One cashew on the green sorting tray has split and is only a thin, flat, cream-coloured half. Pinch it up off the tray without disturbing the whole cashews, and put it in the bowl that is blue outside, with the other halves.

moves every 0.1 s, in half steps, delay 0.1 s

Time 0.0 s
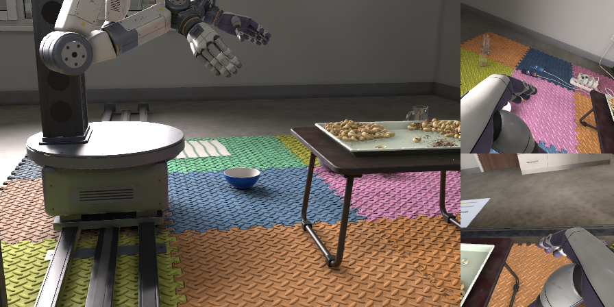C515 R502532584571570500499500400096t515488623i521606624m504606625r487607622l472604602e404524563 L521521703554557438423504437096t515512623i521394624m504394625r487393622l472396602e399515743

hold
B500500497
B500500490
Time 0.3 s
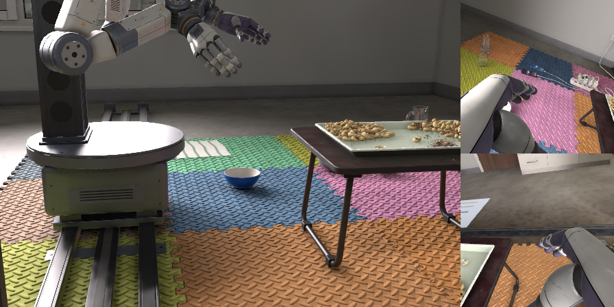C515 R502532584571570500499500400096t515488623i521606624m504606625r487607622l472604602e404524563 L521521702554557438423504437096t515512623i521394624m504394625r487393622l472396602e399515743

B500500480
B500500470
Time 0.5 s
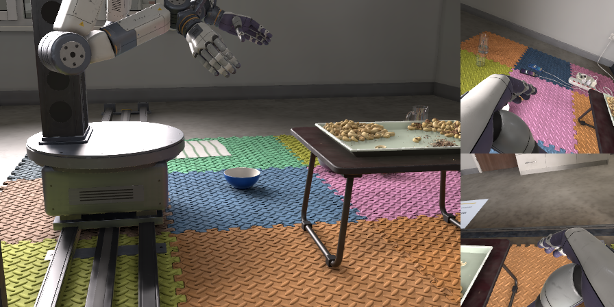C515 R501532583571570499498500400096t515488623i521606624m504606625r487607622l472604602e403524563 L521521701553557438422504437096t515512623i521394624m504394625r487393622l472396602e400515743

B500500460
B500500451
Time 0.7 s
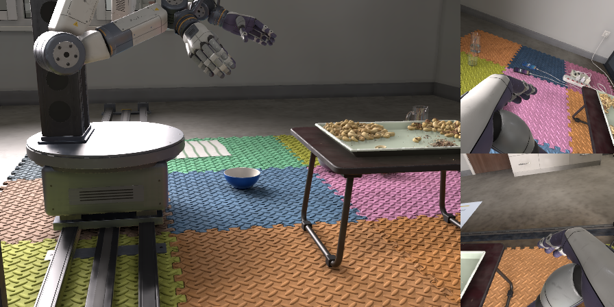C515 R498532577571570495493500400096t515488623i521606624m504606625r487607622l472604602e400524563 L525521695550557435419504442096t515512623i521394624m504394625r487393622l472396602e405515743

B500500443
B500500437
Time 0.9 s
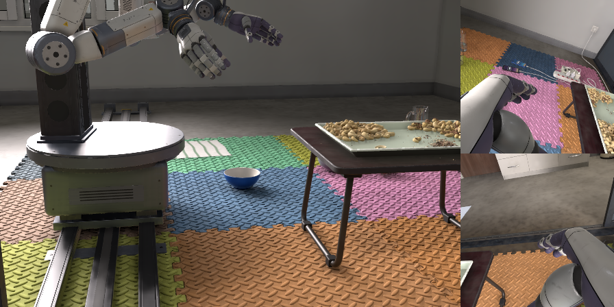C515 R493532571570570489485500401096t515488623i521606624m504606625r487607622l472604602e395524564 L529521686545557431414504448096t515512623i521394624m504394625r487393622l472396602e412515743

B500500430
B500500425
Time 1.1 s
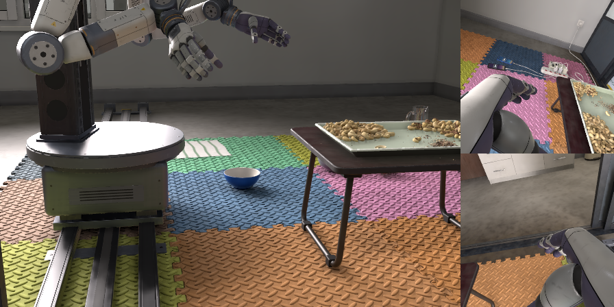C515 R487532563569570483476500403096t515488623i521606624m504606625r487607622l472604602e389524566 L533521674538557427410504457096t515512623i521394624m504394625r487393622l472396602e422515743

B500500421
B500500418
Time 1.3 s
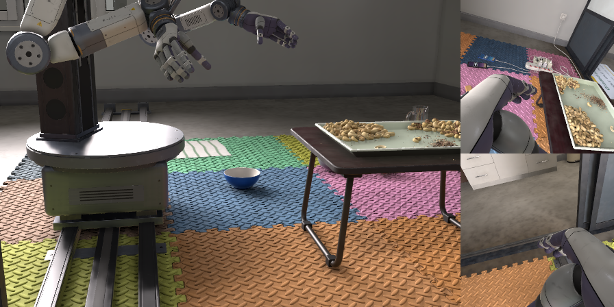C515 R480532557567570477468500405096t515488623i521606624m504606625r487607622l472604602e381524568 L536521663531557424407504464096t515512623i521394624m504394625r487393622l472396602e434515741

B500500417
B500500419
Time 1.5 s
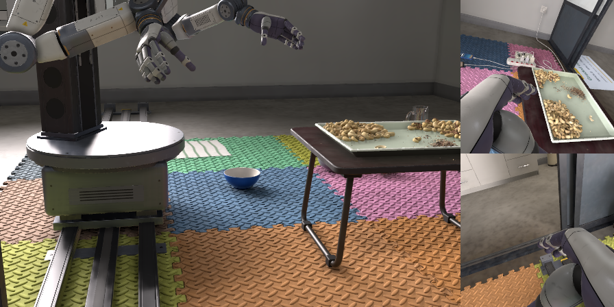C515 R470532548564570469456500410096t515488623i521606624m504606625r487607622l472604602e373524572 L538521647522557421403504476096t515512623i521394624m504394625r487393622l472396602e446515737

B500500419
B500500423
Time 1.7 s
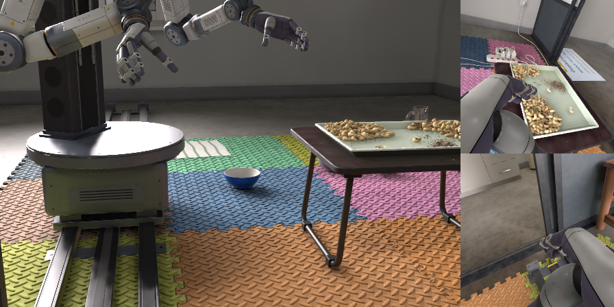C515 R456532540559570460443500418096t515488623i521606624m504606625r487607622l472604602e365524577 L538521628510557419400504491096t515512623i521394624m504394625r487393622l472396602e458515731

B500500426
B500500430
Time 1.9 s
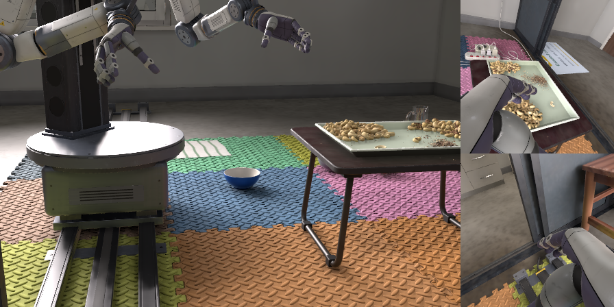C515 R447532537555570455436500423096t515488623i521606624m504606625r487607622l472604602e358524582 L537521617503557418400504500096t515512623i521394624m504394625r487393622l472396602e468515725

B500500437
B500500445
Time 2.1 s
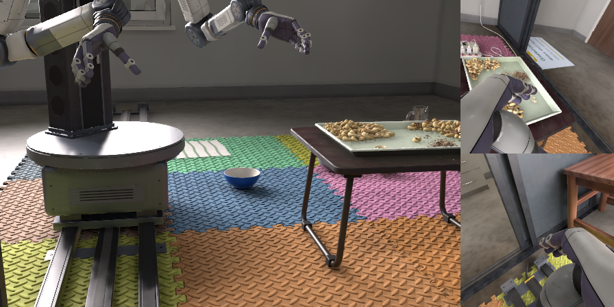C515 R434532532549570448427500432096t515488623i521606624m504606625r487607622l472604602e353524588 L533521600492557419401504513096t515512623i521394624m504394625r487393622l472396602e477515718

B500500455
B500500463
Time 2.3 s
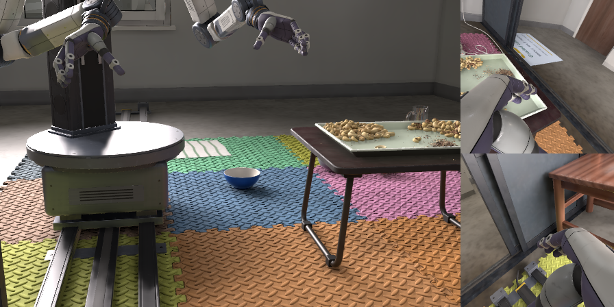C515 R426532531545570444422500438096t515488623i521606624m504606625r487607622l472604602e349524593 L530521591486558419402504520096t515512623i521394624m504394625r487393622l472396602e484515712

B500500472
B500500482
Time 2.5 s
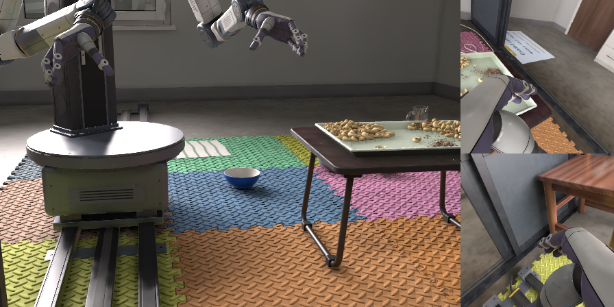C515 R420532530542570442419500442096t515488623i521606624m504606625r487607622l472604602e347524596 L528521585482558420403504525096t515512623i521394624m504394625r487393622l472396602e488515708

B500500492
hold
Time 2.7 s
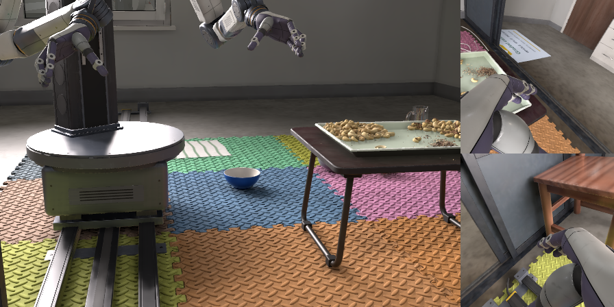C515 R418532530540570441417500444096t515488623i521606624m504606625r487607622l472604602e345524598 L526521582480558421404504527096t515512623i521394624m504394625r487393622l472396602e490515705

hold
hold
R500506500e500506500 L500506500e500506500
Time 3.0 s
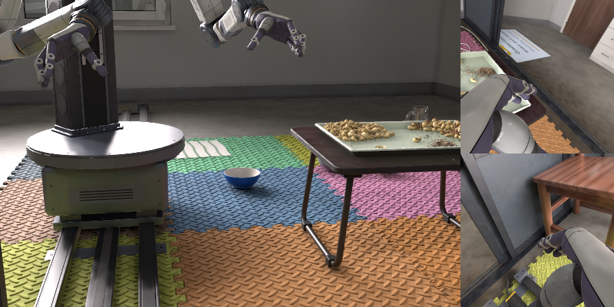C515 R418532530540570441417500444096t515488623i521606624m504606625r487607622l472604602e345524599 L526521582480557421404504527096t515512623i521394624m504394625r487393622l472396602e491515705

R500518500e500518500 L500518500e500520500
R500534500e500534500 L500534500e500534500
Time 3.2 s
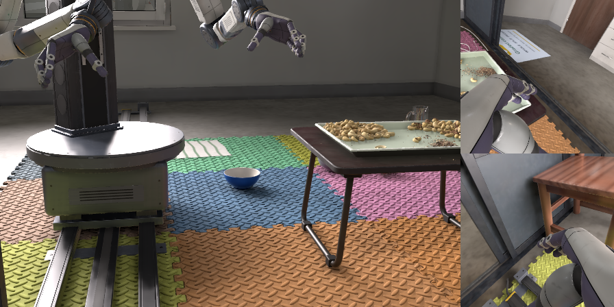C515 R418533530540570441417500444096t515488623i521606624m504606625r487607622l472604602e345525599 L526522582480557421404505527096t515512623i521394624m504394625r487393622l472396602e491516705

R500548500e499542501 L500548500e497544500
R500558500e496544501 L500558500e494548500
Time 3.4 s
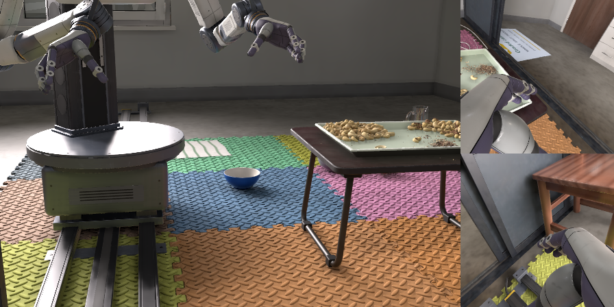C515 R418536530540570441417500444096t515488623i521606624m504606625r487607622l472604602e345528599 L526525582480557421404505527096t515512623i521394624m504394625r487393622l472396602e491519705

R500550500e497542500 L500550500e497546500
R500544500e500542500 L500544500e500544500
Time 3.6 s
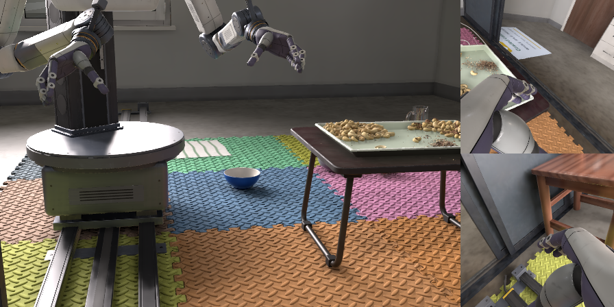C515 R418543530540570441417500444096t515488623i521606624m504606625r487607622l472604602e345532599 L526532582480557421404504527096t515512623i521394624m504394625r487393622l472396602e490524705

R500540500e500544500 L500542500e500542500
R500542500e500542500 L500542500e500542500
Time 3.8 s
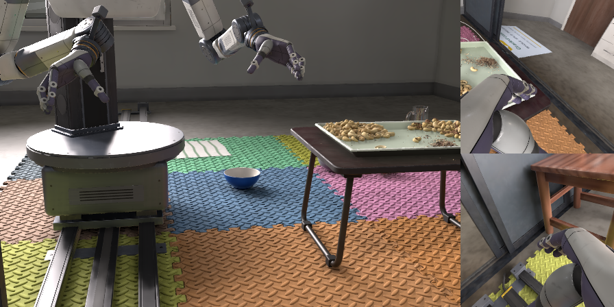C515 R418547530540570441417500444096t515488623i521606624m504606625r487607622l472604602e345537599 L526537582480557421404505527096t515512623i521394624m504394625r487393622l472396602e490528705

R500542500e500542500 L500542500e500542500
R500542500e499542501 L500542500e500542500
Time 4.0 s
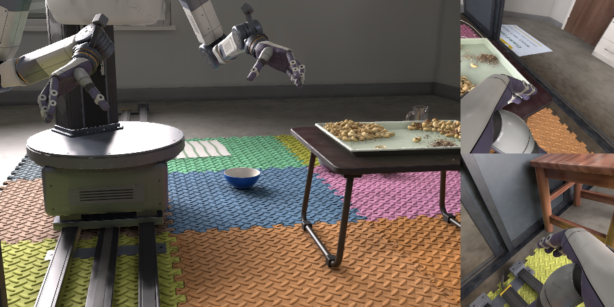C515 R418552530540570441417500444096t515488623i521606624m504606625r487607622l472604602e345541599 L526541582480557421404505527096t515512623i521394624m504394625r487393622l472396602e490533705

R500544500e499544501 L500544500e500544500
R500542500e500544500 L500542500e500544500
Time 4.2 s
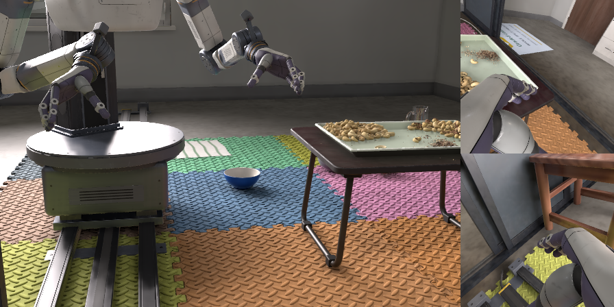C515 R418556530540570441417500444096t515488623i521606624m504606625r487607622l472604602e345545599 L526546582480557421404505527096t515512623i521394624m504394625r487393622l472396602e490537705

R500542500e500544500 L500542500e501544499
R500534500e503544500 L500534500e506542500
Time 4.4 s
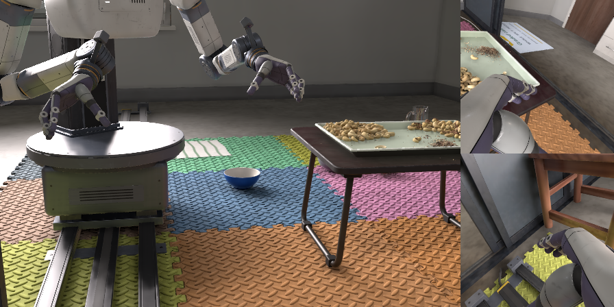C515 R418561530540570441417500444096t515488623i521606624m504606625r487607622l472604602e345550599 L526550582480557421404504527096t515512623i521394624m504394625r487393622l472396602e490541705

R500522500e504538499 L500522500e507532499
hold
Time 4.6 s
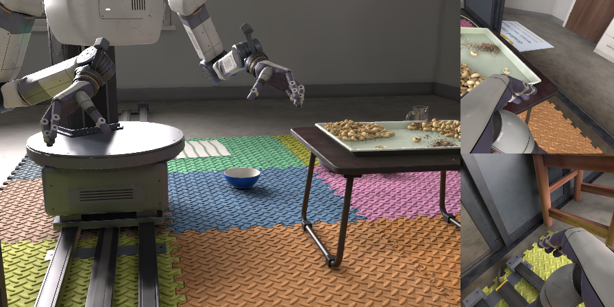C515 R418564530540570441417500444096t515488623i521606624m504606625r487607622l472604602e345554599 L526553582480557421404504527096t515512623i521394624m504394625r487393622l472396602e490546705

L500500500
hold
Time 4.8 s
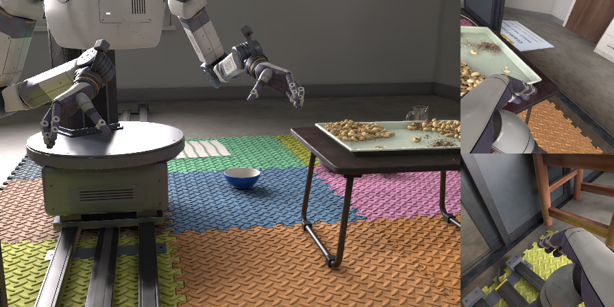C515 R418564530540570441417500444096t515488623i521606624m504606625r487607622l472604602e345557599 L526554582480557421404504527096t515512623i521394624m504394625r487393622l472396602e491548705

hold
hold
hold
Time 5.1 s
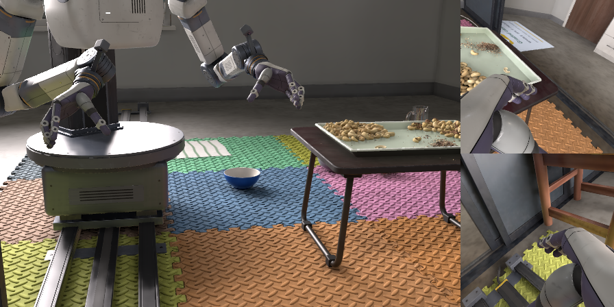C515 R418564530540570441417500444096t515488623i521606624m504606625r487607622l472604602e345557599 L526554582480557421404504527096t515512623i521394624m504394625r487393622l472396602e491548705

Li499500500m500504500
Li498500500m500524497r500516501l500505502
Li496500500m501550480r500543492l502529507
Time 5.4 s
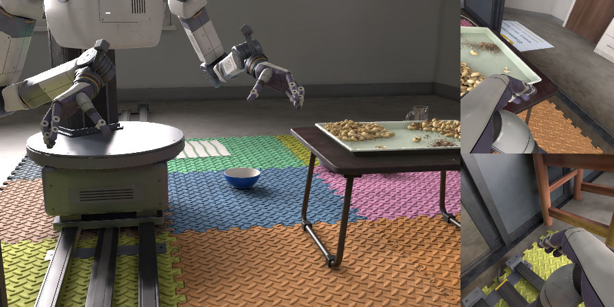C515 R418565530540570441417500444096t515488623i521606624m504606625r487607622l472604602e345557599 L526554582480557421404504527096t515512623i521394624m504397625r487394622l472396602e491548705

Li495500500m502555456r502562465l506558491
Lm502534457r503548448l507558463
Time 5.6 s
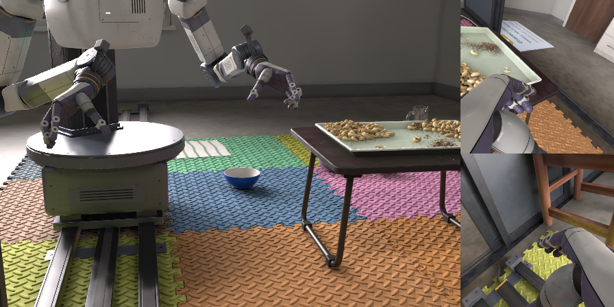C515 R418565530540570441417500444096t515488623i521606624m504606625r487607622l472604602e345557599 L526554582480557421404504527083t515512623i518395624m505434614r487425619l473415608e491548705

Lm501512474l505532455
Lm501503492r501503480l501507470
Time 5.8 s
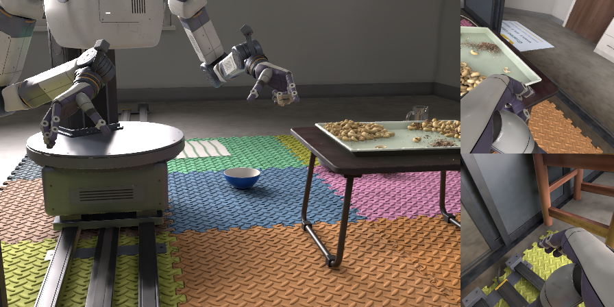C515 R418565530540570441417500444096t515488623i521606624m504606625r487607622l472604602e345557599 L526554582480557421404504527072t515512623i516396624m506455582r490460580l479461582e491548705

Lm500501495r500500495l500500490
Lt500497501i500503501r500499496l500500494
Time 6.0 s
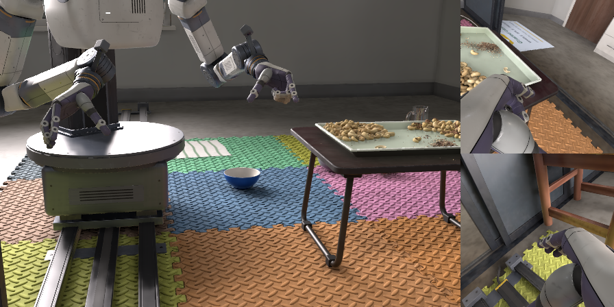C515 R418565530540570441417500444096t515488623i521606624m504606625r487607622l472604602e345557599 L526554582480557421404504527071t515512623i515396624m506457578r490460570l479461564e491548705

L508502497504502496500t500488501i500512501
L520502494507506490500t500489501i500512501
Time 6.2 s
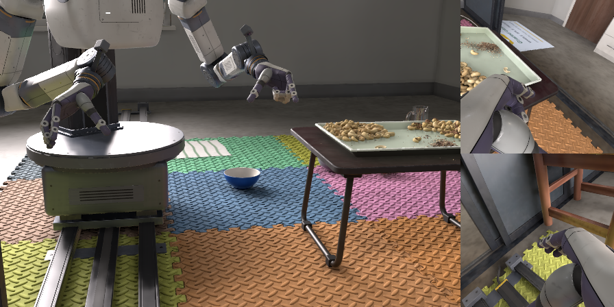C515 R418565530540570441417500444096t515488623i521606624m504606625r487607622l472604602e345557599 L526554582480558421404505528068t515511624i515398625m506456575r490460568l479461561e491548705

L531502491511508483500t500489500i500511497r500500499
L538504490514510480500t500491496i500510489
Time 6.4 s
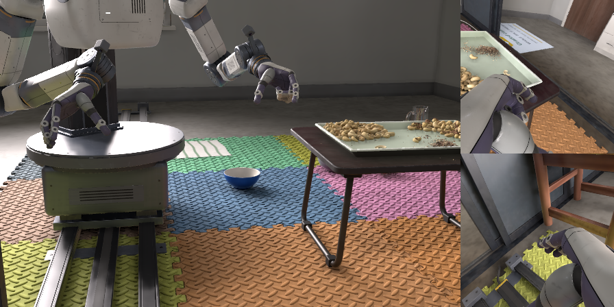C515 R418565530540570441417500444096t515488623i521606624m504606625r487607622l472604602e345557599 L529554581481561423405508530054t515501624i515409626m506456575r490460567l478461559e493547705

L545506488517512477500t500489489i501512482
L551506488520514474500t501488483i501510485
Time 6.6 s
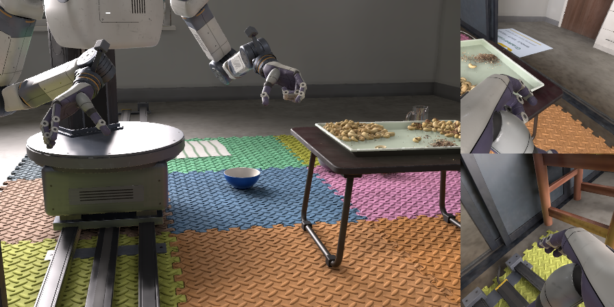C515 R418565530540570441417500444096t515488623i521606624m504606625r487607622l472604602e345557599 L533555580483566427407513534043t515495623i515417619m506456575r490460566l478461559e498545704

L552506487520514472500t501490486i501509493
L552506487520512472500t501488492i500503499
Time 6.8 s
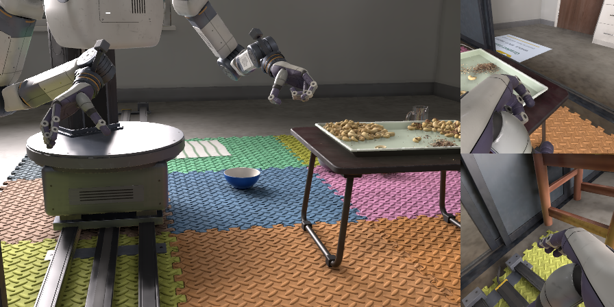C515 R418565530540570441417500444096t515488623i521606624m504606625r487607622l472604602e345557599 L539556579486573433410519540031t517487611i516424608m506456575r490460566l478461559e505542702

L552506487520512472500i500505500
L551506488518514473500t500498499i501505499m500500499
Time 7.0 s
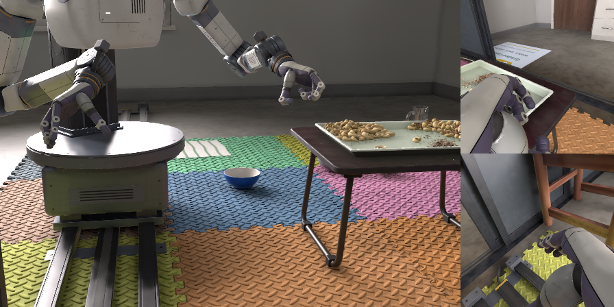C515 R418565530540570441417500444096t515488623i521606624m504606625r487607622l472604602e345557599 L544557578491579439415525545024t517480607i516426608m506456575r490460566l478461559e510539700

L551506488518514473500t499503500i500503500
L551506486521514473500t500499500i500501500
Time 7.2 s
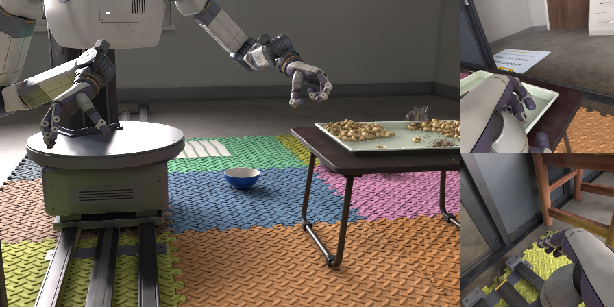C515 R418565530540570441417500444096t515488623i521606624m504606625r487607622l472604602e345557599 L550557577496583445420530552020t517478606i517430607m506456574r490460566l478461559e515536698

L551508486521512473500
L552508487520512472500t500499499i500502499
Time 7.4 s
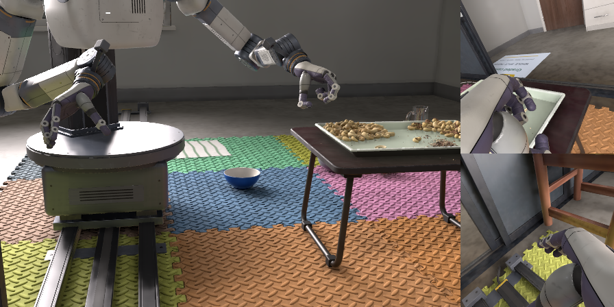C515 R418565530540570441417500444096t515488623i521606624m504606625r487607622l472604602e345557599 L555558576501587451426533558020t517479607i517430608m506456574r490460566l478461559e519533696

L551508488518514473500t500499500i500499500m500500501
L551506488520514472500t500499500i500499500
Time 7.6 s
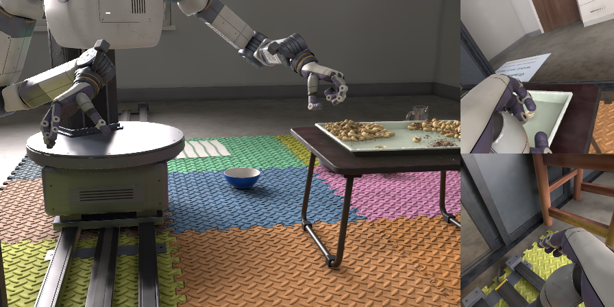C515 R418565530540570441417500444096t515488623i521606624m504606625r487607622l472604602e345557599 L561559575508590457432536563019t517478606i517431607m506456574r490460566l478461559e522531693

L549506487520514472500i500499500
L548508486518514473500
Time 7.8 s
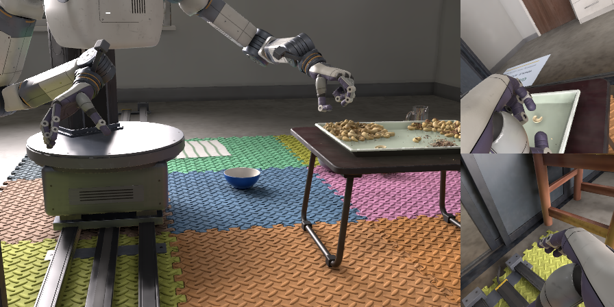C515 R418565530540570441417500444096t515488623i521606624m504606625r487607622l472604602e345557599 L566560574515592463439538569018t517477606i517430607m506456575r490460566l478461559e525529691

L547508487518512476500
L541508490515510479500
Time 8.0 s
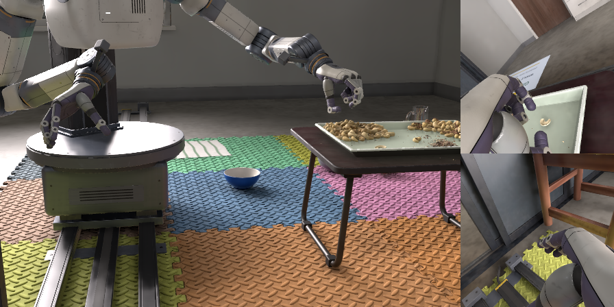C515 R418565530540570441417500444096t515488623i521606624m504606625r487607622l472604602e345557599 L570561573520592467444539574018t517476606i517430607m506456575r490460566l478461559e528527688

L532506493513508482500
L525504494510506484500
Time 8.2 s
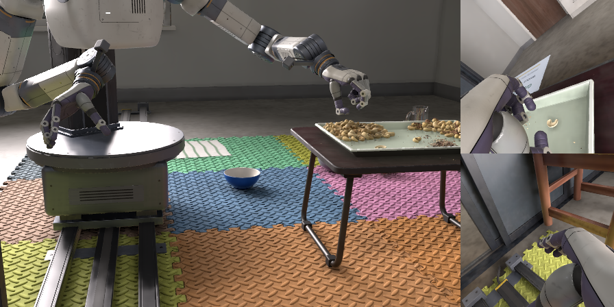C515 R418565530540570441417500444096t515488623i521606624m504606625r487607622l472604602e345557599 L576562572528592472452538579018t517476606i517430607m506456575r490460566l478461559e530526685

L516502496506504491500
L506502497503502497500
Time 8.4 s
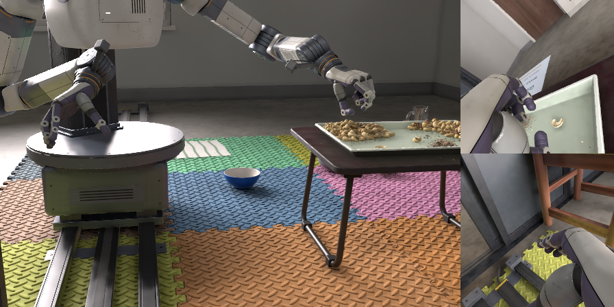C515 R418565530540570441417500444096t515488623i521606624m504606625r487607622l472604602e345557599 L579562571532591475455538581018t517476606i517430607m506456575r490460566l478461559e530526683

L501500499
hold
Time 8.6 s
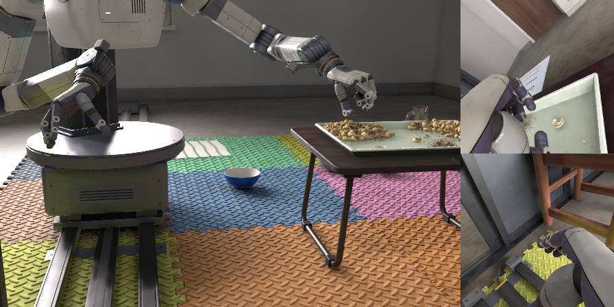C515 R418565530540570441417500444096t515488623i521606624m504606625r487607622l472604602e345557599 L579562571532591475456538581018t517476606i517430607m506456575r490460566l478461559e531525683

hold
hold
hold
L499500499
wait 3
L510510493504502507500
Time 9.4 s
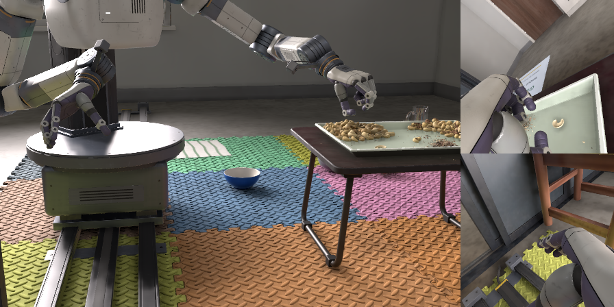C515 R418565530540570441417500444096t515488623i521606624m504606625r487607622l472604602e345557599 L579562571532591475456537581018t517476606i517430607m506456575r490460566l478461559e531525683

L520518483513502516500
R500500500 L531526474520504523500
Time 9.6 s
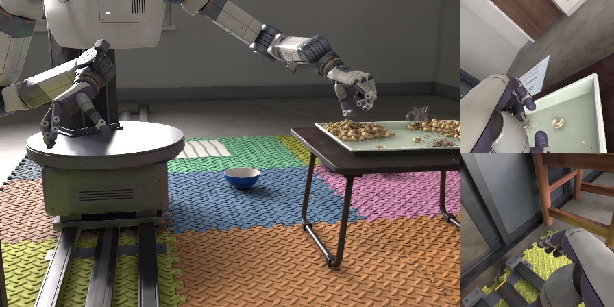C515 R418565530540570441417500444096t515488623i521606624m504606625r487607622l472604602e345557599 L579563571530592476456536582018t517476606i517430607m506456575r490460566l478461559e531525682

L535532470523504528500
L541536470526504531500
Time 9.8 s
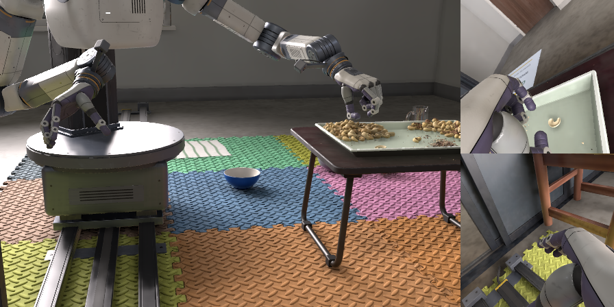C515 R418565530540570441417500444096t515488623i521606624m504606625r487607622l472604602e345557599 L582566568523596482454527585018t517476606i517430607m506456575r490460566l478461559e534523676

L538540467524504530500
L528546474517504523500
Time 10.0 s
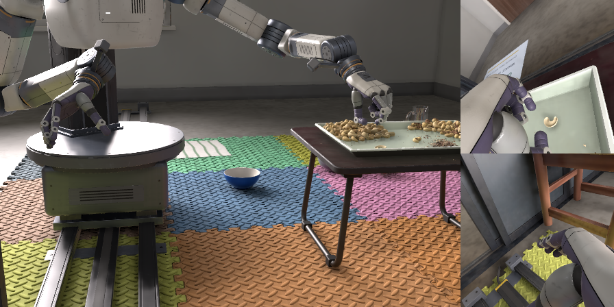C515 R418565530540570441417500444096t515488623i521606624m504606625r487607622l472604602e345557599 L586570565512599490453514587018t517476606i517430607m506456575r490460566l478461559e536521667

L517554483513504516500
L508538494
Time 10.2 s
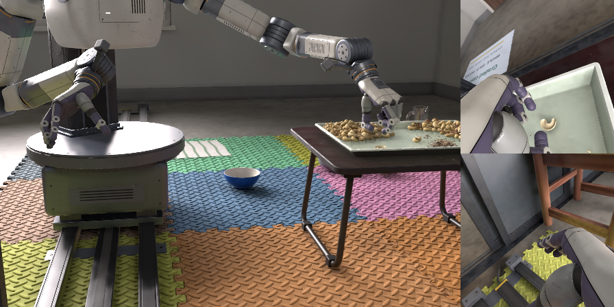C515 R418565530540570441417500444096t515488623i521606624m504606625r487607622l472604602e345557599 L588574562503600497454504589018t517476606i517430607m506456575r490460566l478461559e537520657

hold
hold
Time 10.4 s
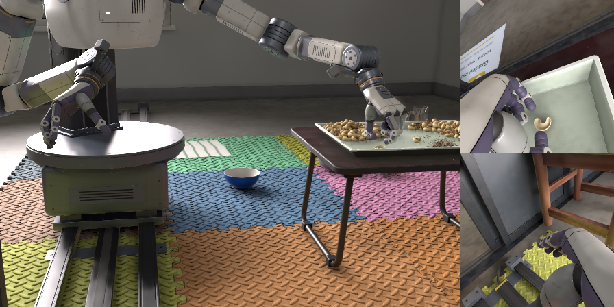C515 R418565530540570441417500444096t515488623i521606624m504606625r487607622l472604602e345557599 L589578562500600500455500589018t517476606i517430607m506456575r490460566l478461559e536520652

L501500501
hold
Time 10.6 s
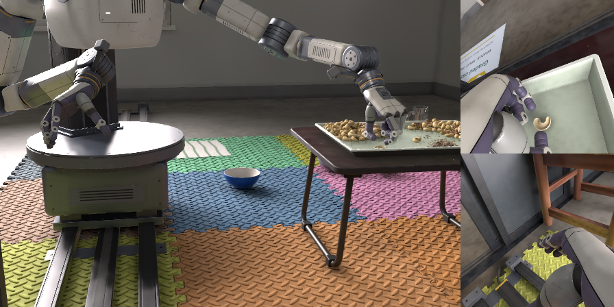C515 R418565530540570441417500444096t515488623i521606624m504606625r487607622l472604602e345557599 L589579562500600500455500589018t517476606i517430607m506456575r490460566l478461559e536520653

L500504503
L497510503
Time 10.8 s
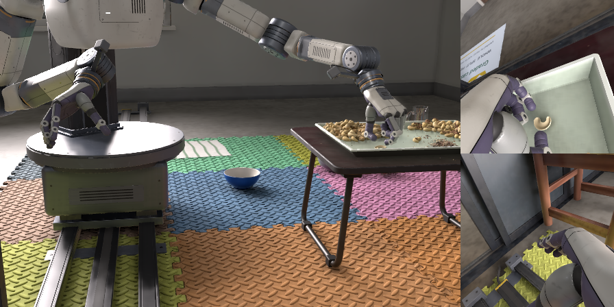C515 R418565530540570441417500444096t515488623i521606624m504606625r487607622l472604602e345557599 L590579562500600500454500589018t517476606i517430607m506456575r490460566l478461559e536520653

L496516504
L497518503
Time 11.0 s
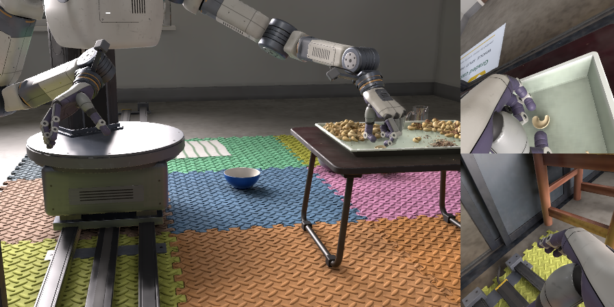C515 R418565530540570441417500444096t515488623i521606624m504606625r487607622l472604602e345557599 L589580562500600500454500589018t517476606i517430607m506456575r490460566l478461559e536521653

L500514500
hold
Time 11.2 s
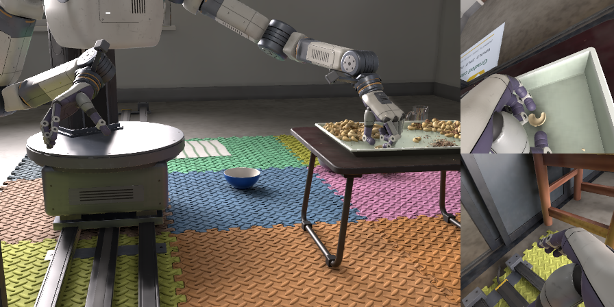C515 R418565530540570441417500444096t515488623i521606624m504606625r487607622l472604602e345557599 L589582563500600500454500589018t517476606i517430607m506456575r490460566l478461559e535521653

hold
hold
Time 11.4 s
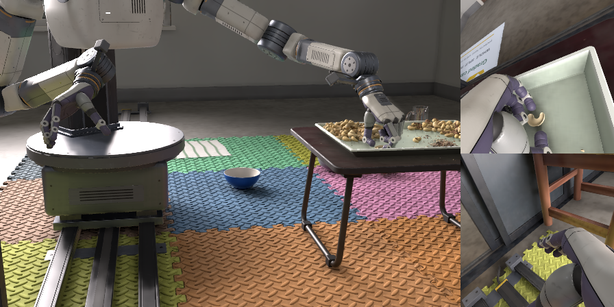C515 R418565530540570441417500444096t515488623i521606624m504606625r487607622l472604602e345557599 L589582563500600500454500589018t517476606i517430607m506456575r490460566l478461559e535522653

L501502501
L503504500
hold
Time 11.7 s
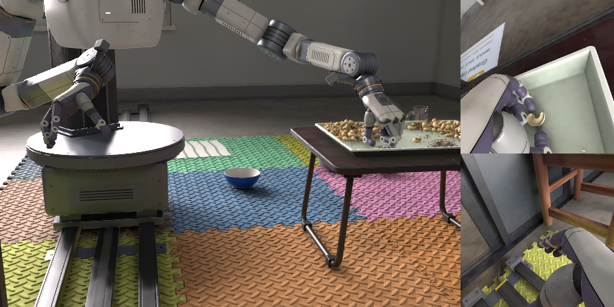C515 R418565530540570441417500444096t515488623i521606624m504606625r487607622l472604602e345557599 L589583563500600500454500589018t517476606i517430607m506456575r490460566l478461559e535522653

hold
Li500500501
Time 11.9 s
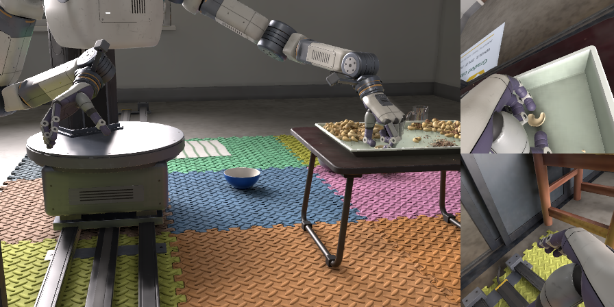C515 R418565530540570441417500444096t515488623i521606624m504606625r487607622l472604602e345557599 L589583562500600500454500589018t517476606i517430607m506456575r490460566l478461559e535522652

hold
hold
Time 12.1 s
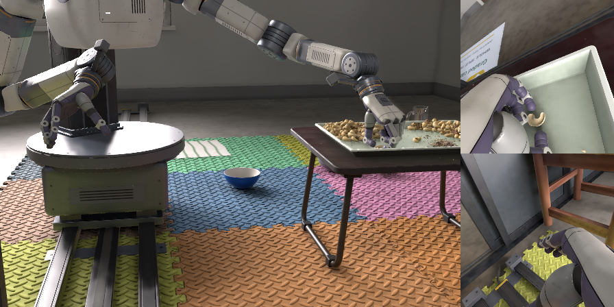C515 R418565530540570441417500444096t515488623i521606624m504606625r487607622l472604602e345557599 L589583562500600500454500589018t517476606i517430607m506456575r490460566l478461559e535522652

hold
hold
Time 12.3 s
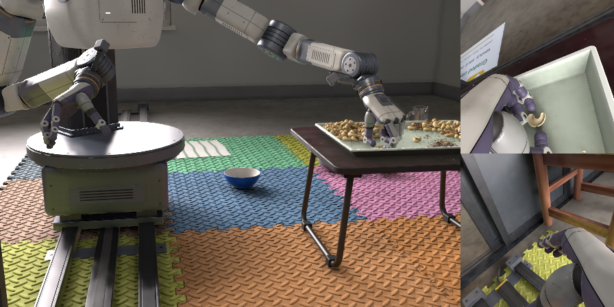C515 R418565530540570441417500444096t515488623i521606624m504606625r487607622l472604602e345557599 L589583562500600500454500589018t517476606i517430607m506456575r490460566l478461559e535522652

Lt501495500i500505501
Li500505500
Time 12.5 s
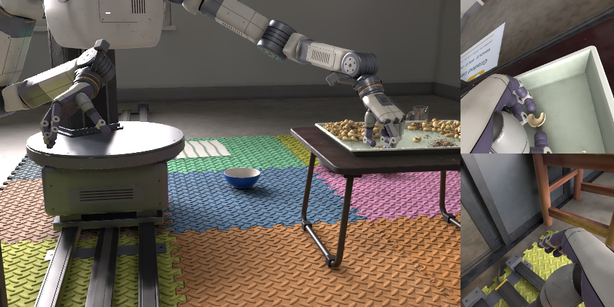C515 R418565530540570441417500444096t515488623i521606624m504606625r487607622l472604602e345557599 L589583562500600500454500589018t517476606i517430607m506456575r490460566l478461559e535522652

Li501505500
Lt500498500i500505500
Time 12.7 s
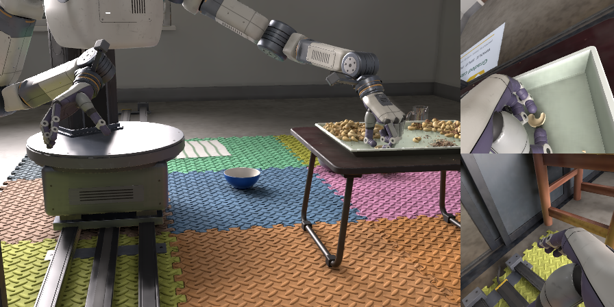C515 R418565530540570441417500444096t515488623i521606624m504606625r487607622l472604602e345557599 L589583562500600500454500589012t517472606i517434608m506456575r490460566l478461559e535522652

Li500505500
Lt500498500i500505500
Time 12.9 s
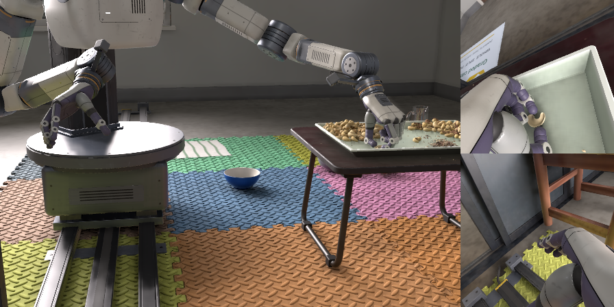C515 R418565530540570441417500444096t515488623i521606624m504606625r487607622l472604602e345557599 L589583562500600500454500589009t517471606i518437607m506456575r490460566l478461559e535522652

Lt500497500i500505500
Lt500496500i500504501
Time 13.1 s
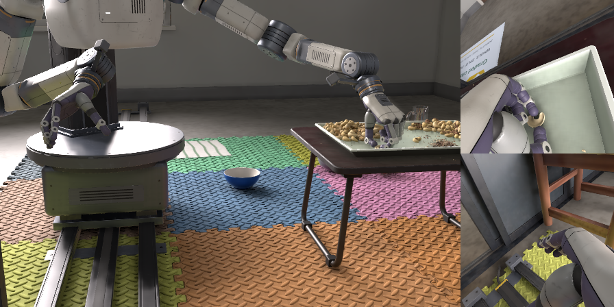C515 R418565530540570441417500444096t515488623i521606624m504606625r487607622l472604602e345557599 L589583563500600500454500589007t517470606i518440607m506456575r490460566l478461559e535522652

Lt500496500i500504501
Lt500496500i500505500
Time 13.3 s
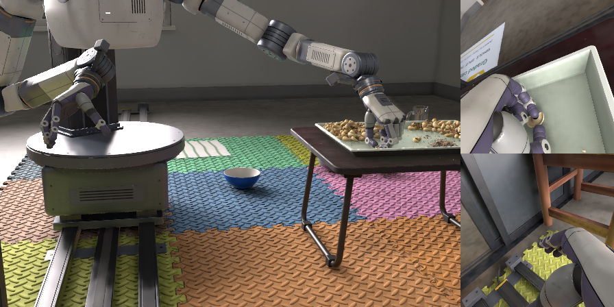C515 R418565530540570441417500444096t515488623i521606624m504606625r487607622l472604602e345557599 L589582562500600500454500589003t517468607i518442608m506456575r490460566l478461559e535522652

Lt500501500i500501500
Lt500499498i500502498m500500499r500500499
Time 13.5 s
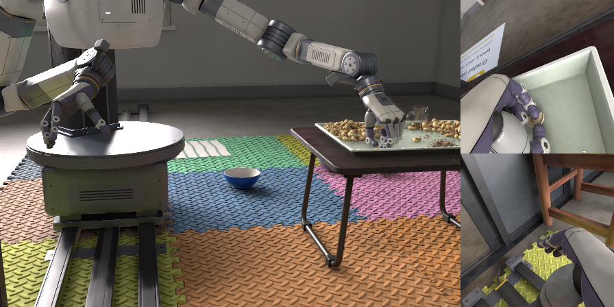C515 R418565530540570441417500444096t515488623i521606624m504606625r487607622l472604602e345557599 L589582562500600500454500589002t517467607i518443608m506456575r490460566l478461559e535522652

Lt501497498i501503498m500500497r500500497l501500497
hold
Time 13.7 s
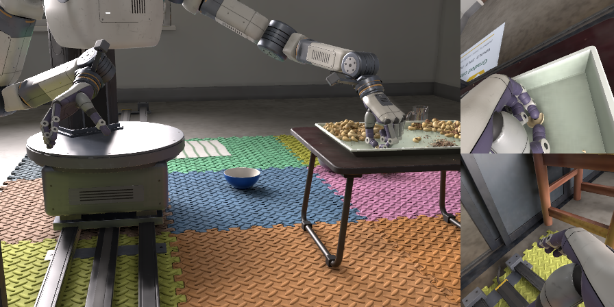C515 R418565530540570441417500444096t515488623i521606624m504606625r487607622l472604602e345557599 L589582562500600500454500589003t517468607i518443608m506457574r490460566l478461559e535522652

Lm500500497r500500497
Li500503499m500500497r500500497l501499497
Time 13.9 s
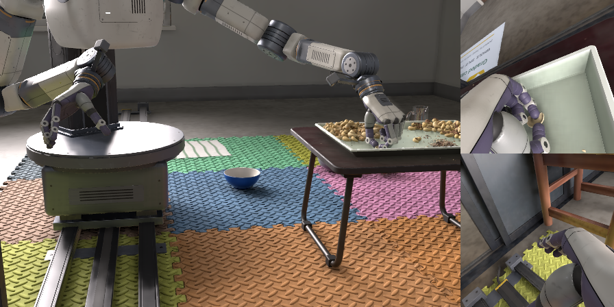C515 R418565530540570441417500444096t515488623i521606624m504606625r487607622l472604602e345557599 L589583563500600500454500589001t518466606i519444607m506456572r490460563l479461557e535522652

Lt500497499i500504499m500500497r500500497
Lm500500497r500500497
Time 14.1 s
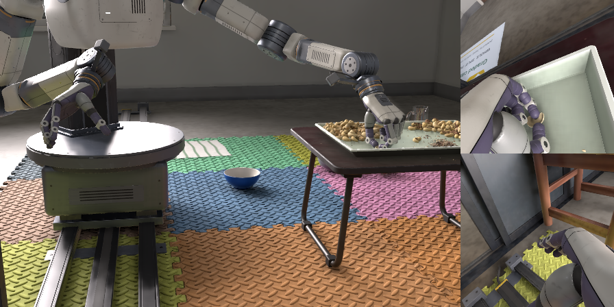C515 R418565530540570441417500444096t515488623i521606624m504606625r487607622l472604602e345557599 L589583563500600500454500589001t518466606i519444607m506456570r490460562l479461555e535522652

L500496500m500500497r500499497l500499498
L500490500
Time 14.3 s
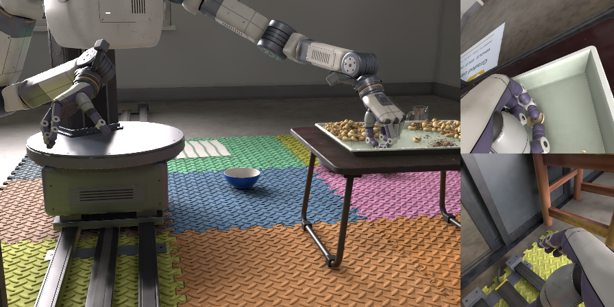C515 R418565530540570441417500444096t515488623i521606624m504606625r487607622l472604602e345557599 L589582562500600500454500589001t518466606i519444608m506456568r490460560l479460554e535522652

L500484500t500496498i501504498m500500497
L500480500
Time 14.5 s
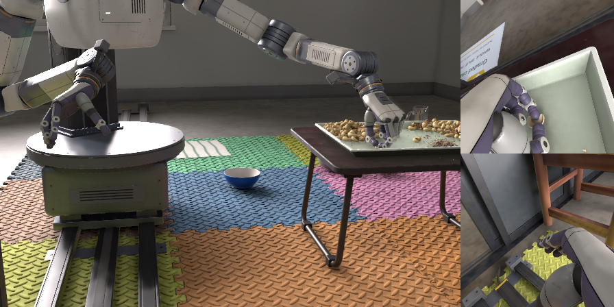C515 R418565530540570441417500444096t515488623i521606624m504606625r487607622l472604602e345557599 L589581563500600500454500589000t518466606i519445608m506456567r491459559l479459553e535521653

L500474500m500499498r499499499l500499499e510484507
L501470499
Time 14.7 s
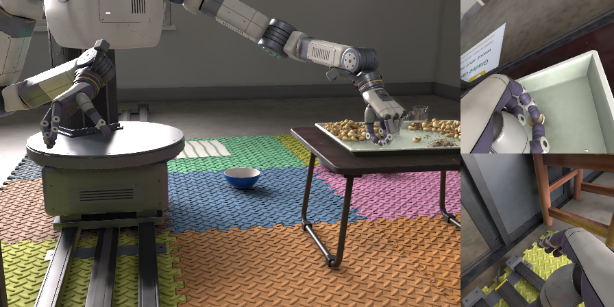C515 R418565530540570441417500444096t515488623i521606624m504606625r487607622l472604602e345557599 L589579563500600500454500589000t517466606i519445608m506456565r491459558l479459553e536521653

L500474500
hold
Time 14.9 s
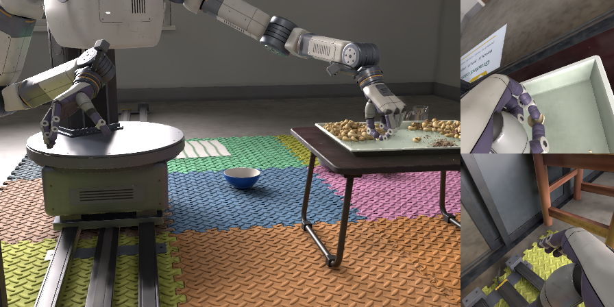C515 R418565530540570441417500444096t515488623i521606624m504606625r487607622l472604602e345557599 L589576563500600500454500589000t517465606i519445608m506455564r490458558l479458552e537519654

hold
hold
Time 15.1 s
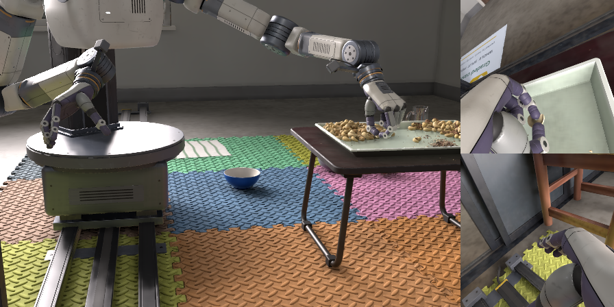C515 R418565530540570441417500444096t515488623i521606624m504606625r487607622l472604602e345557599 L589575563500600500454500589000t517465606i519445608m506455564r490458558l479458552e537518654

L494482511497496497500
L485464527494492492500
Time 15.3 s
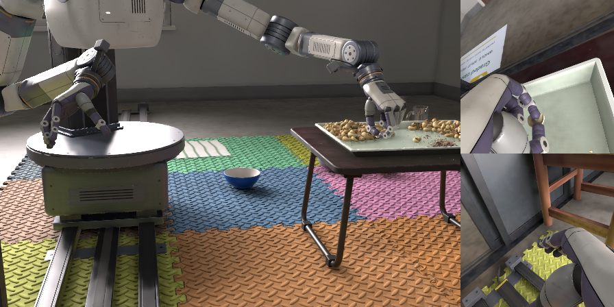C515 R418565530540570441417500444096t515488623i521606624m504606625r487607622l472604602e345557599 L589575563500600500454500589000t517465606i519445608m506455564r490458558l479458552e537518654

L473450547490488487500
L461448560487486484500
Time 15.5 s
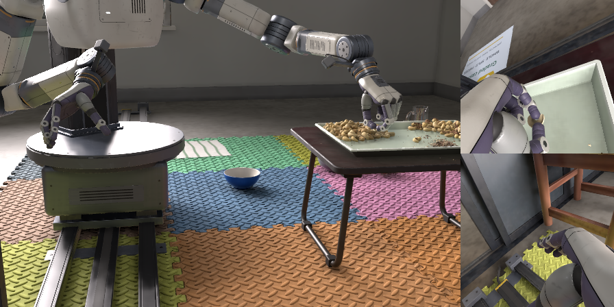C515 R418565530540570441417500444096t515488623i521606624m504606625r487607622l472604602e345557599 L588570566504600497451504587000t517465606i519445608m506455564r490458558l479458552e538518660

L452454577489482483500
L445466586491482486500
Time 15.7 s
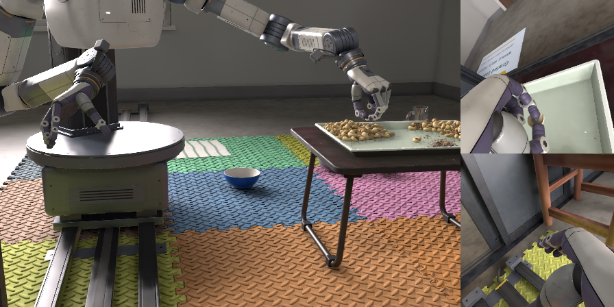C515 R418565530540570441417500444096t515488623i521606624m504606625r487607622l472604602e345557599 L584565573511599493447512584000t517465606i519445608m506455564r490458558l479458552e538517671

L441480591493482487500
L440488595494482489500
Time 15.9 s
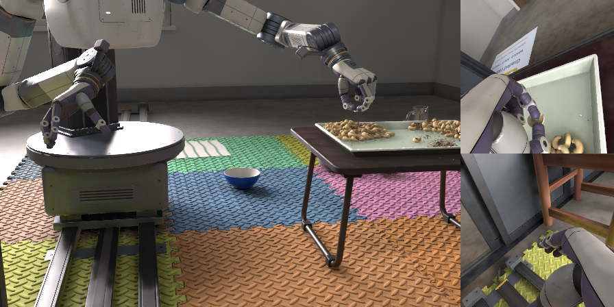C515 R418565530540570441417500444096t515488623i521606624m504606625r487607622l472604602e345557599 L578562582517598491442517580000t517465606i519445608m506455564r490458558l479458552e536516683

L440496595496482490500
L440498598496482490500
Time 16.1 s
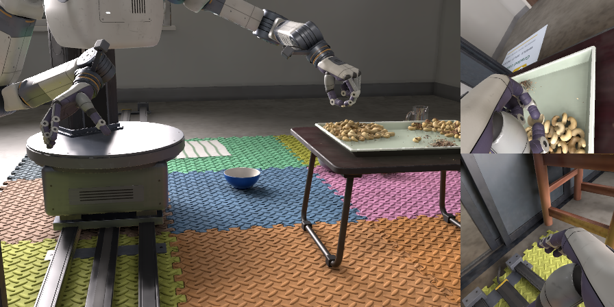C515 R418565530540570441417500444096t515488623i521606624m504606625r487607622l472604602e345557599 L572561592521597490438521575000t517465606i519445608m506455564r490458558l479458552e533513694

L441498596496482490500
L441500596496482490500
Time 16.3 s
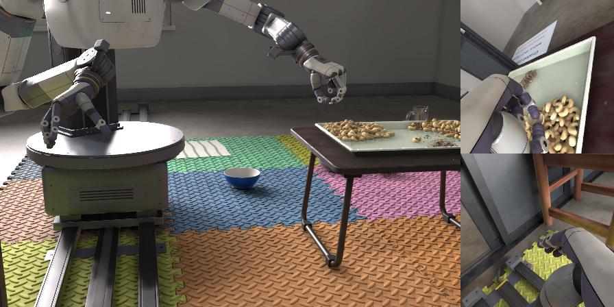C515 R418565530540570441417500444096t515488623i521606624m504606625r487607622l472604602e345557599 L568560599525596490435524572000t517465606i519445608m506455564r490458558l479458552e530508704

L444502596496482490500
L445502598496480490500
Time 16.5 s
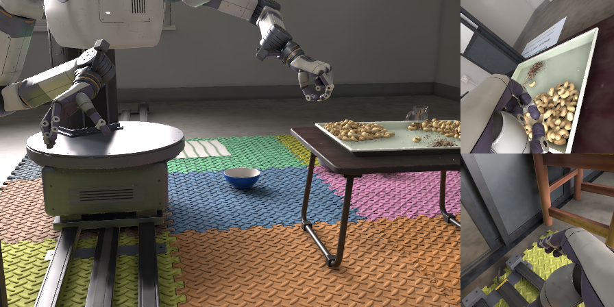C515 R418565530540570441417500444096t515488623i521606624m504606625r487607622l472604602e345557599 L560560612530595490431529566000t517465606i519445608m506455564r490458558l479458552e528501712

L447506599497480489500
L448510601497480489500
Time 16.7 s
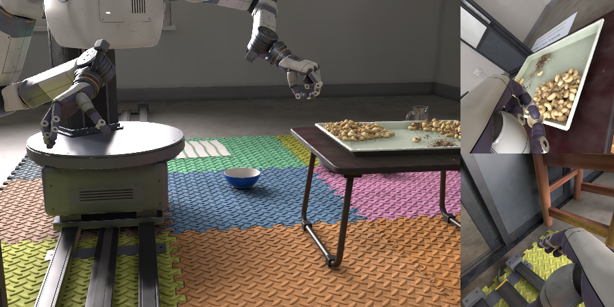C515 R418565530540570441417500444096t515488623i521606624m504606625r487607622l472604602e345557599 L556560619534594490429532562000t517465606i519445608m506455564r490458558l479458552e526491717

L454516601496480490500
L455522602496480490500
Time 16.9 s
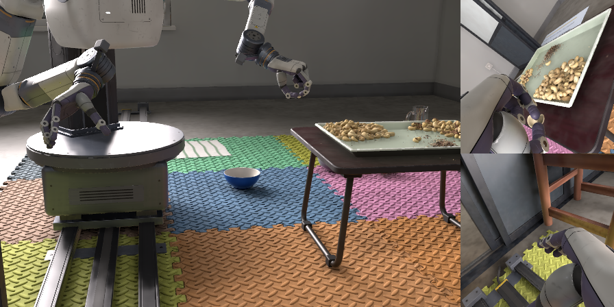C515 R418565530540570441417500444096t515488623i521606624m504606625r487607622l472604602e345557599 L549561632539592492425537555000t517465606i519445608m506455564r490458558l479458552e526482718

L454528601496480490500
L452532596497478492500t501497499r500499500
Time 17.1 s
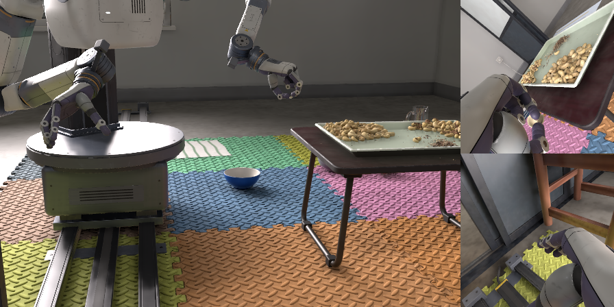C515 R418565530540570441417500444096t515488623i521606624m504606625r487607622l472604602e345557599 L545563642543590493423541550000t517465606i519445608m506455564r490458558l479458552e526477718

L445538592499476493500
L441542585500472494500
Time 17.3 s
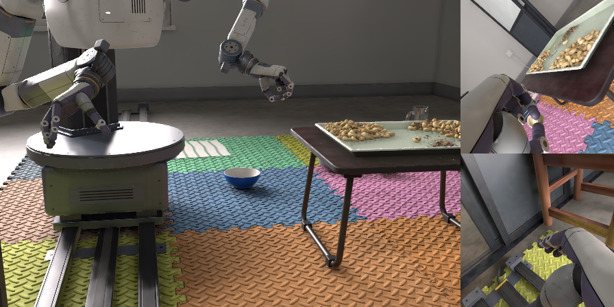C515 R418565530540570441417500444096t515488623i521606624m504606625r487607622l472604602e345557599 L540566652546589495421544543000t517465606i519445608m506455564r490458558l479458552e526476718

L438550579501468499500
L438556574501466499500
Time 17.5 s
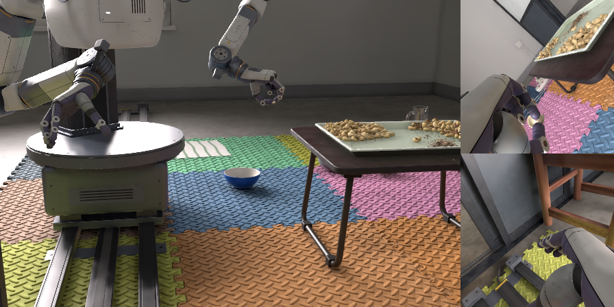C515 R418565530540570441417500444096t515488623i521606624m504606625r487607622l472604602e345557599 L533570661548588499418545535000t518466606i519445608m506455564r490458558l479458552e525482720

L441564568501464501500
L445570570501464501500e466586511
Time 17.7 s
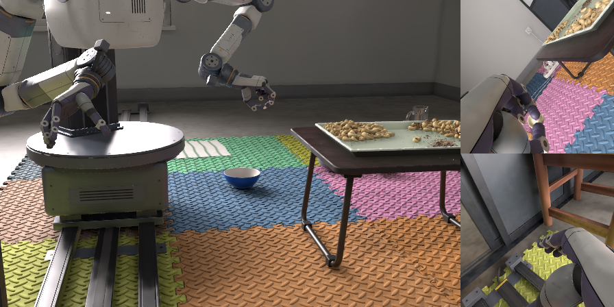C515 R418565530540570441417500444096t515488623i521606624m504606625r487607622l472604602e345557599 L527576668548588505414545524000t518466606i519445608m506455564r490458558l479458552e522490721

L454572567501464501500e466578506
L456576564500466500500
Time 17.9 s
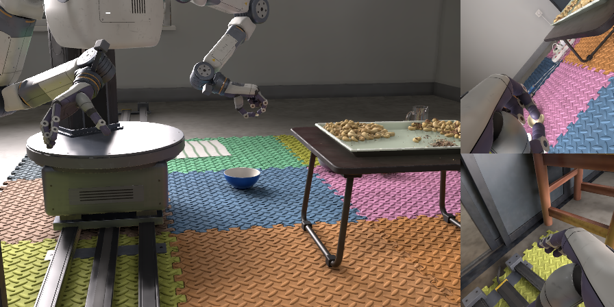C515 R418565530540570441417500444096t515488623i521606624m504606625r487607622l472604602e345557599 L522584676546588511412545514000t518466606i519445608m506455564r490458558l479458552e519499723

L458582562500466503500
L462582561500468503500
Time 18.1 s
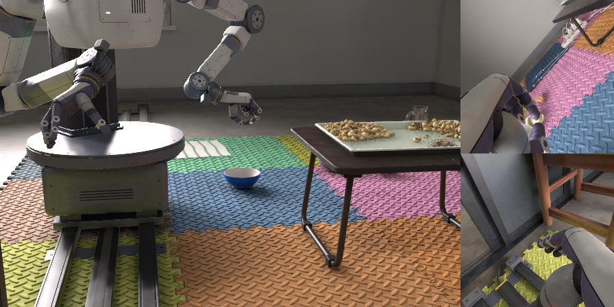C515 R418565530540570441417500444096t515488623i521606624m504606625r487607622l472604602e345557599 L517592682544588516411545502000t518466606i519445608m506455564r490458558l479458552e515507723

L465586558500468503500
L468590555500468503500
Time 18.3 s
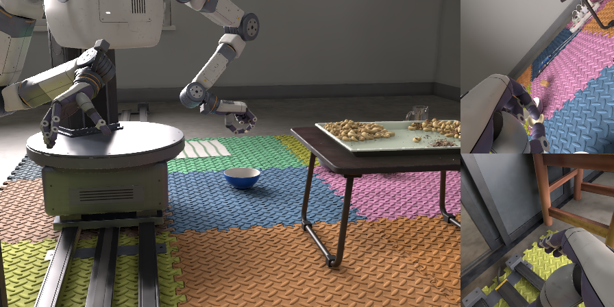C515 R418565530540570441417500444096t515488623i521606624m504606625r487607622l472604602e345557599 L513600689542588521411544492000t518466606i519445608m506455564r490458558l479458552e510513724

L473584547499472504500
L476572538499476504500
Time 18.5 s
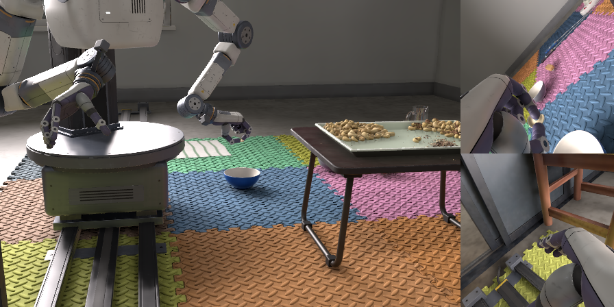C515 R418565530540570441417500444096t515488623i521606624m504606625r487607622l472604602e345557599 L510610694538589525412543482000t518466606i519445608m506455564r490458558l479458552e505519724

L480558531500482503500
L486546523500486503500e470524502
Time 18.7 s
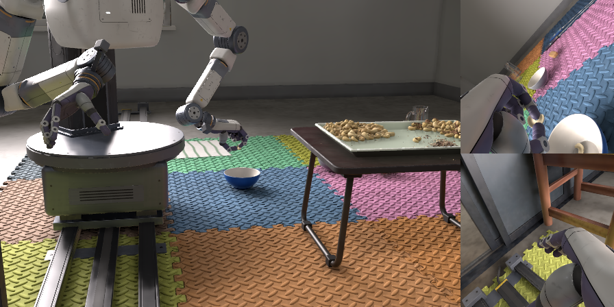C515 R418565530540570441417500444096t515488623i521606624m504606625r487607622l472604602e345557599 L508617698535590527413542475000t518466606i519445608m506455564r490458558l479458552e501524724

L493526513e479512504
hold
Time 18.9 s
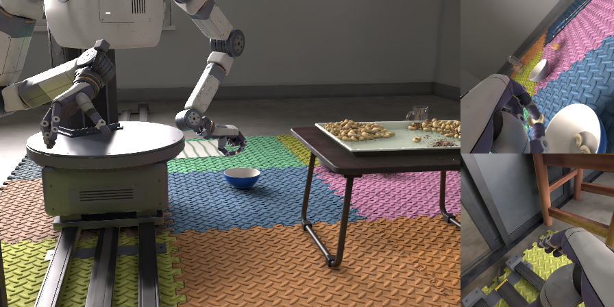C515 R418565530540570441417500444096t515488623i521606624m504606625r487607622l472604602e345557599 L506621701533590529414541471000t518466606i519445608m506455564r490458558l479458552e498526724

L500500500500500500500
hold
hold
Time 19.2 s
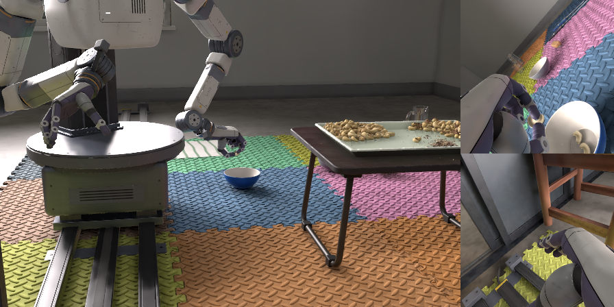C515 R418565530540570441417500444096t515488623i521606624m504606625r487607622l472604602e345557599 L506622701533590529414541471000t518466606i519445608m506455564r490458558l479458552e497527724

L504508501494500506500
L510518504487500513500
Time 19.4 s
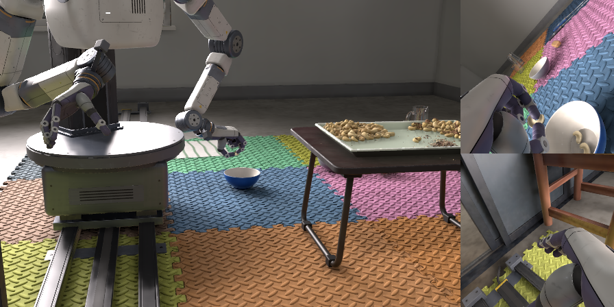C515 R418565530540570441417500444096t515488623i521606624m504606625r487607622l472604602e345557599 L506622701533590528414541471000t518466606i519445608m506455564r490458558l479458552e497527724

L517528508482502518500
L520534511479502524500
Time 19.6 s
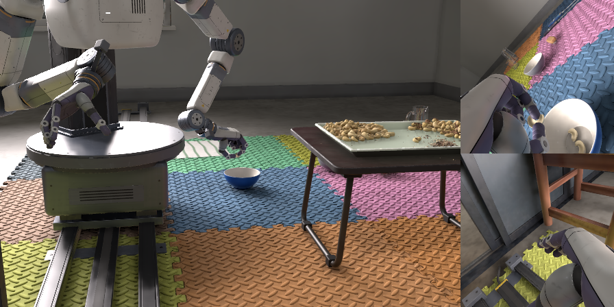C515 R418565530540570441417500444096t515488623i521606624m504606625r487607622l472604602e345557599 L507624701528593524412535469000t518466606i519445608m506455564r490458558l479458552e498525725

L520536511476502527500
L518538510476502527500
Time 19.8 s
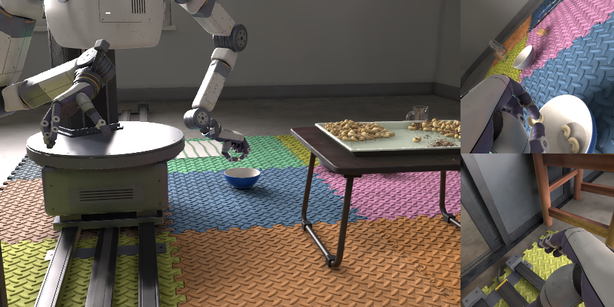C515 R418565530540570441417500444096t515488623i521606624m504606625r487607622l472604602e345557599 L509628702520597516409524467000t518466606i519445608m506455564r490458558l479458552e501522725

L517552508480502523500
L513564507483502517500
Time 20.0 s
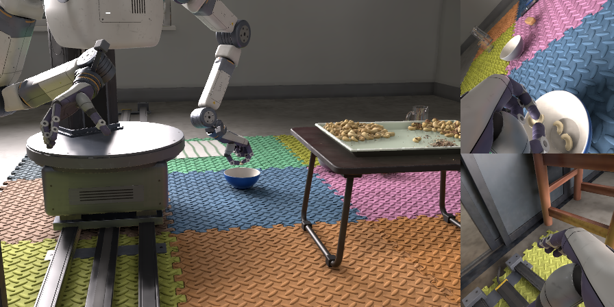C515 R418565530540570441417500444096t515488623i521606624m504606625r487607622l472604602e345557599 L510632703511599508407513467000t518466606i519445608m506455564r490458558l479458552e503519726

L506566503490500510500
L501560501496500504500
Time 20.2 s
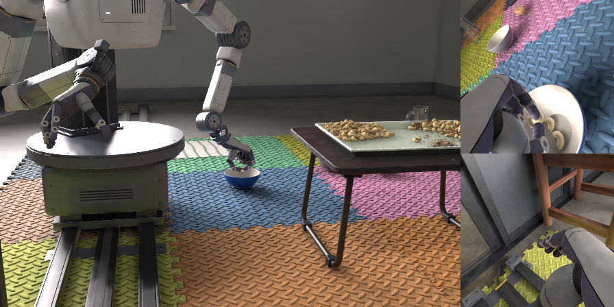C515 R418565530540570441417500444096t515488623i521606624m504606625r487607622l472604602e345557599 L511640703506600502406506466000t518466606i519445608m506455564r490458558l479458552e503520725

L501548499
L500534500e491526486
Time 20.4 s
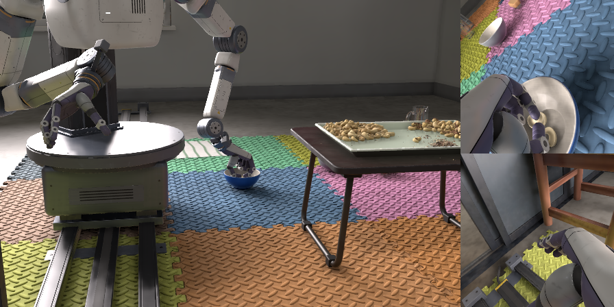C515 R418565530540570441417500444096t515488623i521606624m504606625r487607622l472604602e345557599 L511646703505600502406505466000t518466606i519445608m506455564r490458558l479458552e501524724

L500518500e499514490
hold
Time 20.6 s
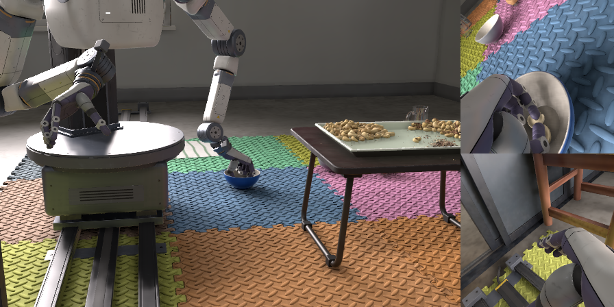C515 R418565530540570441417500444096t515488623i521606624m504606625r487607622l472604602e345557599 L511648703505600501406505466000t518466606i519445608m506455564r490458558l479458552e499527723

hold
hold
hold
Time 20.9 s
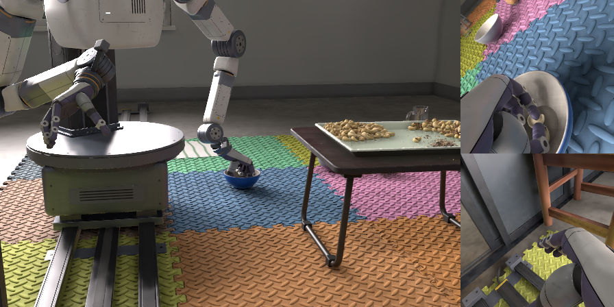C515 R418565530540570441417500444096t515488623i521606624m504606625r487607622l472604602e345557599 L511649703505600502406505466000t518466606i519445608m506455564r490458558l479458552e499527722

hold
L500500503
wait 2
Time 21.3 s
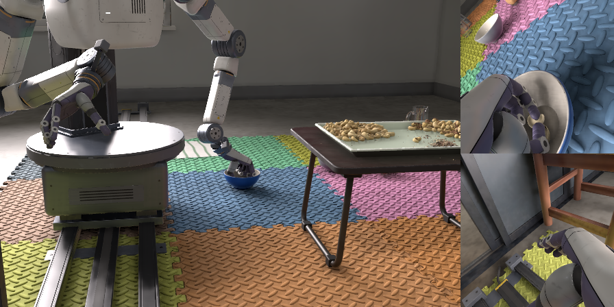C515 R418565530540570441417500444096t515488623i521606624m504606625r487607622l472604602e345557599 L511649703505600502406505466000t518466606i519445608m506455564r490458558l479458552e500527722

hold
Lt501498499i500502499
Lt499500500i500501500
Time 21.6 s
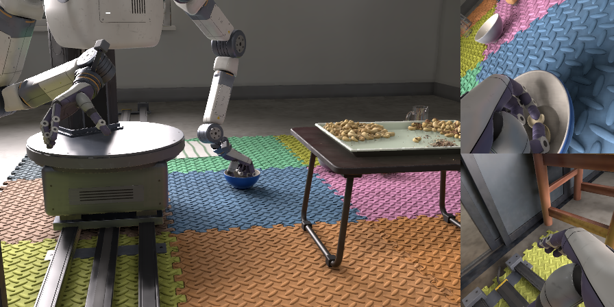C515 R418565530540570441417500444096t515488623i521606624m504606625r487607622l472604602e345557599 L511649703505600502406505466000t518466606i519445608m506455564r490458558l479458552e499527722

Lt500502500i500498500
Lt500505500i500495500
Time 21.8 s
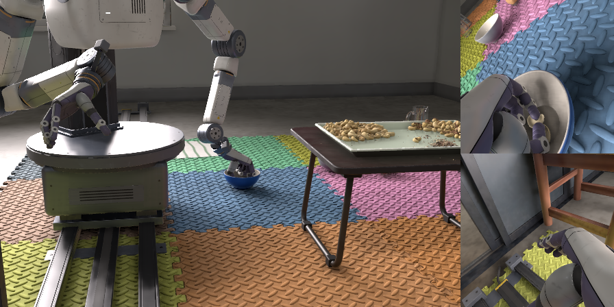C515 R418565530540570441417500444096t515488623i521606624m504606625r487607622l472604602e345557599 L511649703505600502406505466001t518466606i519445608m506455564r490458558l479458552e499527722

Lt500505501i499494500
Lt500501500i499495500m500501504r500502503l500500502
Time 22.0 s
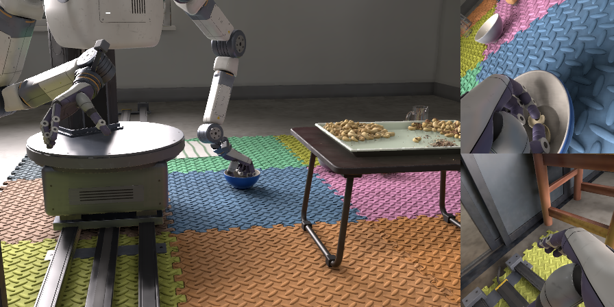C515 R418565530540570441417500444096t515488623i521606624m504606625r487607622l472604602e345557599 L511649703505600502406505466003t518468606i519443608m506455564r490458558l479458552e499527722

Lm500500506r500501505l500500503
L500500500m500501506r500501504
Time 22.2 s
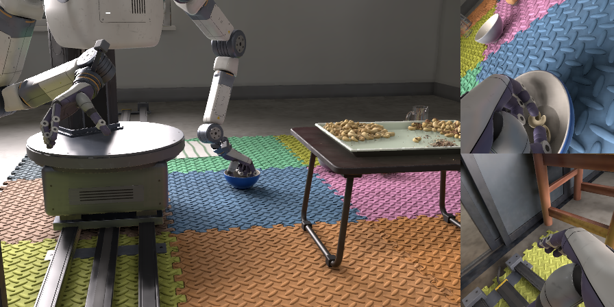C515 R418565530540570441417500444096t515488623i521606624m504606625r487607622l472604602e345557599 L512649703505600502406505466007t518470607i518439608m506456565r490458558l479458552e500527722

Li500499500m500500505r500500504l500502504
Lm500500502r500501503l500501502
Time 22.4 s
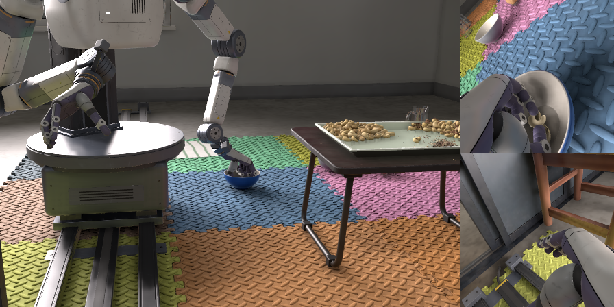C515 R418565530540570441417500444096t515488623i521606624m504606625r487607622l472604602e345557599 L512649703505600502406505466007t518469606i518438608m506456570r490459562l478458555e500527722

Lm500500502r500500502
Lm500500502r500500502l500500502
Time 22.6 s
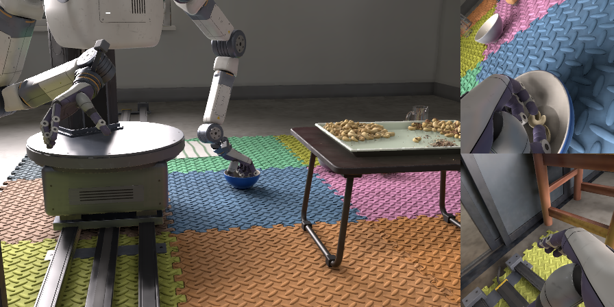C515 R418565530540570441417500444096t515488623i521606624m504606625r487607622l472604602e345557599 L512649703505600502406505466007t518469606i518437608m506456572r490460564l478460557e500527722

hold
L500494500t499506500i499494500
L500468500t499509501i499490500m500500501
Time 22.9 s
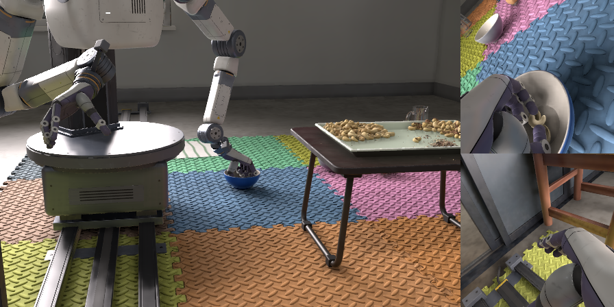C515 R418565530540570441417500444096t515488623i521606624m504606625r487607622l472604602e345557599 L512649703505600502406505466007t518469606i518437608m506456573r490459566l478460558e500527722

L500440500t499509501l501501501
L500418500501500499500
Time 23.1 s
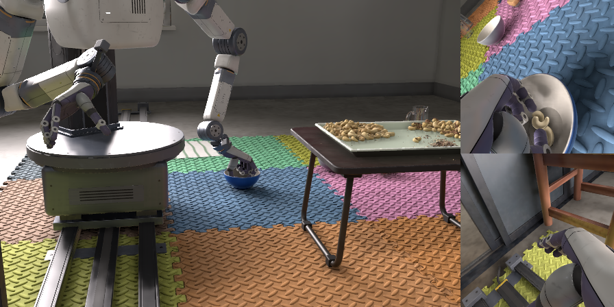C515 R418565530540570441417500444096t515488623i521606624m504606625r487607622l472604602e345557599 L512645703505600502406505466017t517475607i517430608m506456574r490459566l478460559e500526723

L497410497504500496500t500502500
L491414492510500490500t500501499
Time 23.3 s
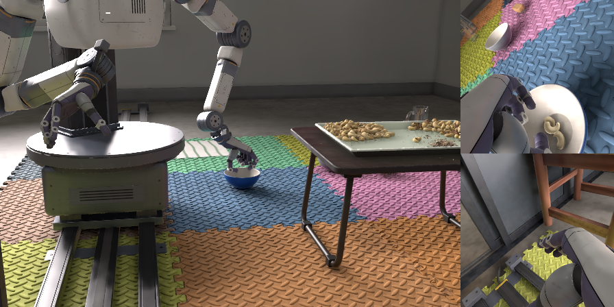C515 R418565530540570441417500444096t515488623i521606624m504606625r487607622l472604602e345557599 L511636703506600503406506466021t517478607i517427608m506457574r490460566l479461559e504519725

L486424486515500482500
L482434485521500476500
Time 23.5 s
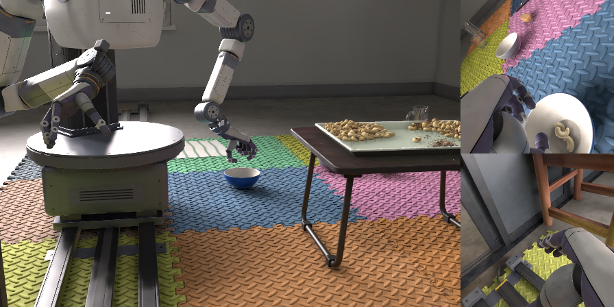C515 R418565530540570441417500444096t515488623i521606624m504606625r487607622l472604602e345557599 L511627703510599507406511467022t517479607i517427608m506457574r490460566l479461560e507514727

L480440483523500474500e486522497
L480442483523500474500
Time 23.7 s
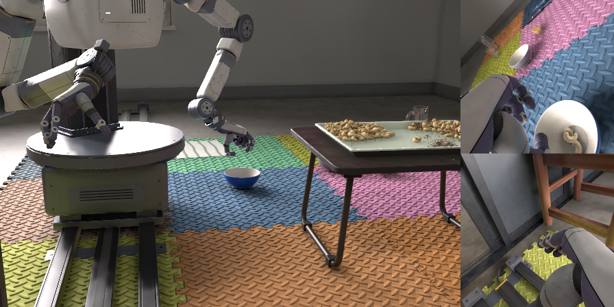C515 R418565530540570441417500444096t515488623i521606624m504606625r487607622l472604602e345557599 L509620701518597514408522468022t517479606i517427608m506457574r490460566l479461560e506514727

L482444482521500473500
L483454486520500477500
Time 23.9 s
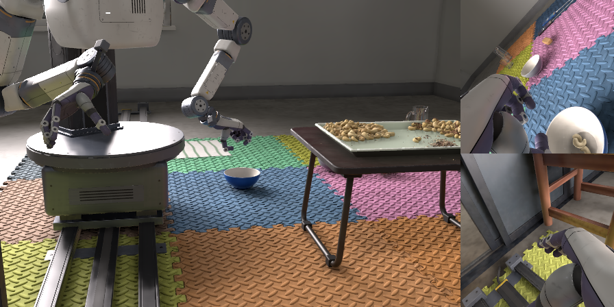C515 R418565530540570441417500444096t515488623i521606624m504606625r487607622l472604602e345557599 L508616700525595520409530470022t517479606i517427608m506457574r490460566l479461560e505516727

L487464490515500482500e468522507
L491480494
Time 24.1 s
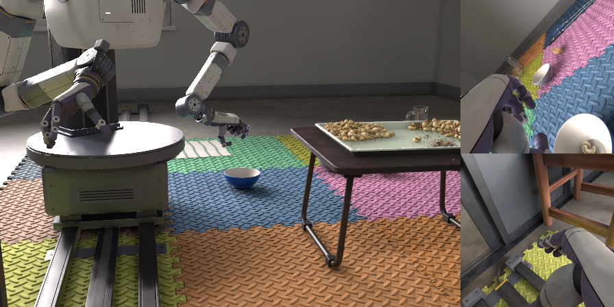C515 R418565530540570441417500444096t515488623i521606624m504606625r487607622l472604602e345557599 L506609699533590528413541473022t517479606i517427608m506457574r490460566l479461560e502519726

hold
hold
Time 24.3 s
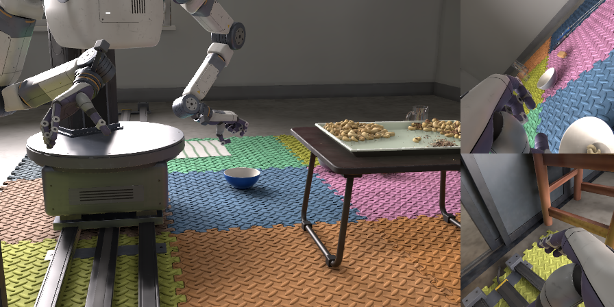C515 R418565530540570441417500444096t515488623i521606624m504606625r487607622l472604602e345557599 L505608699536589529414544473022t517479606i517427608m506457574r490460566l479461560e499520727

hold
hold
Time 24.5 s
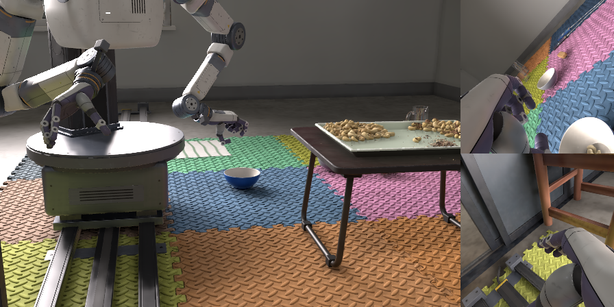C515 R418565530540570441417500444096t515488623i521606624m504606625r487607622l472604602e345557599 L505608699536588529414544473022t517479606i517427608m506457574r490460566l479461560e499520727

hold
hold
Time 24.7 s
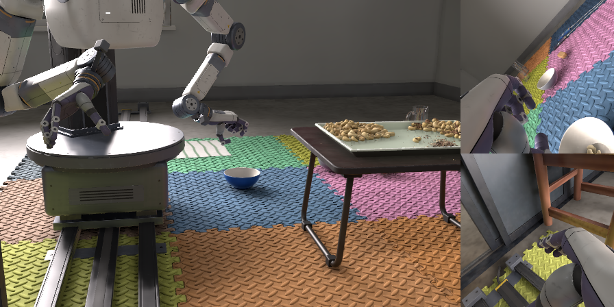C515 R418565530540570441417500444096t515488623i521606624m504606625r487607622l472604602e345557599 L505608698536588529414544473022t517479606i517427608m506457574r490460566l479461560e499521727

hold
hold
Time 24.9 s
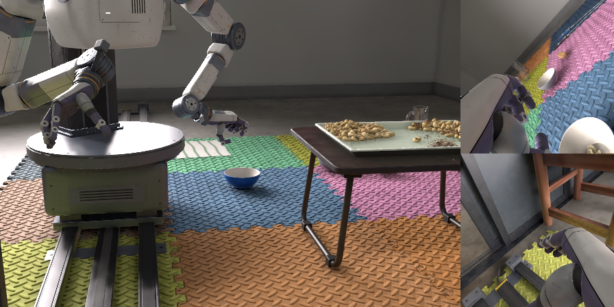C515 R418565530540570441417500444096t515488623i521606624m504606625r487607622l472604602e345557599 L505608698536588529414544473022t517479606i517427608m506457574r490460566l479461560e499521727

hold
hold
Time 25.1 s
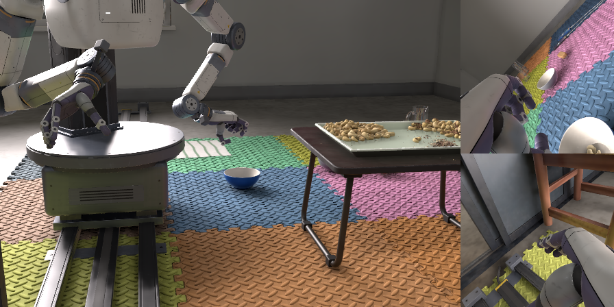C515 R418565530540570441417500444096t515488623i521606624m504606625r487607622l472604602e345557599 L505608698536588529414544473022t517479606i517427608m506457574r490460566l479461560e499521727

done
